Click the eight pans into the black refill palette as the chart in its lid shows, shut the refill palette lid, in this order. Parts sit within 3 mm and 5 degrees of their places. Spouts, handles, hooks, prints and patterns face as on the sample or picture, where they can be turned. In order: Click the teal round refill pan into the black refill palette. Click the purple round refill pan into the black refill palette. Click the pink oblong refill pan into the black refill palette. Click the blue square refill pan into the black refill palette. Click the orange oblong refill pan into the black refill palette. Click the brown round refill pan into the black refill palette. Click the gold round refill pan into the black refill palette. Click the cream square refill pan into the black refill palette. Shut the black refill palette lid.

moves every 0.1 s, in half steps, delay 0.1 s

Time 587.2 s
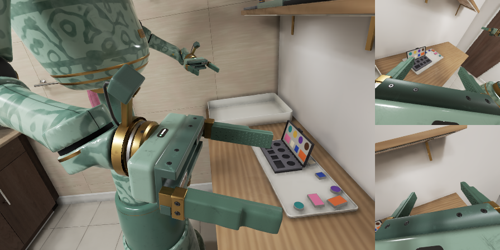C526 R514538294594517472472499404110e405510349 L516560506550528418417487445110e435500535

hold
R504498503498498501500
R515492512491494500500
R534482530480484501500
R555470553465472502500e518502479
R573458575450460504500e526500468
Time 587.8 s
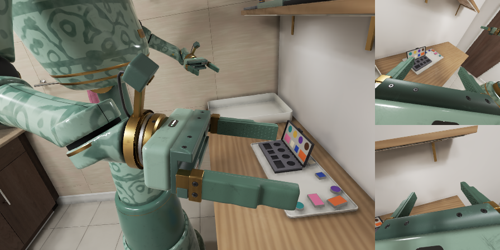C526 R521534300597515480483485403110e407510347 L516560506550528418417487445110e435500535

R585448598435452500500e535500464
R587442619418444498500e544498459
R582438640403436492500e550496453
R570440655391430485500e556490448
R554446664377424476500e561486443
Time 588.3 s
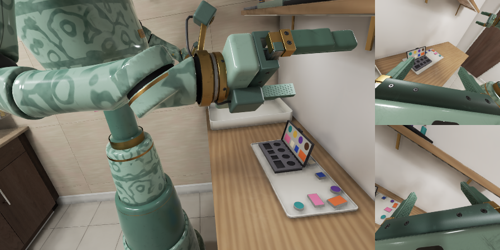C526 R542520333597512523523420445110e419510336 L516560506550528418417487445110e435500535

R531460662366420469500e563478440
R508478654361416460500e564472437
R487496635357412451500e564464437
R470516611356406445500e563456435
R458532579357404442500e559448435
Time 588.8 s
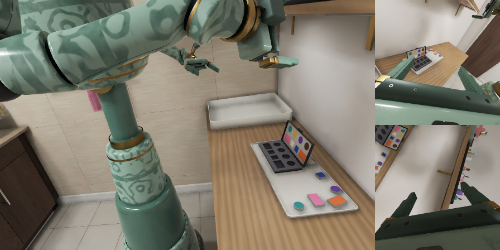C526 R544516370570537561479429567110e435502321 L516560506550528418417487445110e435500535

R451544544358400441500e552442436
R448550509362396444500e547438439
R449552475368396450500e540434443
R453548448376398457500e529434448
R458538429385402465500e523434454
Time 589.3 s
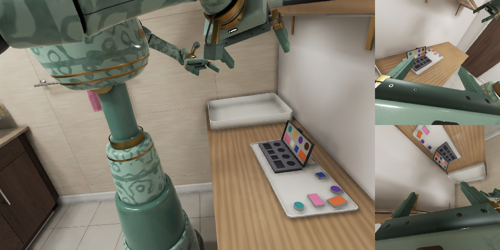C526 R531528370547578541412539527110e446486306 L516560506550528418417487445110e435500535

R463528416391406473500e517436459
R469516410402416481500e509442466
R474506412413424489500e505448470
R477500417422434493500e500454475
R479496425431444498500e499460480
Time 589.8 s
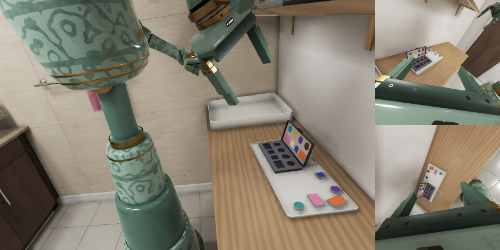C526 R523532348545589500438532428110e448471297 L516560506550528418417487445110e435500535

R482492435445456502500e496466484
R487490448456466503500e497474490
R490492464470476502500e496482493
R494496480483486502500
hold
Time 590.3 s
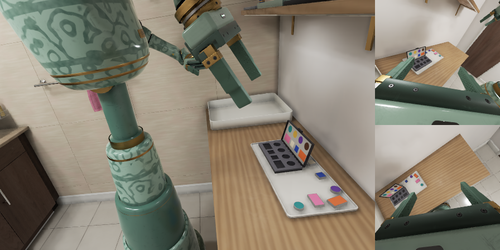C526 R520530336546587482462501407110e447465294 L516560506550528418417487445110e435500535

R499500498498500501500
hold
hold
R500498500
B500502508
B501507522
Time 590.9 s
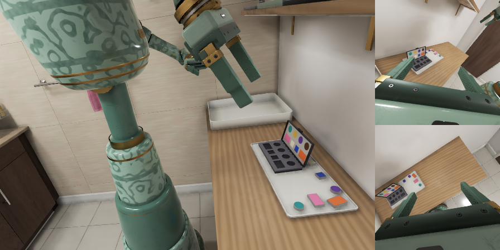C526 R520530335546587481463500407110e448465294 L516560506550528418417487445110e434500535

B502513539
B503518554
B503521564
B503522568
B503522569
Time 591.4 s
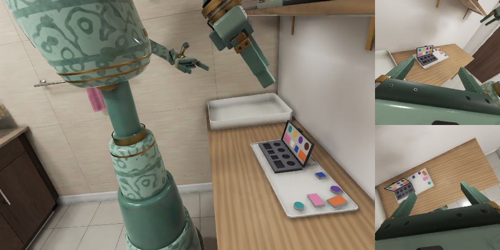C526 R536530361549587490479500402110e475465310 L502560529563528428428487432110e414500543

B503520563
R498500496 B502517554
B502513539
B501507523
hold
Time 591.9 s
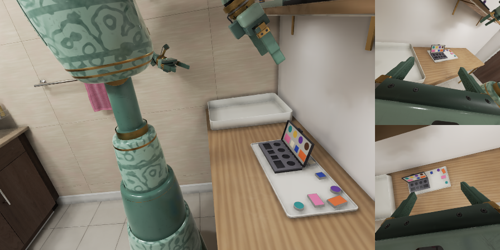C526 R548530392550587499499500400110e496465327 L482560550576528442443487419110e396500546

hold
hold
hold
hold
hold
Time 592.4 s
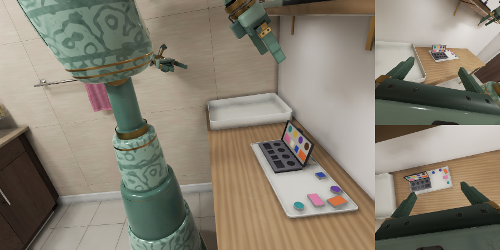C526 R548530392550587500499500400110e496465327 L482560550577528442443487419110e396500546

hold
hold
hold
R500502500 L500502500
R499508503e500510500 L498508501e499506503
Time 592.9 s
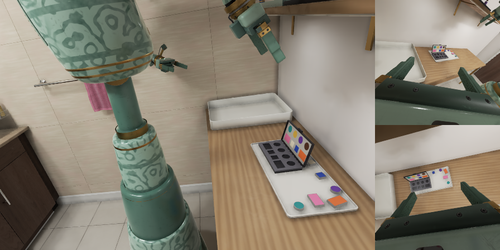C526 R548530392550587500499500400110e496465327 L482560550577528442443487419110e396500546

R498516501e500518500 L500516500e499514503
R499522498e500524500 L500522500e497522504
R501526497e500528500 L500526500e500526504
R500534500e500536500 L500534500e499532503
R500540500e500542500 L500540500e501538502
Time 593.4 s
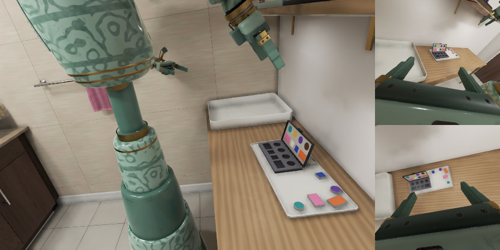C526 R548536392550587500499500400110e496472327 L482566550577528442443487419110e396506547

R500546500e500546500 L500546500e504542503
R500550500e499548503 L500552500e507544501
R500548500e501546502 L500548500e505544502
R500544500e500544500 L500544500e501542502
R500544500e500544500 L500544500e501542502
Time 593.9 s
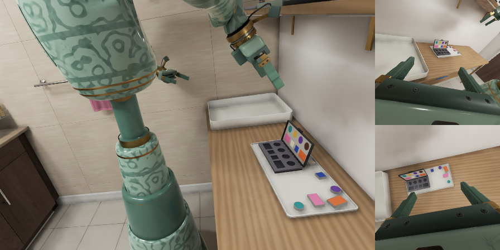C526 R549549392550587500499500400110e495484327 L482578550577528442443487419110e397517547

R498544501e500544500 L500544500e500542500
R498542501e500544500 L499542498e498542501
R500542500e500542500 L499542498e498542501
R499544498e500542500 L498544501e501542502
R499542498e500542500 L498542501e499542503
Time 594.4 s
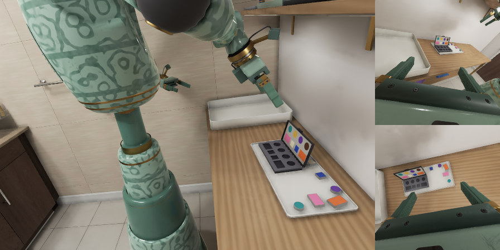C526 R548560393550587500499500400110e496495327 L482590550577528442443487419110e397529548

R500542500e500544500 L500542500e498542501
R500540500e500542500 L500540500e498542501
R500542500e500542500 L500542500e501542502
R500542500e502542499 L500542500e501542502
R500542500e502542499 L500542500e499542503
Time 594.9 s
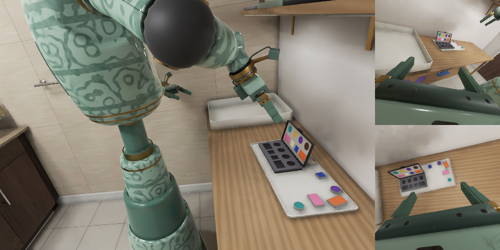C526 R548572392550587500499500400110e496507327 L482602550576528442443487419110e397540548

R500544500e502544499 L500544500e501542502
R499544498e500544500 L498544501e500542500
R499542498e502542499 L500540500e498542501
R500542500e502542499 L500544500e499542503
R500542500e503544501 L500544500e499542503
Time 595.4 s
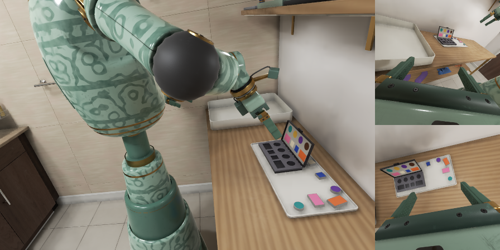C526 R548583392550587500499500400110e496518327 L482613550577528442443487419110e397551549

R498546501e503546501 L500544500e501544502
R498544501e502544499 L498542501e498542501
R500544500e503542501 L500544500e501542502
R500542500e502542499 L500542500e499542503
R500542500e503544501 L500542500e499542503
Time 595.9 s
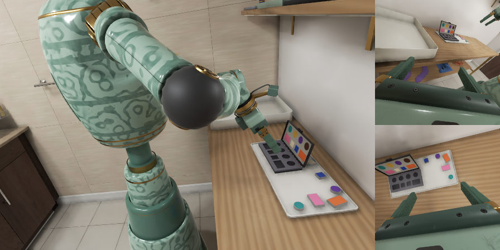C526 R548595392550587500499500400110e497530327 L482625550577528442443487419110e397562549

R500544500e503544501 L498544501e500542500
R500544500e504542500 L500546500e503542501
R500542500e504540500 L500542500e501542502
R500542500e504542500 L500540500e499540503
R500544500e504542500 L499544498e501542502
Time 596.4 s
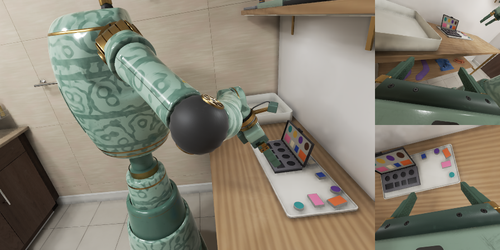C526 R548607392550587500499500400110e498541327 L482636550577528442443487419110e397573550

R500544500e504542500 L499544498e501542502
R500542500e504542498 L500542500e501542502
R499542498e504542498 L500542500e501542502
R499542498e504542500 L500544500e501542502
R500544500e504542500 L498544501e501542502
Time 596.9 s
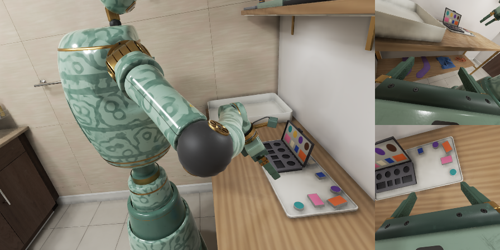C526 R548618392550587500499500400110e499552326 L482648550576528442443487419110e398584550

R498544501e506542499 L498542501e501540502
R498538501e506538499 L500538500e497538504
R500532500e505536497 L500532500e494534505
R500524500e505530497 L500526500e494528505
R500518500e504520498 L500518500e497520504
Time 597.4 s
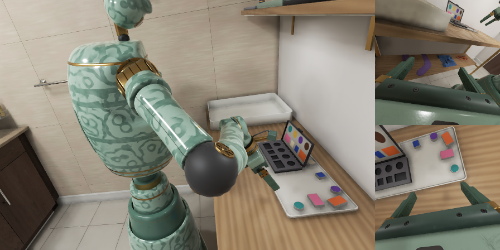C526 R548628392550587500499500400110e500562326 L482658550576528442443487419110e397594551

R500512500e502510499 L500510500e500510500
Re500506500
hold
hold
R500500500
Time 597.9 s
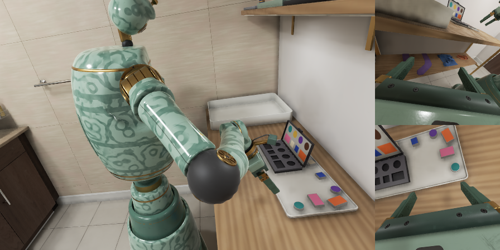C526 R548630393550587500499500400110e500563326 L482660550577528442443487419110e397595551

hold
R501500497500500500460
R509504491500500500460
R518508482499500503460
R532512470500498504463
R542514460500498509500
R550518453501498511500
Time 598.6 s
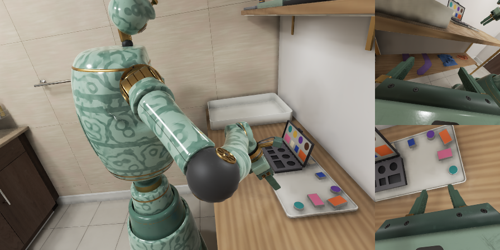C526 R553632388548588500500500400037e500560325 L482660550576528442443487419110e397595551

R555522449501498511500
R549526452500498509500
R540526461500498509500
R525524475
R514522488499500503500
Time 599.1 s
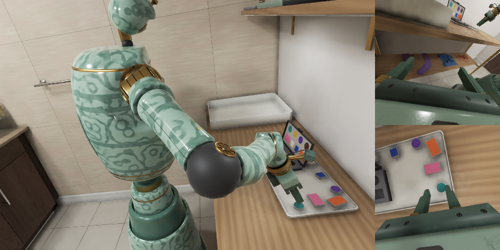C526 R566639376539592501502500400037e501559325 L482660550576528442443487419110e397595551

R503516496
hold
R499500498
hold
R500500500
R498508501
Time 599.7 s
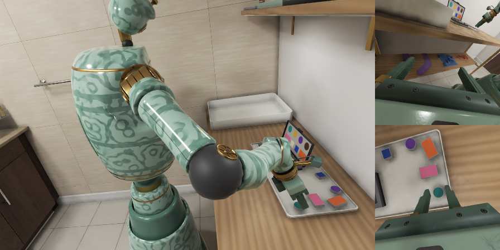C526 R567641375539592501501500400037e501561326 L482660550576528442443487419110e397595551

R497518499
R497520499
R498514501
R500508500
hold
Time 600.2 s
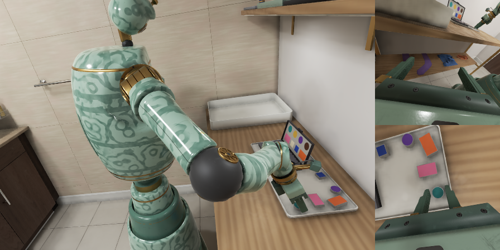C526 R566645375539592501501500400037e501563326 L482660550576528442443487419110e397595551

R500500500
hold
R500498500500500500463
hold
hold
R500500500
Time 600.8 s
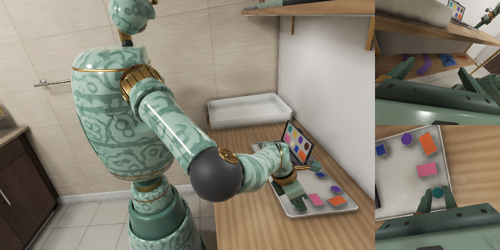C526 R566645375539592501501500400028e501563326 L482660550576528442443487419110e397595551

R500498500
R499484503
R500468509
R504462534
R510466562
R516478586
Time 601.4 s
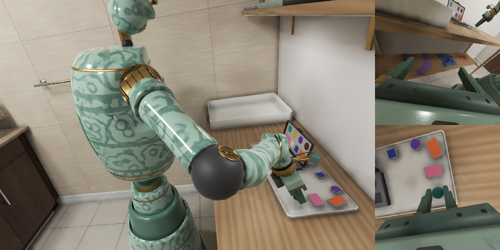C526 R567638382539592501502500400028e504564328 L482660550576528442443487419110e397595551

R519490601
R520498607
R518500608
R517500606
R518498608
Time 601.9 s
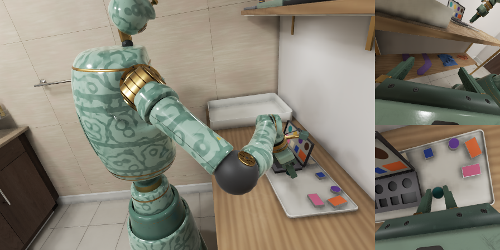C526 R573637410538592500501500400028e515579347 L482660550576528442443487419110e397595551

R520498607
R519498605
R519498605
R517498606
R518500608
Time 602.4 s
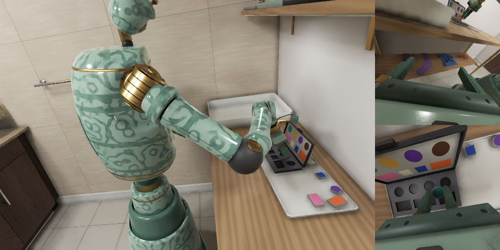C526 R578637438538592500501500400028e525585373 L482660550576528442443487419110e397595551

R519500605
R515502594
R514506578
R510512553
R505516531
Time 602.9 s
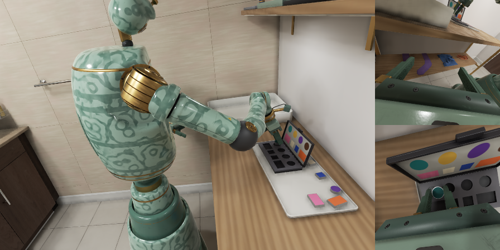C526 R582639461538592500502499400028e528585396 L482660550576528442443487419110e397595551

R502512512
hold
hold
R499506498
R500512500
R498512501
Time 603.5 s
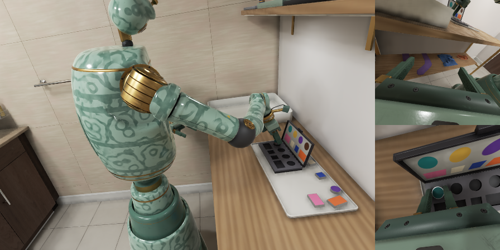C526 R582641462539592500502500400028e527585398 L482660550576528442443487419110e397595551

R498510501
R499508498
R499508498
hold
hold
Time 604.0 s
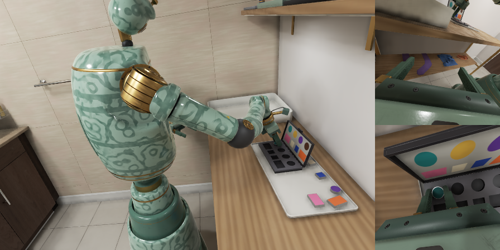C526 R582643462539592501502500400028e527586398 L482660550577528442443487419110e397595551

L500500500
hold
R500504500500500500510
R500502500500500500504
R500498500
R499490498
R499484498
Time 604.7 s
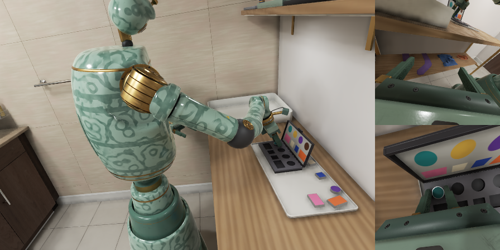C526 R582643462539592500502500400032e527586398 L482660550576528442443487419110e397595551

R500486500
hold
hold
hold
R504500498501500502475
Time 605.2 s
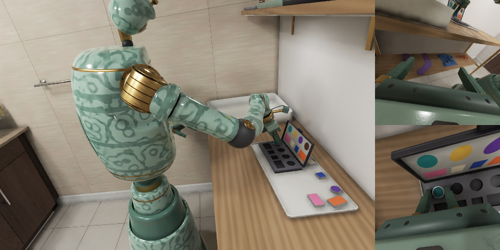C526 R582641462539592501502500400032e527585398 L482660550576528442443487419110e397595551

R506502499
R506504499500500500500
R503508501
R500514500
R497520499
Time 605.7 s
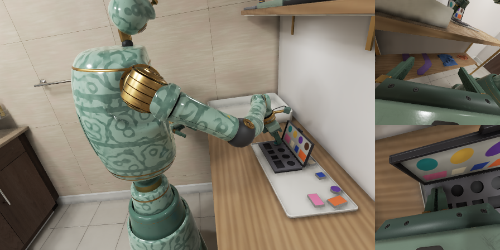C526 R583642462539592501502500400004e527585399 L482660550576528442443487419110e397595551

R497528499
R497532499
R497532499
hold
hold
R497506499500500504540
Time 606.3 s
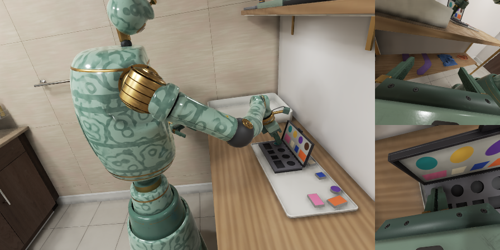C526 R583642462540592501502500400004e527585399 L481660550577528442443488419110e397595551

R498482496
R500470478
R496466454502498499500
R496480423502494499500
R499492403501490497500
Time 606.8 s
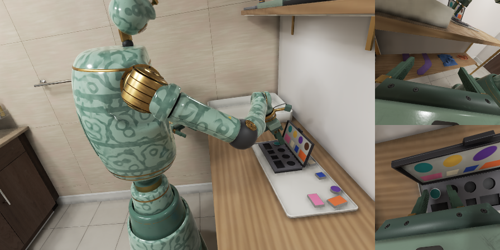C526 R582637456539592501503500400044e528585388 L482660550577528442443487419110e397595551

R497498395499488498500
R495498392499488498500
R496500394501488497500
R498502393501488497500
R502500395499488498500
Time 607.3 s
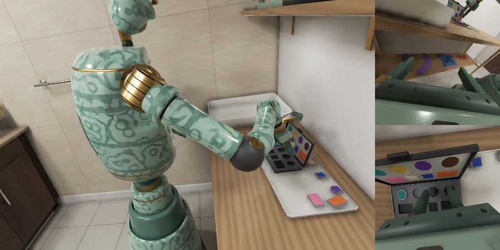C526 R582637429541591506514501401044e522582360 L482660550576528442443487419110e397595551

R509498396499488498500
R521500399500488500500
R538500404502488499500
R556502412501488497500
R566502423501488497500
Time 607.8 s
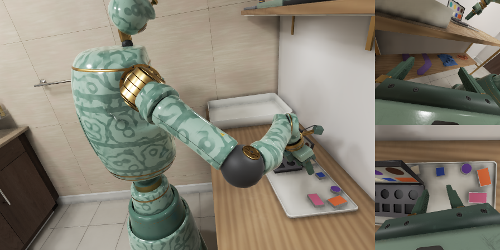C526 R588637402541590511525501403044e516573344 L482660550577528442443487419110e397595551

R565504434501490497500
R557510445499492498500
R536518465
R518520484499498498500
R506514495
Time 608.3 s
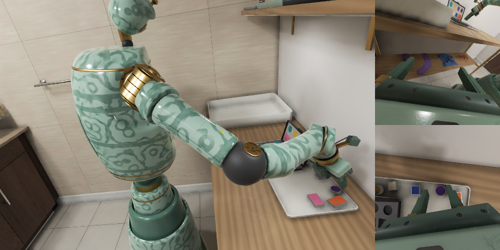C526 R601640388541590514531501405044e518573345 L482660550576528442443487419110e397595551

hold
hold
hold
R498510501
R497520504
R499520503
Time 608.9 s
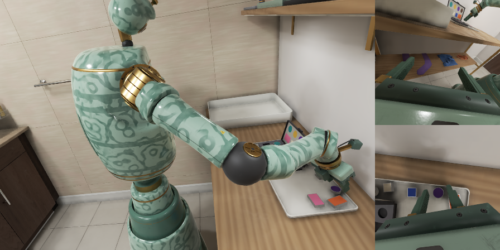C526 R602643388542590514532500405044e518574346 L482660550576528442443487419110e397595551

R498514501
hold
R500502500
R500500500
hold
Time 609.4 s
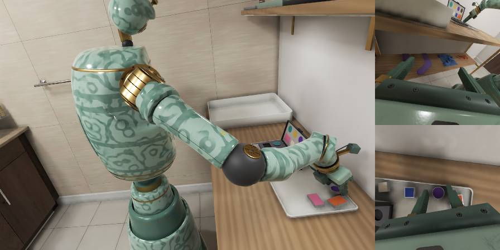C526 R602645388542590514532500405044e518575347 L482660550576528442443487419110e397595551

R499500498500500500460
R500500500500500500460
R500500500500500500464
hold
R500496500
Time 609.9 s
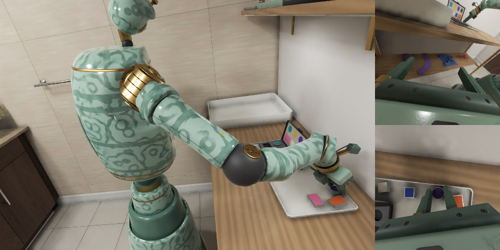C526 R602645388542590514532500405028e518575347 L482660550576528442443487419110e397595551

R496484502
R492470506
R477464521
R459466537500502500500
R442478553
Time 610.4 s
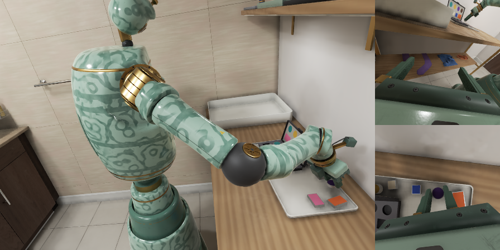C526 R597638392542590514531500405029e517573344 L482660550576528442443487419110e397595551

R434490564500502500500
R438498575500502500500
R451500582501502502500
R463500589501502502500
R477500593500504500500
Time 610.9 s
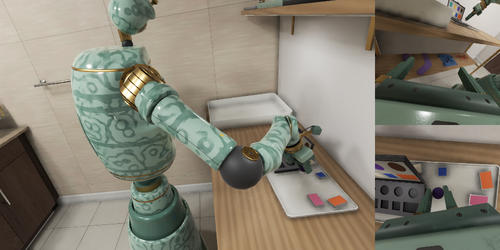C526 R583637412542590513529500404028e517577348 L482660550576528442443487419110e397595551

R489500596
R499500593500502500500
R502502585500502500500
R501506572
R500512547
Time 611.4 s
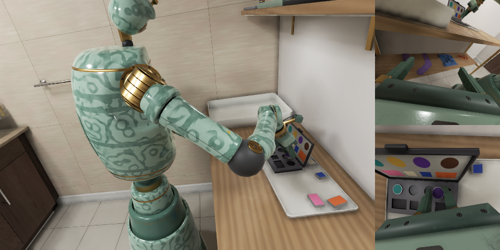C526 R582638435543590511527500404028e523584366 L482660550576528442443487419110e397595551

R501514527
R500510509
hold
hold
hold
R500504500
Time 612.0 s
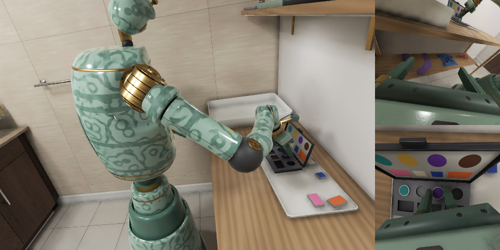C526 R582640439543590512527500404028e524585369 L482660550576528442443487419110e397595551

R500508500
R499510498
R499510498
R499510498
R500508500
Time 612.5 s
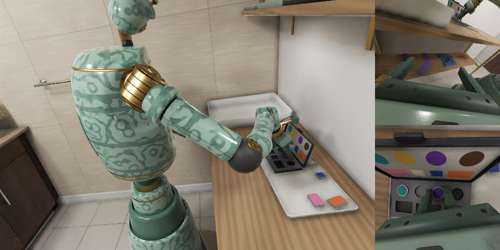C526 R582643439543590512527500404028e523586369 L482660550576528442443487419110e397595551

hold
hold
R500502500500500500510
R500498500500500500504
R500492500
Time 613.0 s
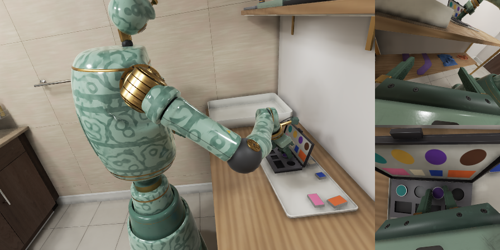C526 R582643439543590512527500404032e523586369 L482660550576528442443487419110e397595551

R500484500
R497486499
hold
hold
R500500500
R500500500500500500475
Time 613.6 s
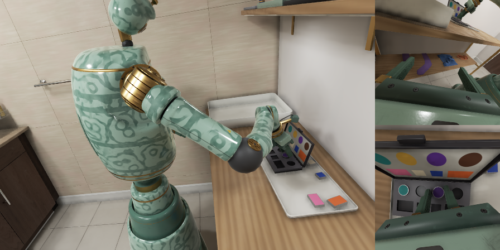C526 R582641439543590512527500404032e523585369 L482660550576528442443487419110e397595551

R503500501
R505502502
R505504502
R502508499
R500514500
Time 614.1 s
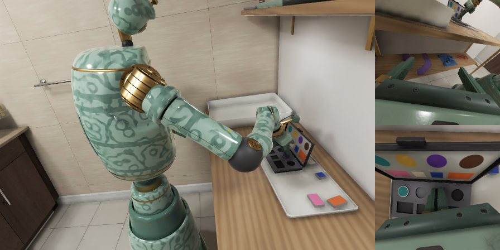C526 R583642439543590512527500404004e524585370 L482660550576528442443487419110e397595551

R497520499
R497526499
R497532499
hold
hold
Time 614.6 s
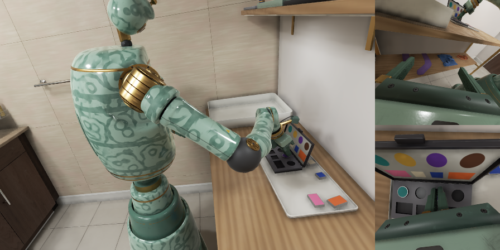C526 R583642439544589512527500404004e523586370 L481660550577528442443488419110e397595551

hold
R499506498500500504540
R498482496500502504540
R500470478499502503540
R499468455500504500518
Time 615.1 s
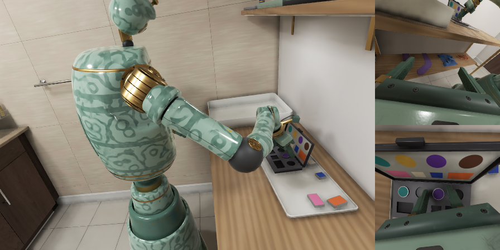C526 R583639437543590512526500403058e524584368 L482660550576528442443487419110e397595551

R497482425501508502500
R497492404499512503500
R497498395499514503500
R496500394499514503500e468478431
R496500394499514503500
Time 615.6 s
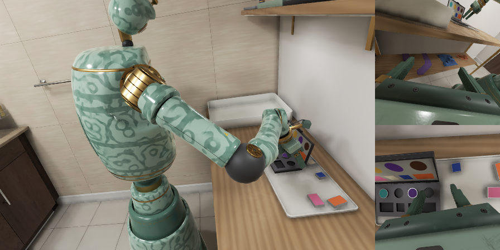C526 R582637413542590507516500401062e518579350 L482660550576528442443487419110e397595551

R496500394499514503500
R497502395501516502500
R498502397501516502500
R498506406499512503500
R499510424498510501500
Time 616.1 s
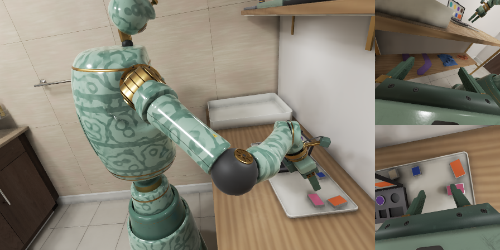C526 R582638386541591502503501400062e510570335 L482660550576528442443487419110e397595551

R499518451
R498520474
R498514488
hold
hold
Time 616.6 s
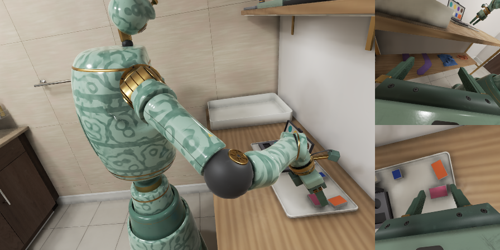C526 R581641379541591500500500400062e507568333 L482660550576528442443487419110e397595551

hold
hold
hold
R501498502
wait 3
R500510500
R500520500
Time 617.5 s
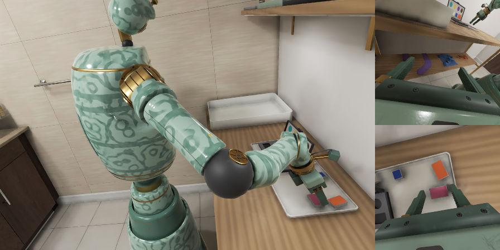C526 R582642379541591500500500400062e508569333 L482660550576528442443487419110e397595551

R498522501
R500516500
hold
hold
R497500499
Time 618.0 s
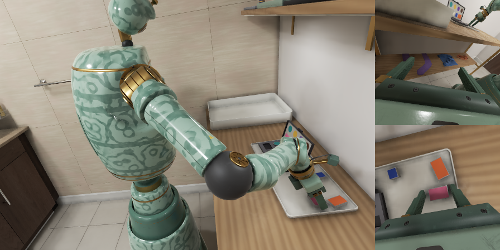C526 R582645379541591500500500400062e508570334 L482660550576528442443487419110e397595551

hold
R500500500501500502460
R500498500501500502460
R500498500500500500460
R500498500500502500490
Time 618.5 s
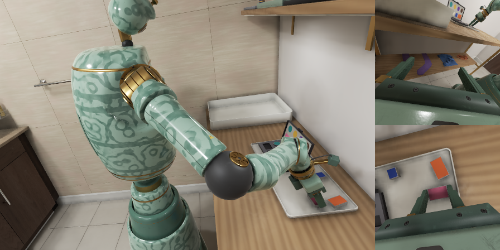C526 R582645379541591500500500400046e508570334 L482660550576528442443487419110e397595551

R500498500500500500490
R499484503500500500490
R498468510
R495462534
R491468561
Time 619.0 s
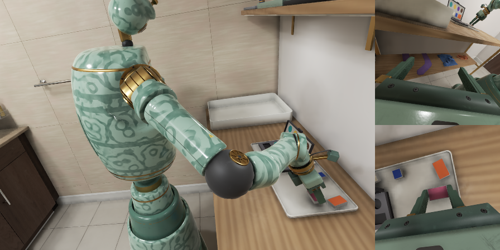C526 R581640382541591500500500400046e509569334 L482660550576528442443487419110e397595551

R487480583
R487490595
R487496600
R488500601
R488500601
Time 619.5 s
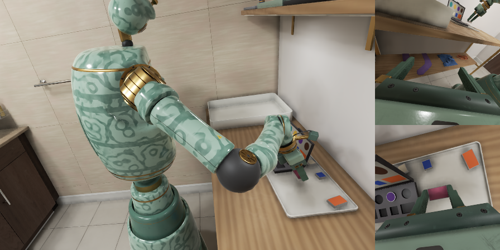C526 R578637407541591500500500400046e516578347 L482660550576528442443487419110e397595551

R486500602
R487498600
R487498600
R487500600
R488500601
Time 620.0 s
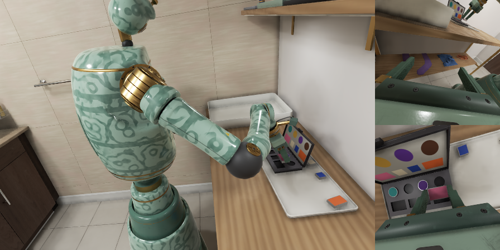C526 R575637434541591500500500400046e522586367 L482660550576528442443487419110e397595551

R485500600
R487500600
R487504588
R491506573
R492510549
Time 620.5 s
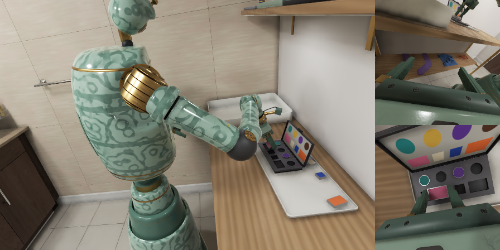C526 R572638458541591500500500400046e525589389 L482660550576528442443487419110e397595551

R494514528
R498510510
hold
hold
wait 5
R497504499
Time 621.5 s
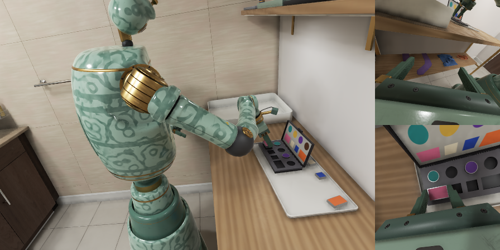C526 R571640461541591500500500400046e524589393 L482660550576528442443487419110e397595551

R497508499500498500500
R497510499
R499508498
R499508498
R500508500
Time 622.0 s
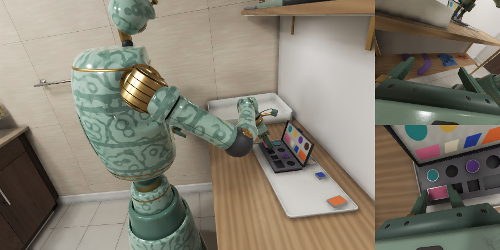C526 R571643461541591501501500400046e524590392 L482660550576528442443487419110e397595551

R500506500
hold
hold
R499500498500500500510
R499498498500500500504
R499490498
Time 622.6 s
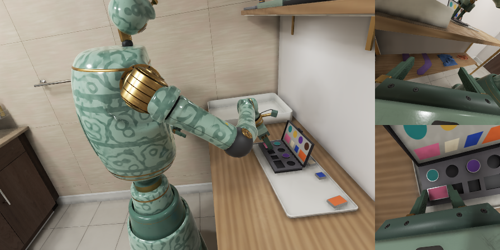C526 R571643461541591501501500400050e524590392 L482660550576528442443487419110e397595551

R500484500
R500486500
hold
hold
hold
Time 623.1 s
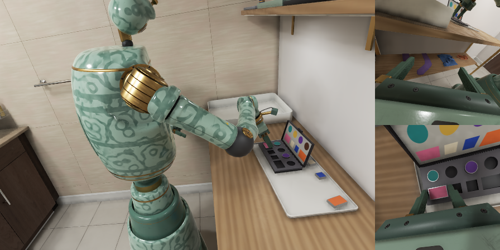C526 R571641461541591501501500400050e524589392 L482660550576528442443487419110e397595551

R503500501500500500460
R505502502500500500460
R503506501500500500460
R500510500500500500489
R499514498
R499520498
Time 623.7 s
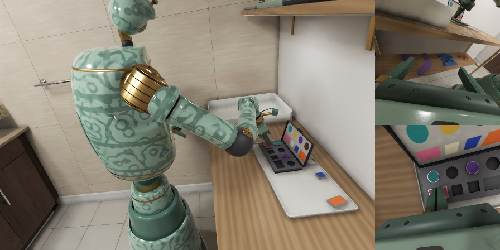C526 R571642461541591501501500400003e524589393 L482660550576528442443487419110e397595551

R499526498
R499530498
hold
R499530498
hold
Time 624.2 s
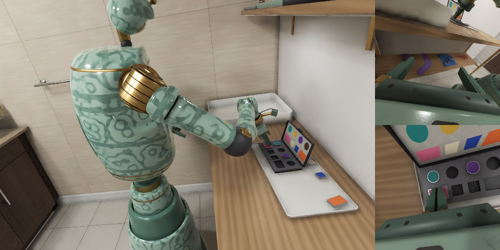C526 R571642461542591501501500400003e524589393 L481660550577528442443488419110e397595551

hold
R499504498500500504537
R500482496
R504470478500500500500
R507468453
R511482426502498495500
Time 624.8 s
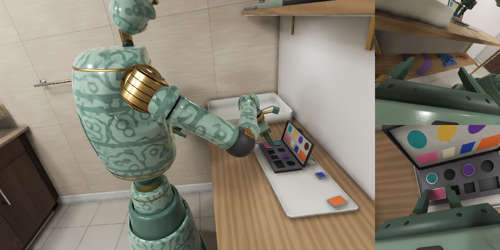C526 R572638457542591500501500400040e525588388 L482660550577528442443487419110e397595551

R516494406501496493500
R518498396500496491500
R519498395500496491500
R518500396500496491500
R519500395502496490500
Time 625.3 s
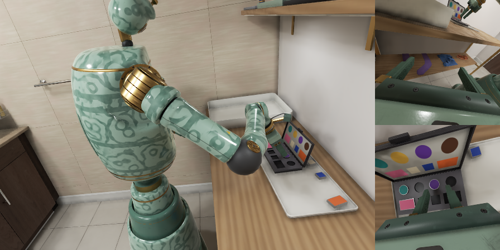C526 R577637431548587503505500400040e521584363 L482660550576528442443487419110e397595551

R523500398502496490500
R530500403500494491500
R554498418499494489500
R574500439500496491500
R581504464500498491500
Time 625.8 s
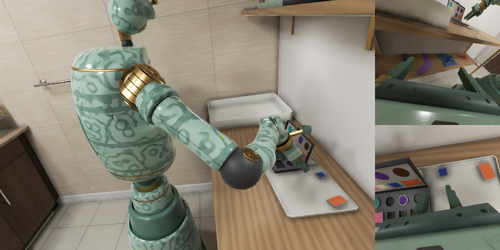C526 R589637408556583505509500400040e517577347 L482660550577528442443487419110e397595551

R572510487501498493500
R549516499
R523520501
R508514503
hold
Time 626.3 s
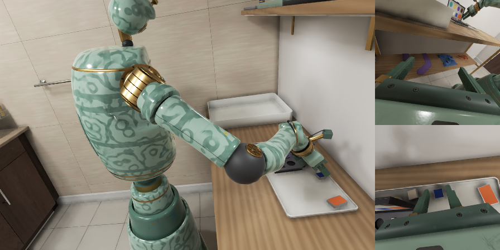C526 R600641406558581506510500401040e519578352 L482660550576528442443487419110e397595551

hold
hold
hold
R498510501
R500520500
R500520500
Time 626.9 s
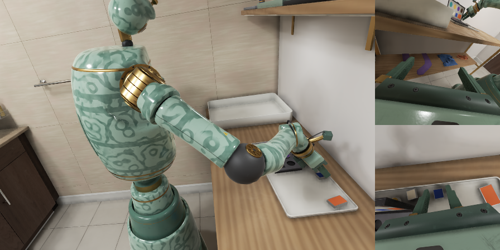C526 R600643406558581506510500401040e519579352 L482660550576528442443487419110e397595551

R500514500
hold
R500502500
hold
hold
R499500498499500498460
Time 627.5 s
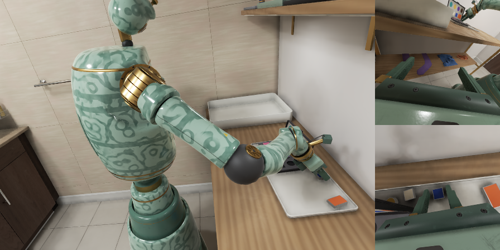C526 R600645406558581506510500401040e519580353 L482660550576528442443487419110e397595551

hold
R498500501500500500500
hold
R498496501
R497482499
R491468500
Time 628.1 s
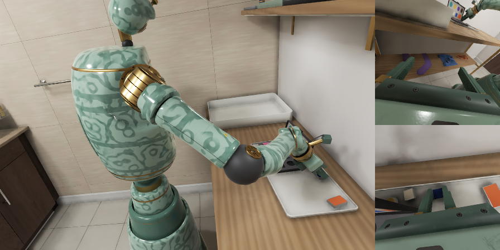C526 R600645406558581506510500401024e519580353 L482660550576528442443487419110e397595551

R467464502500502500500
R441468504500504500500
R421480517500506500500
R416492533
R427500559498506501500
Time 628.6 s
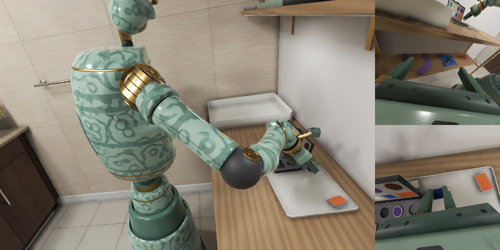C526 R587637409559581505507500400024e515579347 L482660550576528442443487419110e397595551

R442502580498506501500
R456502593500506500500
R464502596500506500500
R472502585500506500500
R478506570
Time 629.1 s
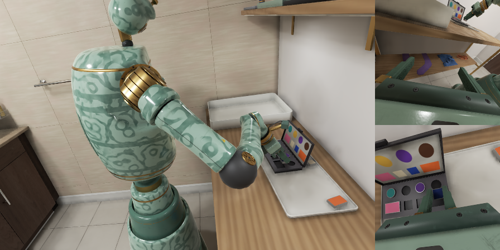C526 R574637430559581501502500400024e517589363 L482660550576528442443487419110e397595551

R485510549
R491514530
R496510513
hold
hold
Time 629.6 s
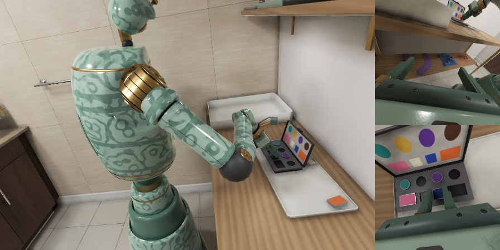C526 R571640439559581500501500400024e517592370 L482660550576528442443487419110e397595551

hold
R499504498500502500500
R499508498
R500510500
R500508500
R500508500
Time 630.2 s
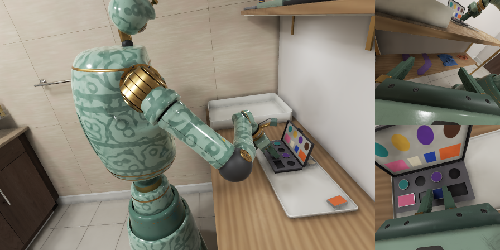C526 R571642439559581500500500400024e517593370 L482660550576528442443487419110e397595551

R500508500
hold
hold
R498502501501500502510
R497498499501500502504
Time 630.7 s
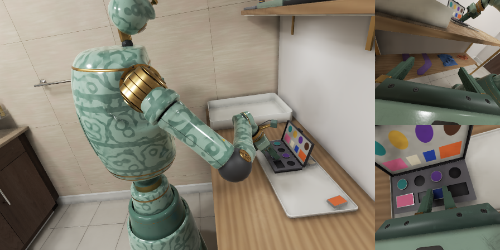C526 R571643439559581500500500400024e517593370 L482660550576528442443487419110e397595551

R499490498500500500500
R501482497
R500486500
hold
hold
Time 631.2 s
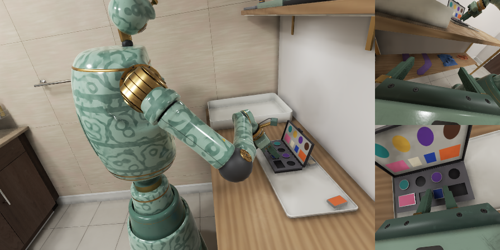C526 R571640439559581500500500400028e517593370 L482660550576528442443487419110e397595551

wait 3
R502500499500500500478
R502502499
R502506499
R500510500
R500514500
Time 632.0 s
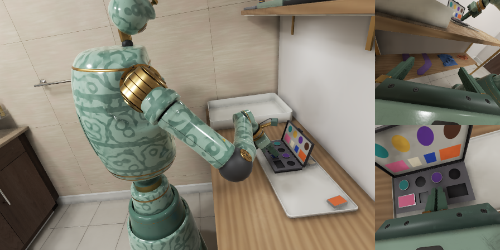C526 R572641439559581500500500400003e517593370 L482660550576528442443487419110e397595551

R500520500
R500526500
R500528500
R500530500
hold
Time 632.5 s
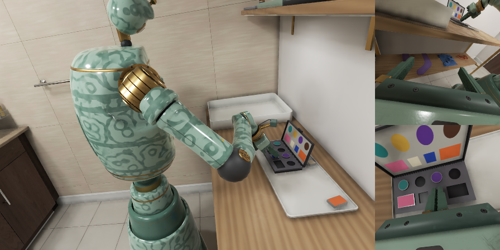C526 R571642439561580500500500400003e517593370 L481660550577528442443488419110e397595551

hold
R500504500500500504540
R500482496500500504540
R509472477499500503537
R515470456
R524484429
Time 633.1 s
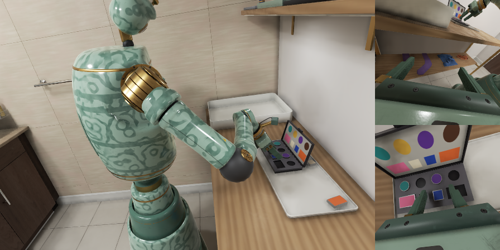C526 R573638436559581500500500400054e518591366 L482660550577528442443487419110e397595551

R531494412501502502500
R532498411502514504500
R528498420505528504500
R521500437505534506500
R517502450504536507500
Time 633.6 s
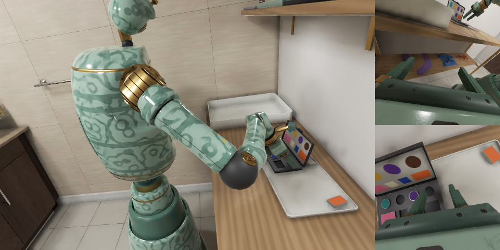C526 R580637415557582494487502401054e516585354 L482660550576528442443487419110e397595551

R514500459504536507500
R514500459505536504500
R514500459505536504500
R513500457504536507500
R514500459504536507500
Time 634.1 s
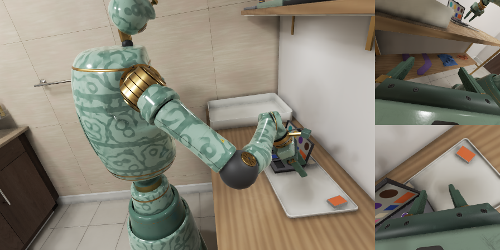C526 R584637404548586480455504411054e517585356 L482660550576528442443487419110e397595551

R516498458505536506500
R514500459505536506500
R513500457505536506500
R514500459503534505500
R514498459503534505500
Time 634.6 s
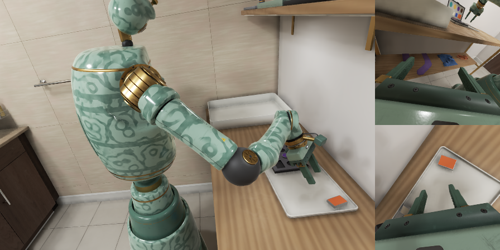C526 R588637393534589471429505430054e519584357 L482660550576528442443487419110e397595551

R514500459505536506500
R513500457505536506500
R513502457505536506500
R514502459505534504500
R515504460503534505500
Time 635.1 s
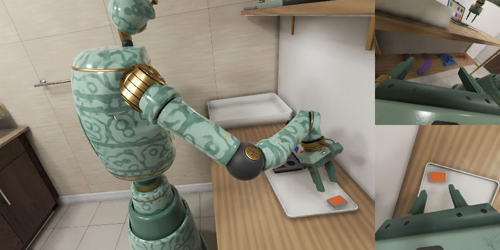C526 R592638382519592466410502457054e522582360 L482660550576528442443487419110e397595551

R515508460503534505500
R511516469505522504500
R506518481503510501500
R502512490
hold
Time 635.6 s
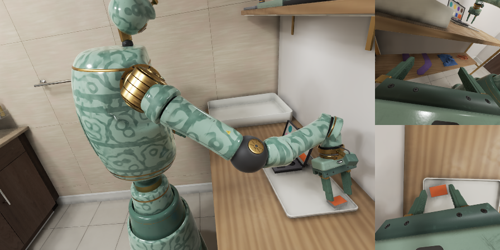C526 R595641374508594466403500476054e524581364 L482660550576528442443487419110e397595551

hold
hold
R498508501
R499518503
R499520503
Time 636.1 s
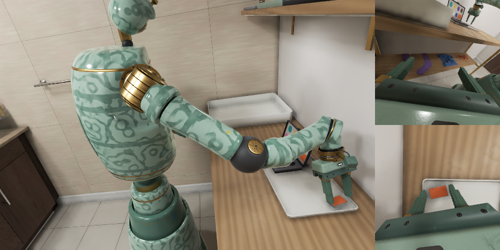C526 R595643374509594466403500476054e524581364 L482660550576528442443487419110e397595551

R500514500
R500508500
hold
hold
hold
R499498498500500500460
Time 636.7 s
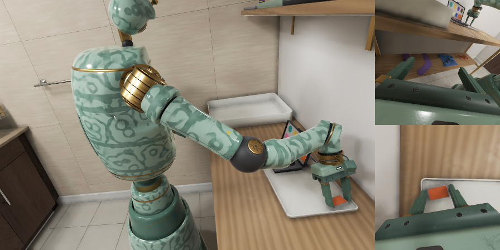C526 R595645374509594466403500476054e524582365 L482660550576528442443487419110e397595551

R499498498500500500460
R500500500500500500490
R498500501500500500490
R499490503500500500490
R497474504500498500500
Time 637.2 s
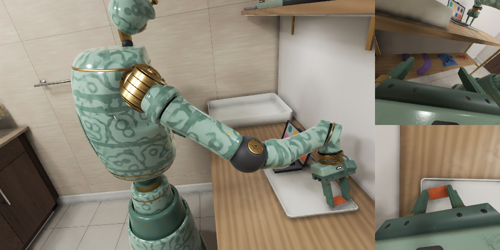C526 R595645375509594466403500476046e524582365 L482660550576528442443487419110e397595551

R493464513500490500500
R487468527500476500500
R481476537500468500500
R478484543501464502500
R478490545498464501500
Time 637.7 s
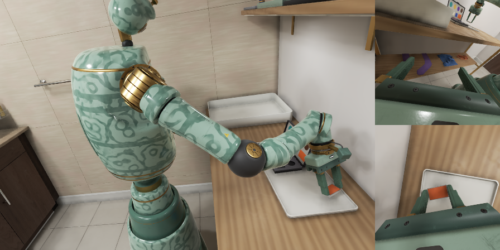C526 R591638382516594469410500455046e522582360 L482660550576528442443487419110e397595551

R479496547498464501500
R479500550500464500500
R478498548503466501500
R478500548501464502500
R478500548500464500500
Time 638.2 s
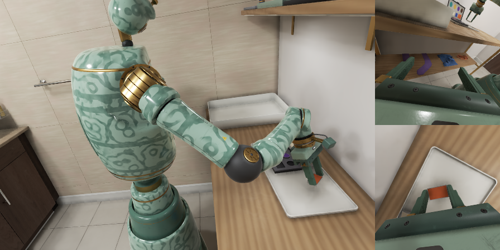C526 R585637395525594475430500429046e519584358 L482660550576528442443487419110e397595551

R478500548500464500500
R478500548500466500500
R478500548500464500500
R478498548500464500500e494512505
R478500548500464500500
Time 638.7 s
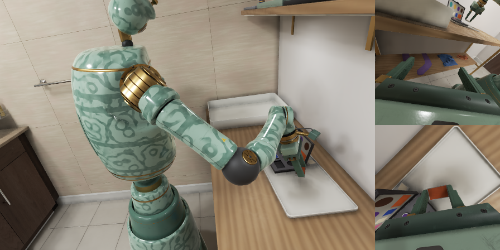C526 R580637407532593484457500410046e518586359 L482660550576528442443487419110e397595551

R478500548500464500500
R479500547500464500500
R478500548500466500500
R476504553500464500500
R474510559501464502500
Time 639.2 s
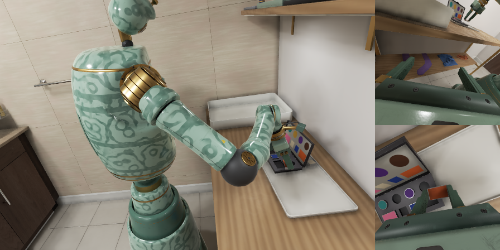C526 R574638420535593495488499401046e517588361 L482660550576528442443487419110e397595551

R479514550501472502500
R487514527502486499500
R495510507
hold
hold
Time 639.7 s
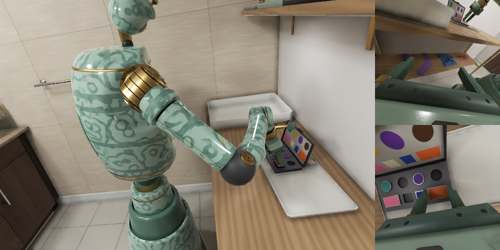C526 R571641427536593501501500400046e517589363 L482660550576528442443487419110e397595551

hold
R500504500
R498508501500502500500
R498510501
R499510498
R499510498
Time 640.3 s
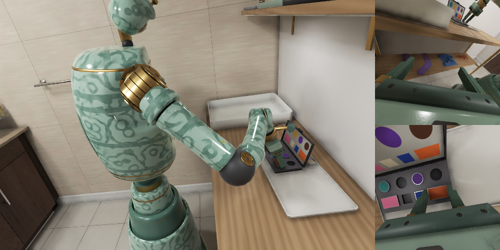C526 R571643427535593500500500400046e517590363 L482660550576528442443487419110e397595551

R499508498
R500504500
R500504500
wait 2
R499502498498500501510
R499498498498500501503
R499490498500500500500
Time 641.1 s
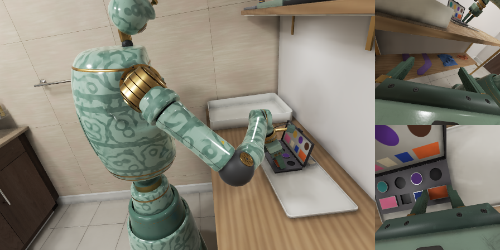C526 R571643427535594499500499400053e517590363 L482660550576528442443487419110e397595551

R502484499
R500486500
R500494500
hold
hold
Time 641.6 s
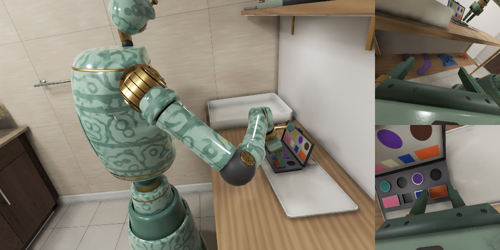C526 R571641427535594500500500400049e517590363 L482660550576528442443487419110e397595551

R503500501500500500460
R505502502500500500460
R505506502500500500472
R503510501
R500514500
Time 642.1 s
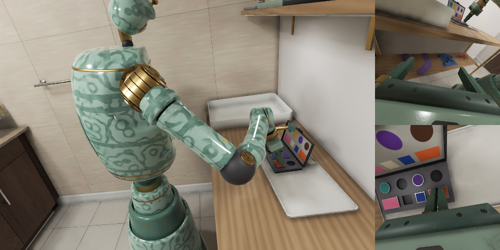C526 R572642427535594500500500400004e517590364 L482660550576528442443487419110e397595551

R499520498
R499526498
R499530498
R499530498
hold
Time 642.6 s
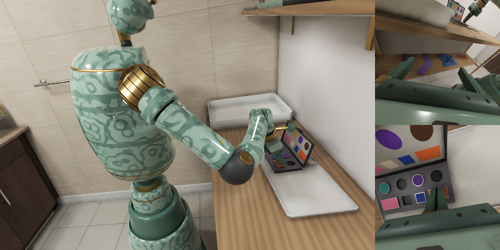C526 R572642427537593500500500400004e517590364 L481660550577528442443488419110e397595551

hold
R499504498
R500480500
R499454507
R500432518501500497500
R508420532500500496500
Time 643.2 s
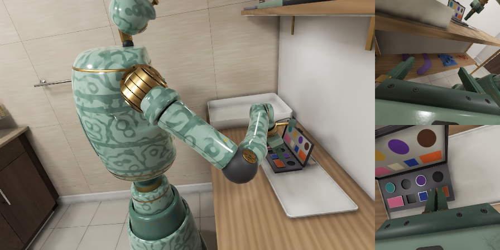C526 R572634429536593500500500400004e519588365 L482660550577528442443488419110e397595551

R524410542500500496500
R545412547500500496500
R561422547500500496500
R577436543499500494500
R588452535501500493500
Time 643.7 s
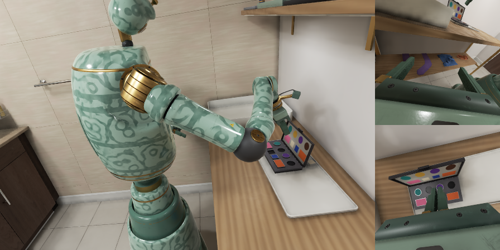C526 R585614441540592500500500400004e530580378 L482660550576528442443487419110e397595551

R589476523
R583500511
R561526504
R537544501
R516548501
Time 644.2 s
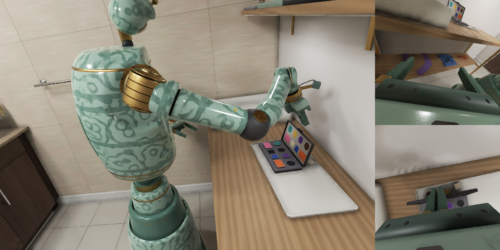C526 R603615445541591500500500400004e534575389 L482660550576528442443487419110e397595551

R502540499
R484520499
R468502499
R449492497
R433492497
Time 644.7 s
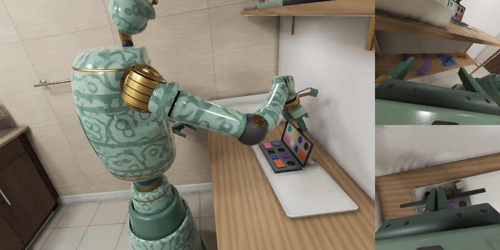C526 R597619445542591500500500400004e532578386 L482660550576528442443487419110e397595551

R425500499e479530473
R426508501
R430518500
R438524498
R452524498
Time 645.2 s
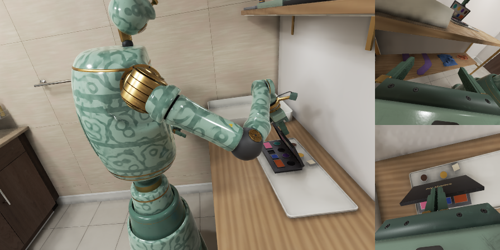C526 R579622444542591500500500400004e526585379 L482660550576528442443487419110e397595551

R468518499
R488502499
R504486500
hold
R502494499
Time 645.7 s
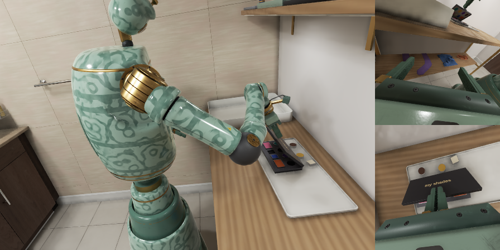C526 R576622444542591500500500400004e526586379 L482660550576528442443487419110e397595551

hold
R500498500
R503500501500498500540
R513508507
R524516515
R539526527499500503500
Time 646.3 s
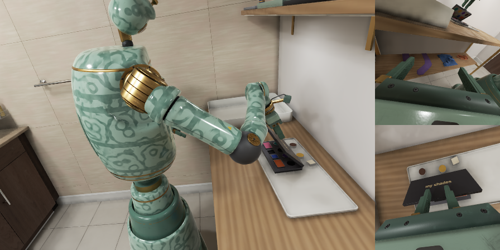C526 R578623445542591501501500400044e526586381 L482660550576528442443487419110e397595551

R552534534
R563542539501500502500
R567548542502500504500
R559546539
R548542531501500502500
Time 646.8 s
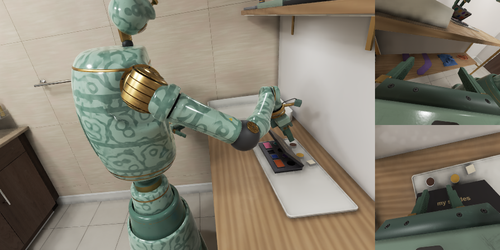C526 R593634455538592500500500400044e529582398 L482660550576528442443487419110e397595551

R531536520
R515526508
R504514503
R500504500
hold
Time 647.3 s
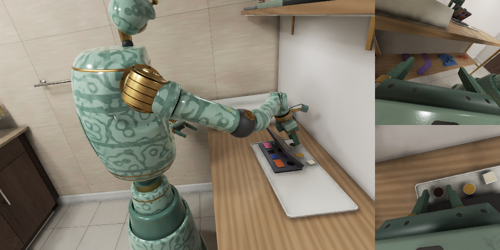C526 R598641458538593500501500400044e529580405 L482660550576528442443487419110e397595551

hold
R500510500
R498520501
R497520499
R497514499
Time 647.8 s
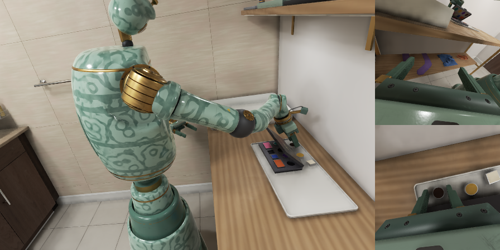C526 R598644458538592500500500400044e529581406 L482660550576528442443487419110e397595551

hold
R500502500
hold
hold
R500498500500500500460
R500498500500500500460
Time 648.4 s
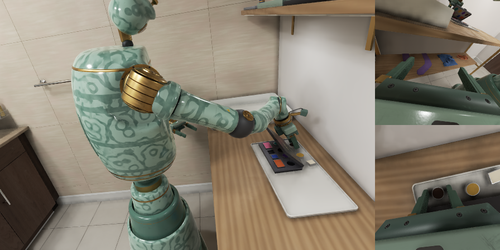C526 R598645458538592500501500400044e529581406 L482660550576528442443487419110e397595551

R500500500500500500460
R498500501500500500490
R497496499500500500490
R497482499500500500490
R498466496
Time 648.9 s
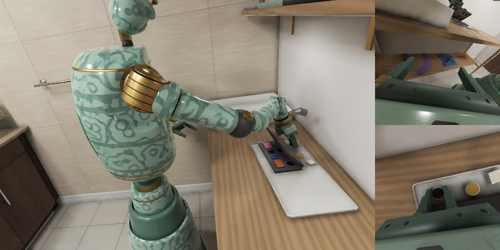C526 R598645458538593500501500400028e529581405 L482660550576528442443487419110e397595551

R489446492
R476432483
R459426474499500498500
R448424466
R441428461499500498500
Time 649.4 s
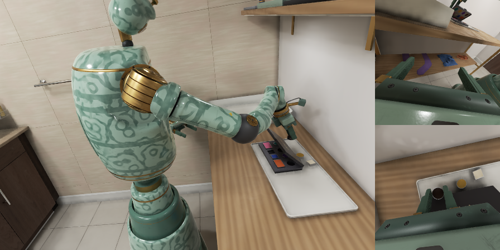C526 R592629455539592501501500400028e529583393 L482660550576528442443487419110e397595551

R436434459
R426456458
R416482456499500498500
R409504455
R412518458
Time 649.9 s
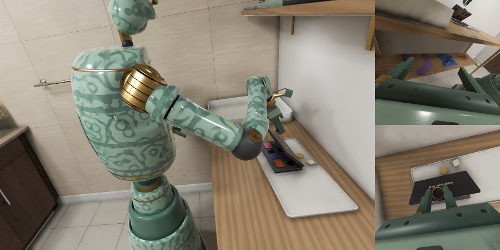C526 R573617444542591501501500400028e525586376 L482660550576528442443487419110e397595551

R434536465498502501500
R461552473
R492556484500500500500
R512552494
R519542501
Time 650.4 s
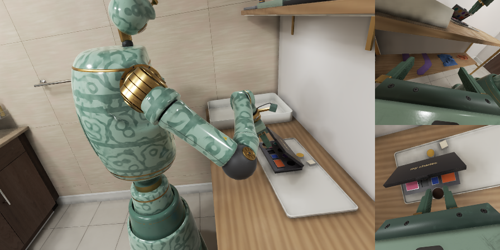C526 R562628437542591500501500400028e518591368 L482660550576528442443487419110e397595551

R519532501
R525510500
R533490498
R536478499
R536472499
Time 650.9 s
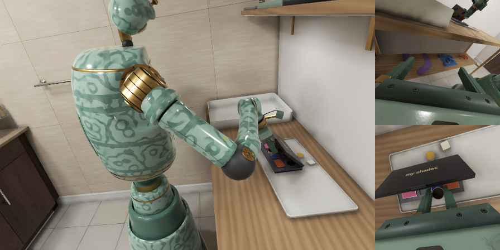C526 R569632437542591500501500400028e520589370 L482660550576528442443487419110e397595551

R541470501
R552468500
R559474501
R559482501
R549490499
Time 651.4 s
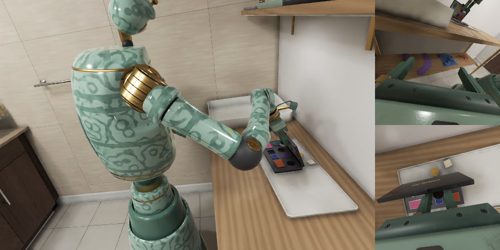C526 R582625437542591500501500400028e526584374 L482660550576528442443487419110e397595551

R537498497
R513508486
R491514473500500500500
R475526461499500503500
R471538454500500504500
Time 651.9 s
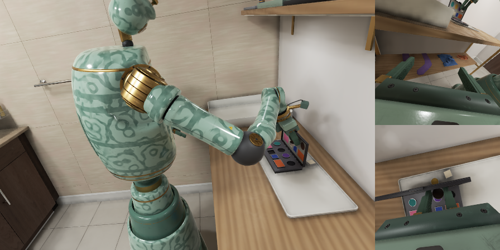C526 R587627433542591500501500400028e525584371 L482660550576528442443487419110e397595551

R476550463501500506500
R483554477501500506500
R492546489
R497532495498500501500
R499516498
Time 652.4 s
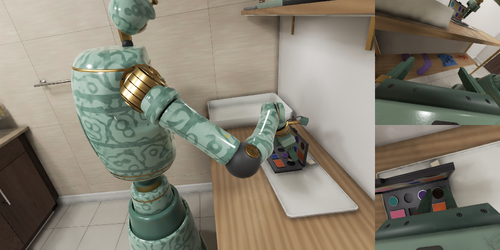C526 R582639426538593501501500400028e521587366 L482660550576528442443487419110e397595551

hold
hold
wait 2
R500504500
R500508500
R498510501
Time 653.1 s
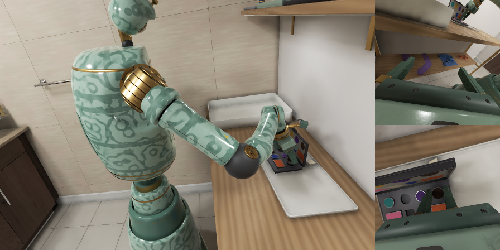C526 R582641426538593500501500400028e520588367 L482660550576528442443487419110e397595551

R500510500
R500510500
R500508500
R500504500
hold
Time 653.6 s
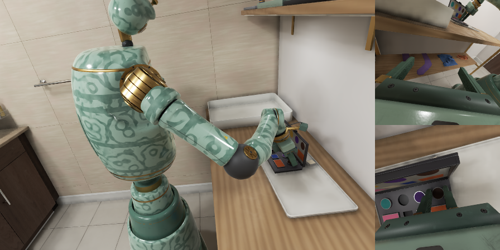C526 R582643426538592500501500400028e520588367 L482660550576528442443487419110e397595551

hold
R500502500500500500510
R500498500500500500504
R500490500
R499482498
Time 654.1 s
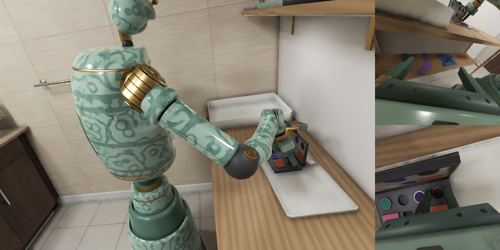C526 R582643427538592500501500400032e520588367 L482660550576528442443487419110e397595551

hold
R500494500
hold
hold
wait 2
R502500499500500500475
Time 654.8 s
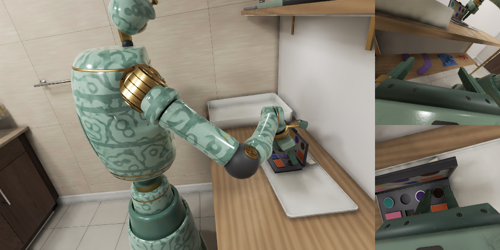C526 R582641427538592500501500400032e521588367 L482660550576528442443487419110e397595551

R504502500
R504506498
R502510499
R499514498
R498520501
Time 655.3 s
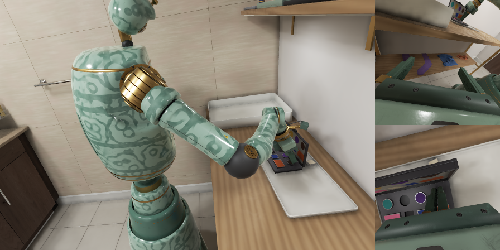C526 R583642426539592500501500400004e521588367 L482660550577528442443487419110e397595551

R498526501501500502500
R497532499
hold
hold
R500504500e496506505
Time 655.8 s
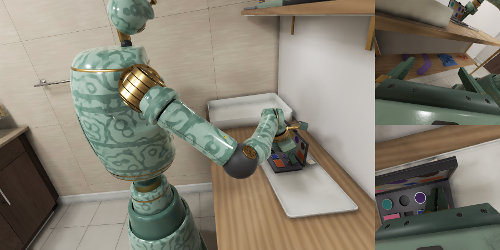C526 R583642426539592500501500400004e520588367 L481660550577528442443488419110e397595551

R498480501
R491456509
R483438516
R478426527501500497500
R481416537500500496500
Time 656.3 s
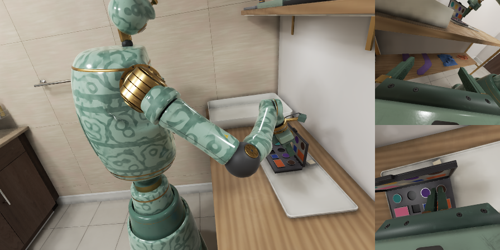C526 R580631430539592501501500400004e522586367 L482660550577528442443487419110e397595551

R491412548
R507414553499500498500
R531426551501500497500
R554444542500500496500
R569470529
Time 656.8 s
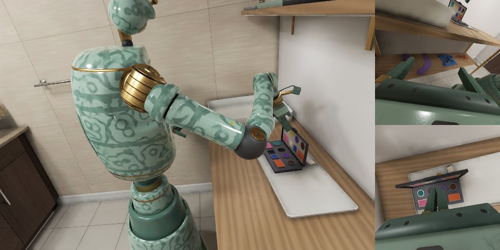C526 R585611442542591500501500400004e530579379 L482660550576528442443487419110e397595551

R574496516
R557522506
R535538502
R516542501
R503538501
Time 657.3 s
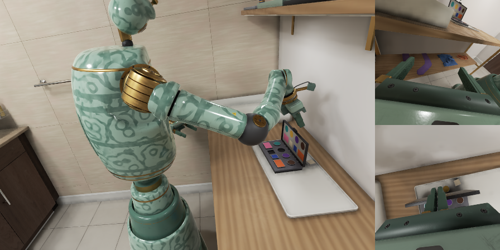C526 R598616445542591500501500400004e532577387 L482660550576528442443487419110e397595551

R486522498
R470506498
R456500498
R445502499
R443508498
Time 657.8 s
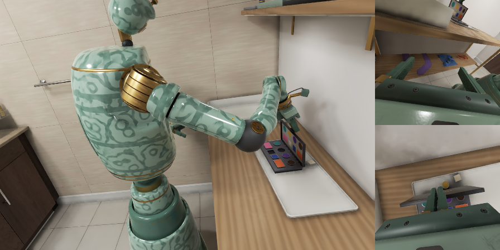C526 R589619444543591500501500400004e530581383 L482660550576528442443487419110e397595551

R444512500
R450516499
R454520499
R462520500
R472516499
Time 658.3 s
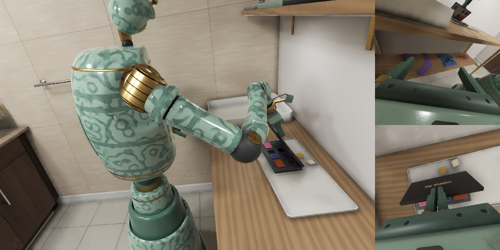C526 R577623444543591501501500400004e526586378 L482660550576528442443487419110e397595551

R490502498
R504486500
R507484501
hold
hold
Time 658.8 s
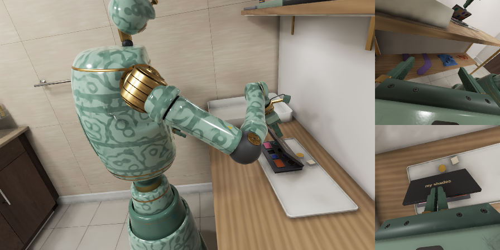C526 R576622444542591500501500400004e526586378 L482660550576528442443487419110e397595551

hold
R512508496500500500540
R525518491
R539528489499502503500
R549536486500502504500
R559544483501500506500
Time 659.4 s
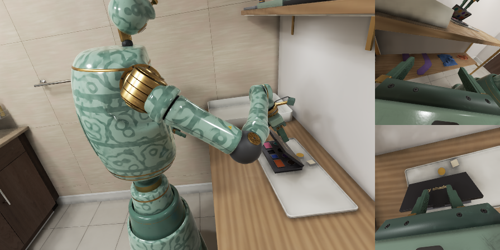C526 R582627443541591500500500400044e526585380 L482660550576528442443487419110e397595551

R562548481501500506500
R554546483
R543542487501502502500
R528534492
R513526495
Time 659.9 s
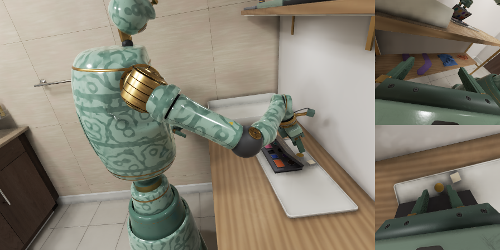C526 R596639439536593500499500400044e528584385 L482660550576528442443487419110e397595551

R504514498
hold
hold
hold
R497510499
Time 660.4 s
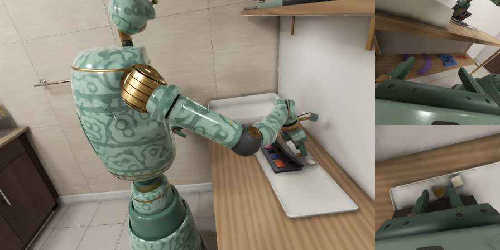C526 R597641438537593500499500400044e528584385 L482660550576528442443487419110e397595551

R497518499501498502500
R498520501
R500514500500500500500
hold
hold
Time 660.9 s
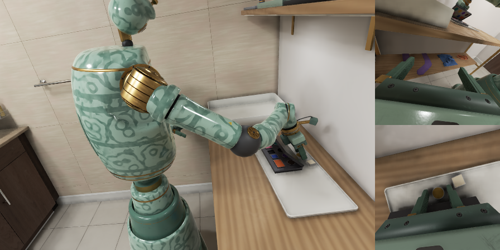C526 R596645438536593500499500400044e527585386 L482660550576528442443487419110e397595551

hold
R500500500500500500460
R500500500500500500460
R498498501500500500461
hold
R499490498
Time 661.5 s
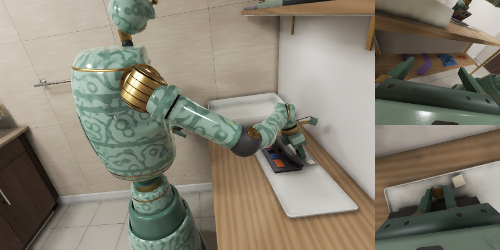C526 R596645439536593500500500400028e527585386 L482660550576528442443487419110e397595551

R499472498
R492450502
R480430508
R463418515499500498500
R448412521498500496500
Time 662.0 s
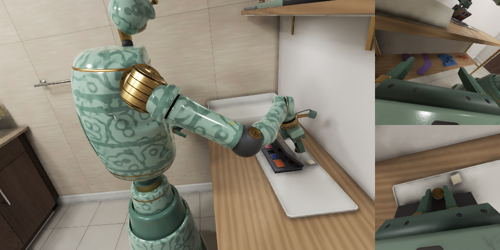C526 R594634440537593500500500400028e528583382 L482660550576528442443487419110e397595551

R433420524498500496500e497502490
R421432526501500497500
R408458528501498497500
R399490528499498498500
R406522527499500498500
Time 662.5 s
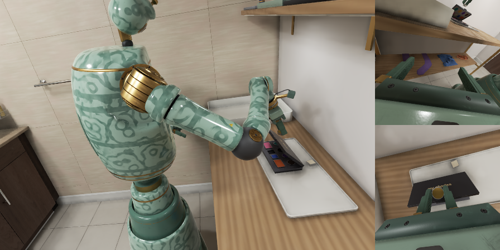C526 R574617446541591501501501400028e526585380 L482660550576528442443487419110e397595551

R426542523499500498500
R458554515499500498500
R495558507
R517552502
R521542501
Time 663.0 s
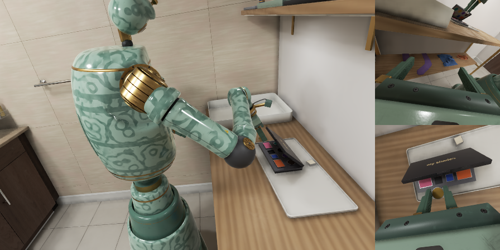C526 R562629450542591500500500400028e522591381 L482660550576528442443487419110e397595551

R522524500
R530500500
R534482500
R534474500
R538472500
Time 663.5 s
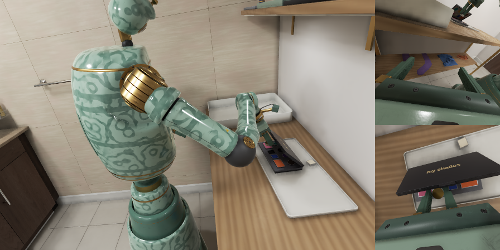C526 R570632450542591500500500400028e524589382 L482660550576528442443487419110e397595551

R547470500
R556472500
R561476500
R554486499
R545494499
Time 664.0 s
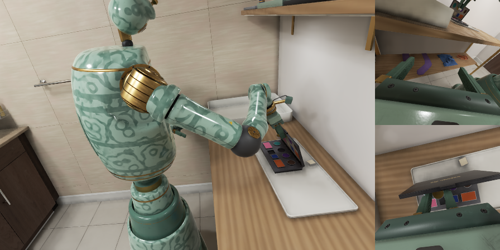C526 R584625450542591500500500400028e529583386 L482660550576528442443487419110e397595551

R522504500
R497514499501500502500
R477526499500500504500
R470540500500502504500
R475548500501502506500
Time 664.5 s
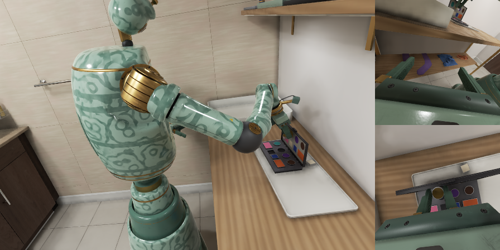C526 R585629450540592500500500400028e528584387 L482660550576528442443487419110e397595551

R482552500499502507500
R493544499500500504500
R497532499
R497518499
R498508501500500500500
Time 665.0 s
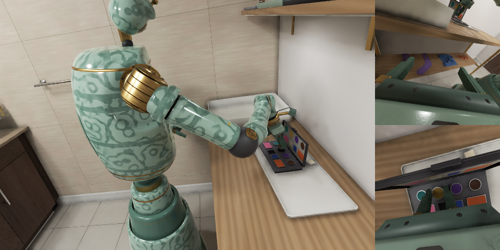C526 R582640450537593500500500400028e526587387 L482660550576528442443487419110e397595551

hold
R500498500
hold
hold
R500502500
R500508500
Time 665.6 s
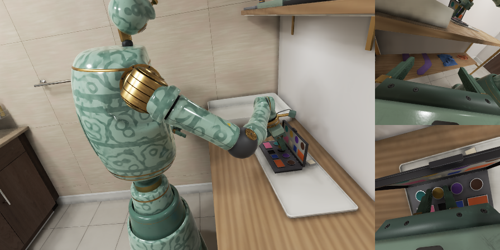C526 R582641450537593500499500400028e526587388 L482660550576528442443487419110e397595551

R497510499
R499508498
R500508500
R500508500
hold
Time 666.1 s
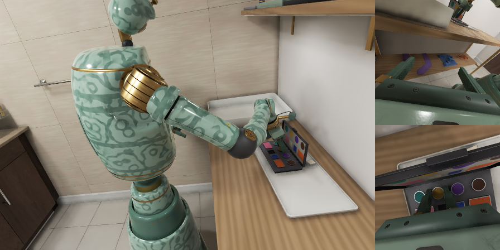C526 R582643450537593500500500400028e525588388 L482660550576528442443487419110e397595551

R499502498
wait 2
R499500498500500500510
R499498498500500500504
R500490500
R500482500
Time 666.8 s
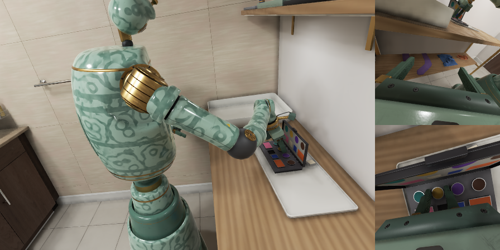C526 R582643450537593500500500400032e525588388 L482660550576528442443487419110e397595551

R500486500
R500494500
hold
hold
R503500501500500500475
R504500500
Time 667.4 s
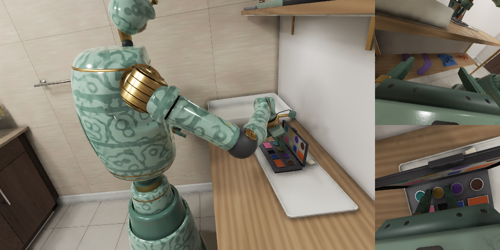C526 R582641450537593500500500400030e526587388 L482660550576528442443487419110e397595551

R504504500
R502510499
R499514498
R497520499
R499526498
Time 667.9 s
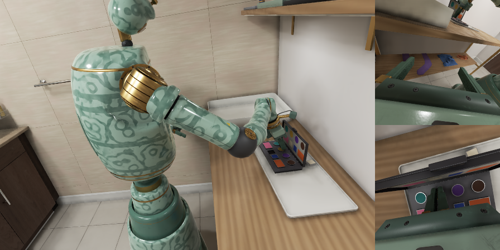C526 R583642450537593500500500400004e526587388 L482660550577528442443488419110e397595551

R499530498499500503500
hold
R499530498
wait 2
R499504498
R496478497
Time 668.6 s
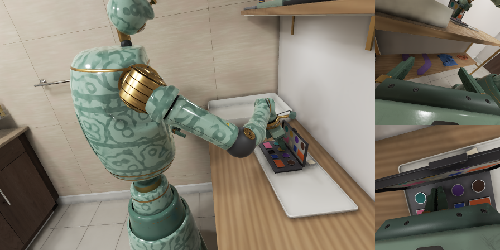C526 R583642450538593500500500400004e526587389 L481660550577528442443488419110e397595551

R491456496
R486438494501500497500
R484428490
R486414487500500496500
R496406484
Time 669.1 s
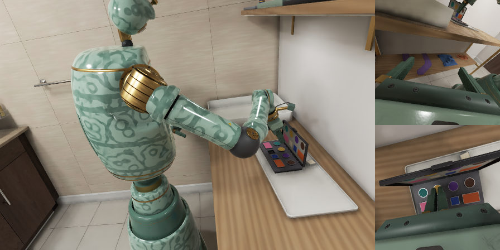C526 R580629449538593500500500400004e528584384 L482660550576528442443487419110e397595551

R510408481500500496500e517474489
R538426482500500496500
R562448485
R574476491499500498500
R571502494
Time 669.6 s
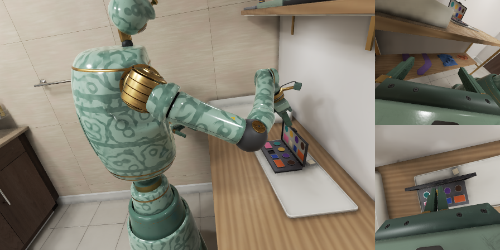C526 R589610445541591500500500400004e533577384 L482660550577528442443487419110e397595551

R551526498
R529538499
R511542499
R500534500
R485518501
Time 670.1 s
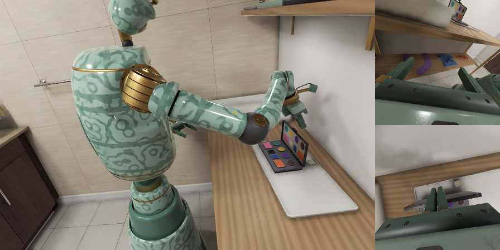C526 R599617444541591500500500400004e532577387 L482660550576528442443487419110e397595551

R469504501
R453500497
R444500497
R441506499
R442510501
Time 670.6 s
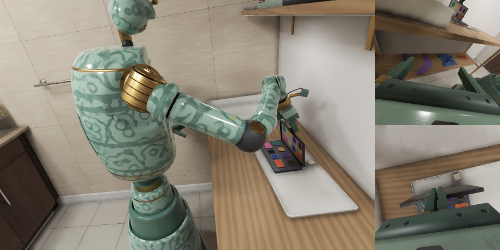C526 R589619444542591500500500400004e529582382 L482660550576528442443487419110e397595551

R445516499
R450520499
R462522500
R470518500
R490500498
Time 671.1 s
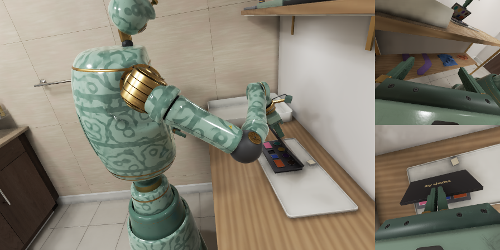C526 R576623444542591500500500400004e526586378 L482660550576528442443487419110e397595551

R504486500
R507486501
hold
hold
R515506490499498498535
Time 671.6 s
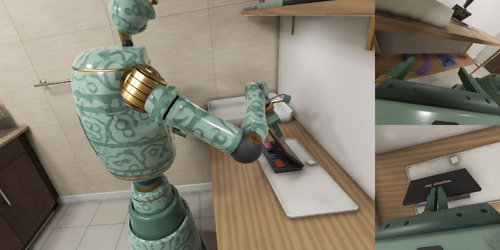C526 R576622444542591500500500400004e526585378 L482660550576528442443487419110e397595551

R529516478499496498500
R545528465502492499500
R558534456502488499500
R569542446501484497500
R574546443500482496500
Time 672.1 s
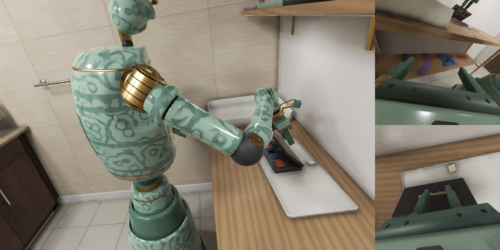C526 R587628437542591503507500400039e526584372 L482660550576528442443487419110e397595551

R569546446500484496500
R556542457501486497500
R535536472
R518530486501496497500
R506518495
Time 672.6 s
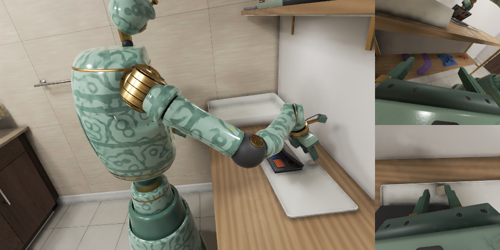C526 R601640426543590508518500402039e526583371 L482660550576528442443487419110e397595551

hold
R500498500500500500500
hold
R500500500
R497510499500498500500
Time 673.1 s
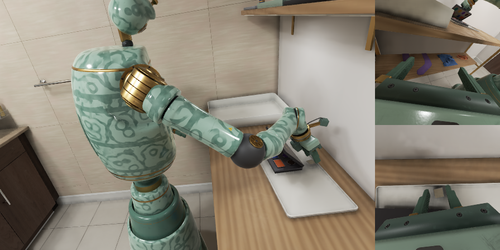C526 R601641426544590508519500402039e526583371 L482660550576528442443487419110e397595551

R497518499
R498518501
R500514500
R500508500
hold
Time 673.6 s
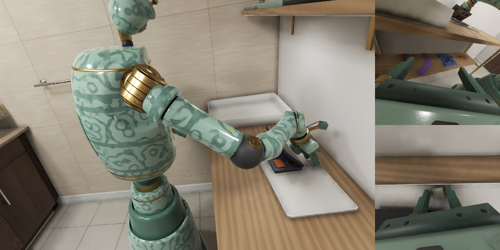C526 R601645426544590509520500402039e525584372 L482660550576528442443487419110e397595551

hold
hold
R500498500500500500460
hold
hold
hold
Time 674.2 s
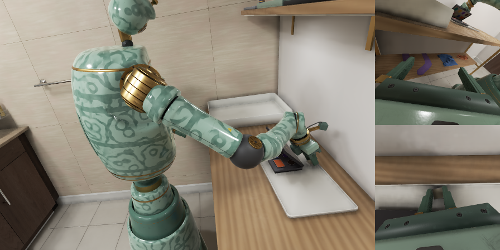C526 R601645426544590509520500402024e525584372 L482660550576528442443487419110e397595551

R497490499
R497474499
R491454505
R480436513500502500500
R462428522500506500500
R446428531500508500500
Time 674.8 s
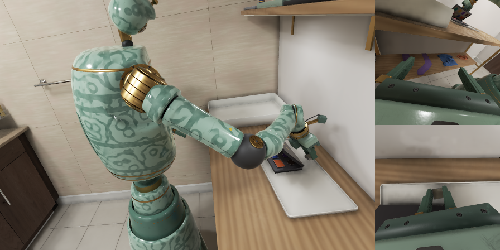C526 R598634427544589509519500402024e526582368 L482660550576528442443487419110e397595551

R435430539501510502500
R431430541499510503500e505500513
R426444543498510501500
R416468546498510501500
R410492547500512500500
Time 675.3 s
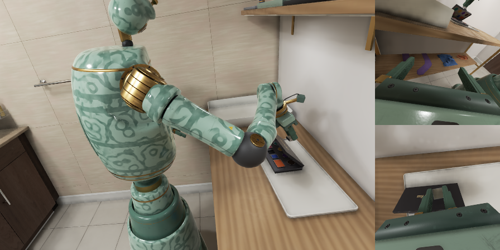C526 R581618438545589505510500401024e526582371 L482660550576528442443487419110e397595551

R406510549501512502500
R419528544499510503500
R443544537498508501500
R473552526500506500500
R501554511
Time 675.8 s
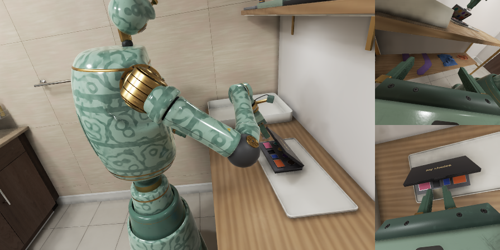C526 R561624449545589500501500400024e523589379 L482660550576528442443487419110e397595551

R519548501
R521540501
R522522500
R530498500
R536482499
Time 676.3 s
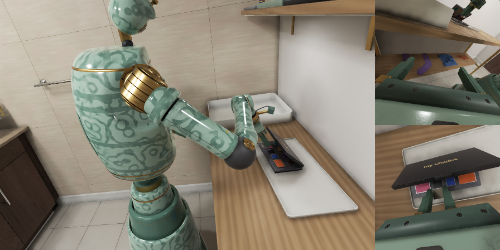C526 R566634449545590500500500400024e523590380 L482660550576528442443487419110e397595551

R534474500
R538470500
R547468500
R552472500
R549478499
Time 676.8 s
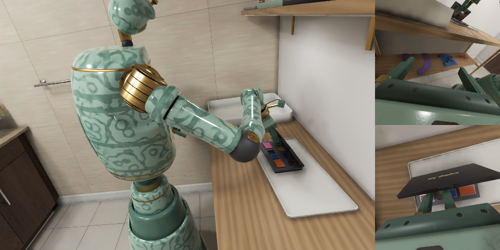C526 R577627449544590500501500400024e527585383 L482660550576528442443487419110e397595551

R529490499
R493502499
R463518499
R448534500
R453546500
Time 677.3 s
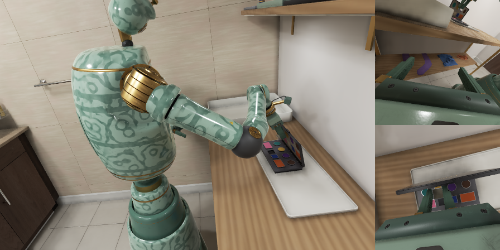C526 R578627449545589500501500400024e526586382 L482660550576528442443487419110e397595551

R463554499
R479550499
R490540498
R497524499
hold
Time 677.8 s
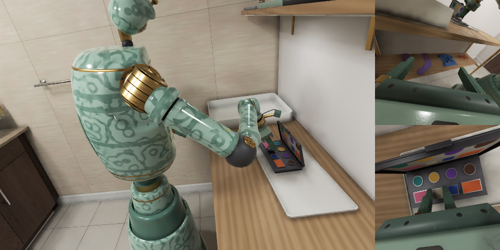C526 R571640449545589500501500400024e522590381 L482660550576528442443487419110e397595551

hold
hold
R500504500
R500508500
R498510501
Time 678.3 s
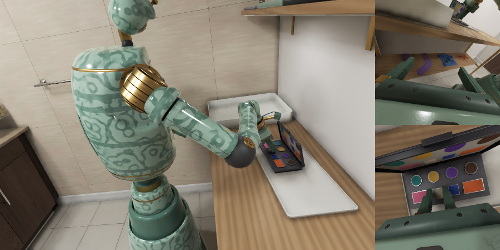C526 R571641449545590500500500400024e522591381 L482660550576528442443487419110e397595551

R498510501
R499510498
R499510498
hold
hold
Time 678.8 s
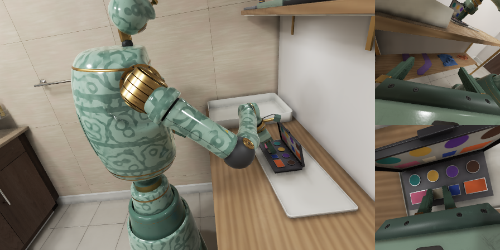C526 R571643449545589500501500400024e522591381 L482660550576528442443487419110e397595551

hold
R500502500501500502510
R499498498500500500503
R499490498
R500484500
R500486500
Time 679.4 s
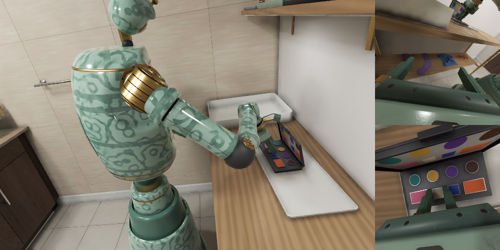C526 R571641449545589500501500400027e522591381 L482660550577528442443487419110e397595551

hold
hold
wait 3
R502502499501500502479
R503502501
R503504501
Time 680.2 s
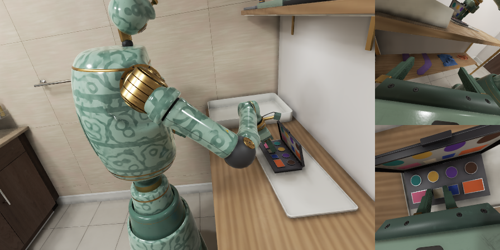C526 R571641449544590501500500400010e522590381 L482660550576528442443487419110e397595551

R501508502
R500516500
R499520498
R499526498
R499530498
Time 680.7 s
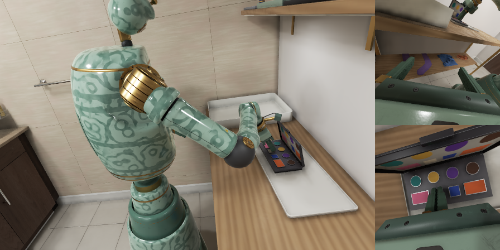C526 R572642450545589501500501400003e522591381 L481660550577528442443488419110e397595551

R499532498
R499530498
hold
hold
R499504498
R499480498
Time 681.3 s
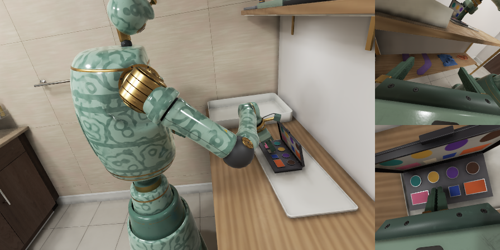C526 R572642450545589500500500400003e522591381 L481660550577528442443487419110e397595551

R498452496
R496428493
R498410488499500503500
R504400487
R521396484499500503500
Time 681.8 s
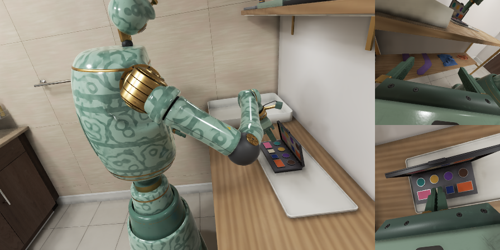C526 R572623447543590501501500400003e526585379 L482660550576528442443487419110e397595551

R538404482e528460501
R561440486e522468511
R578478493499500503500e517478520
R571510497
R551528498
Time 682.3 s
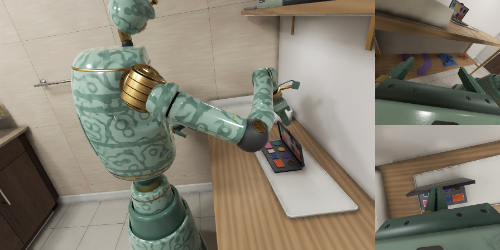C526 R587611445541591500501500400003e532578382 L482660550576528442443487419110e397595551

R527538499
R508538498
R488528499
R469516501
R452512498
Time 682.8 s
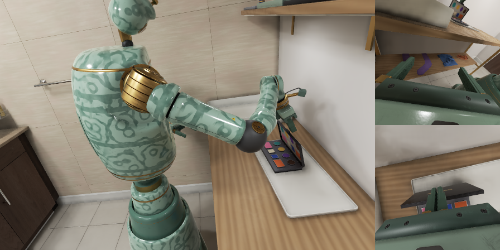C526 R588619445542591500501500400003e530581382 L482660550576528442443487419110e397595551

R441518499
R441526499
R445532499
R453538500
R457542500
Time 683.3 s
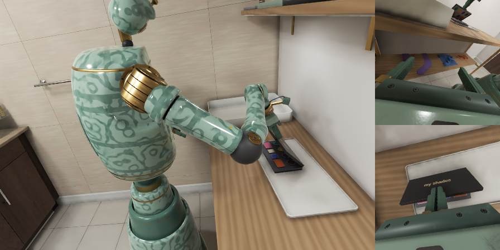C526 R573626444542591500501500400003e525586377 L482660550576528442443487419110e397595551

R463548499
R470550500
R479546499
R487536500
R493524499
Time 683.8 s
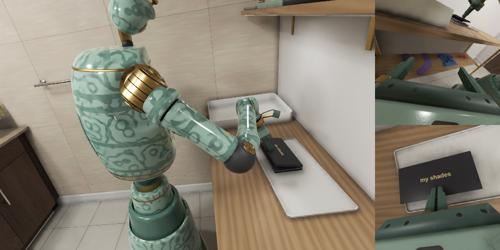C526 R567637444542591500501500400003e521591376 L482660550576528442443487419110e397595551

R496516500
R497510499
R497510499
R497512499
R497514499
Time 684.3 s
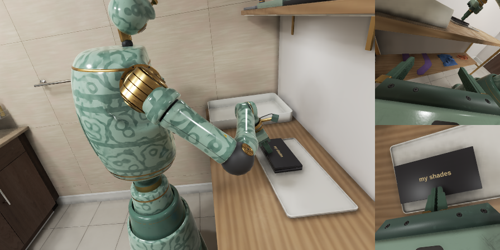C526 R566640444543590500501500400003e520592375 L482660550576528442443487419110e397595551

R500520500
R500524500
R499524498
hold
hold
R500498500501500502540
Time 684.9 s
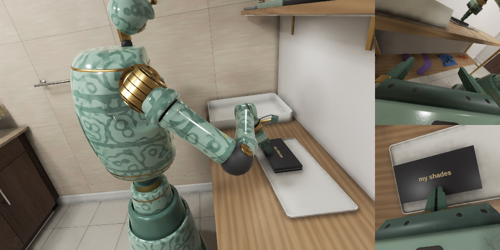C526 R566641444543590500501500400003e520592375 L482660550577528442443487419110e397595551

R500478500501500502540
R499454498500500500540
R493436499500500500527
R479422499
R463412499
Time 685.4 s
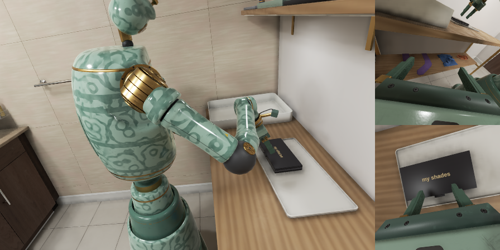C526 R565631444542591501501500400070e522589375 L482660550577528442443487419110e397595551

R445416499
R432428499
R436444499
R451462501
R473482501
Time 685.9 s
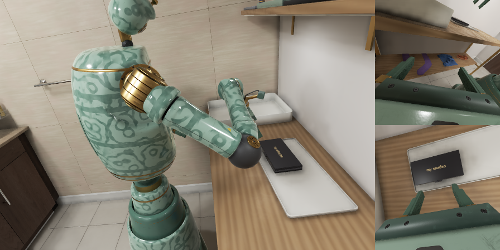C526 R551612444543590501501501400070e526584375 L482660550576528442443487419110e397595551

hold
hold
R499500498
hold
hold
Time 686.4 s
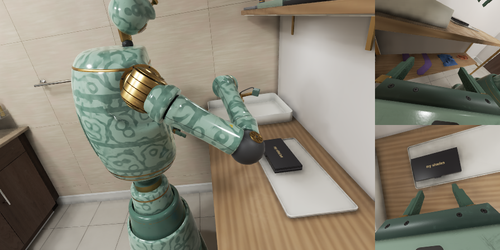C526 R548611444542591501501500400070e527583375 L482660550576528442443487419110e397595551

hold
hold
hold
hold
hold
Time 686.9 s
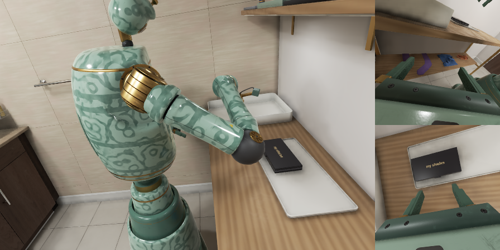C526 R548611444542591501501500400070e527583375 L482660550576528442443487419110e397595551

done
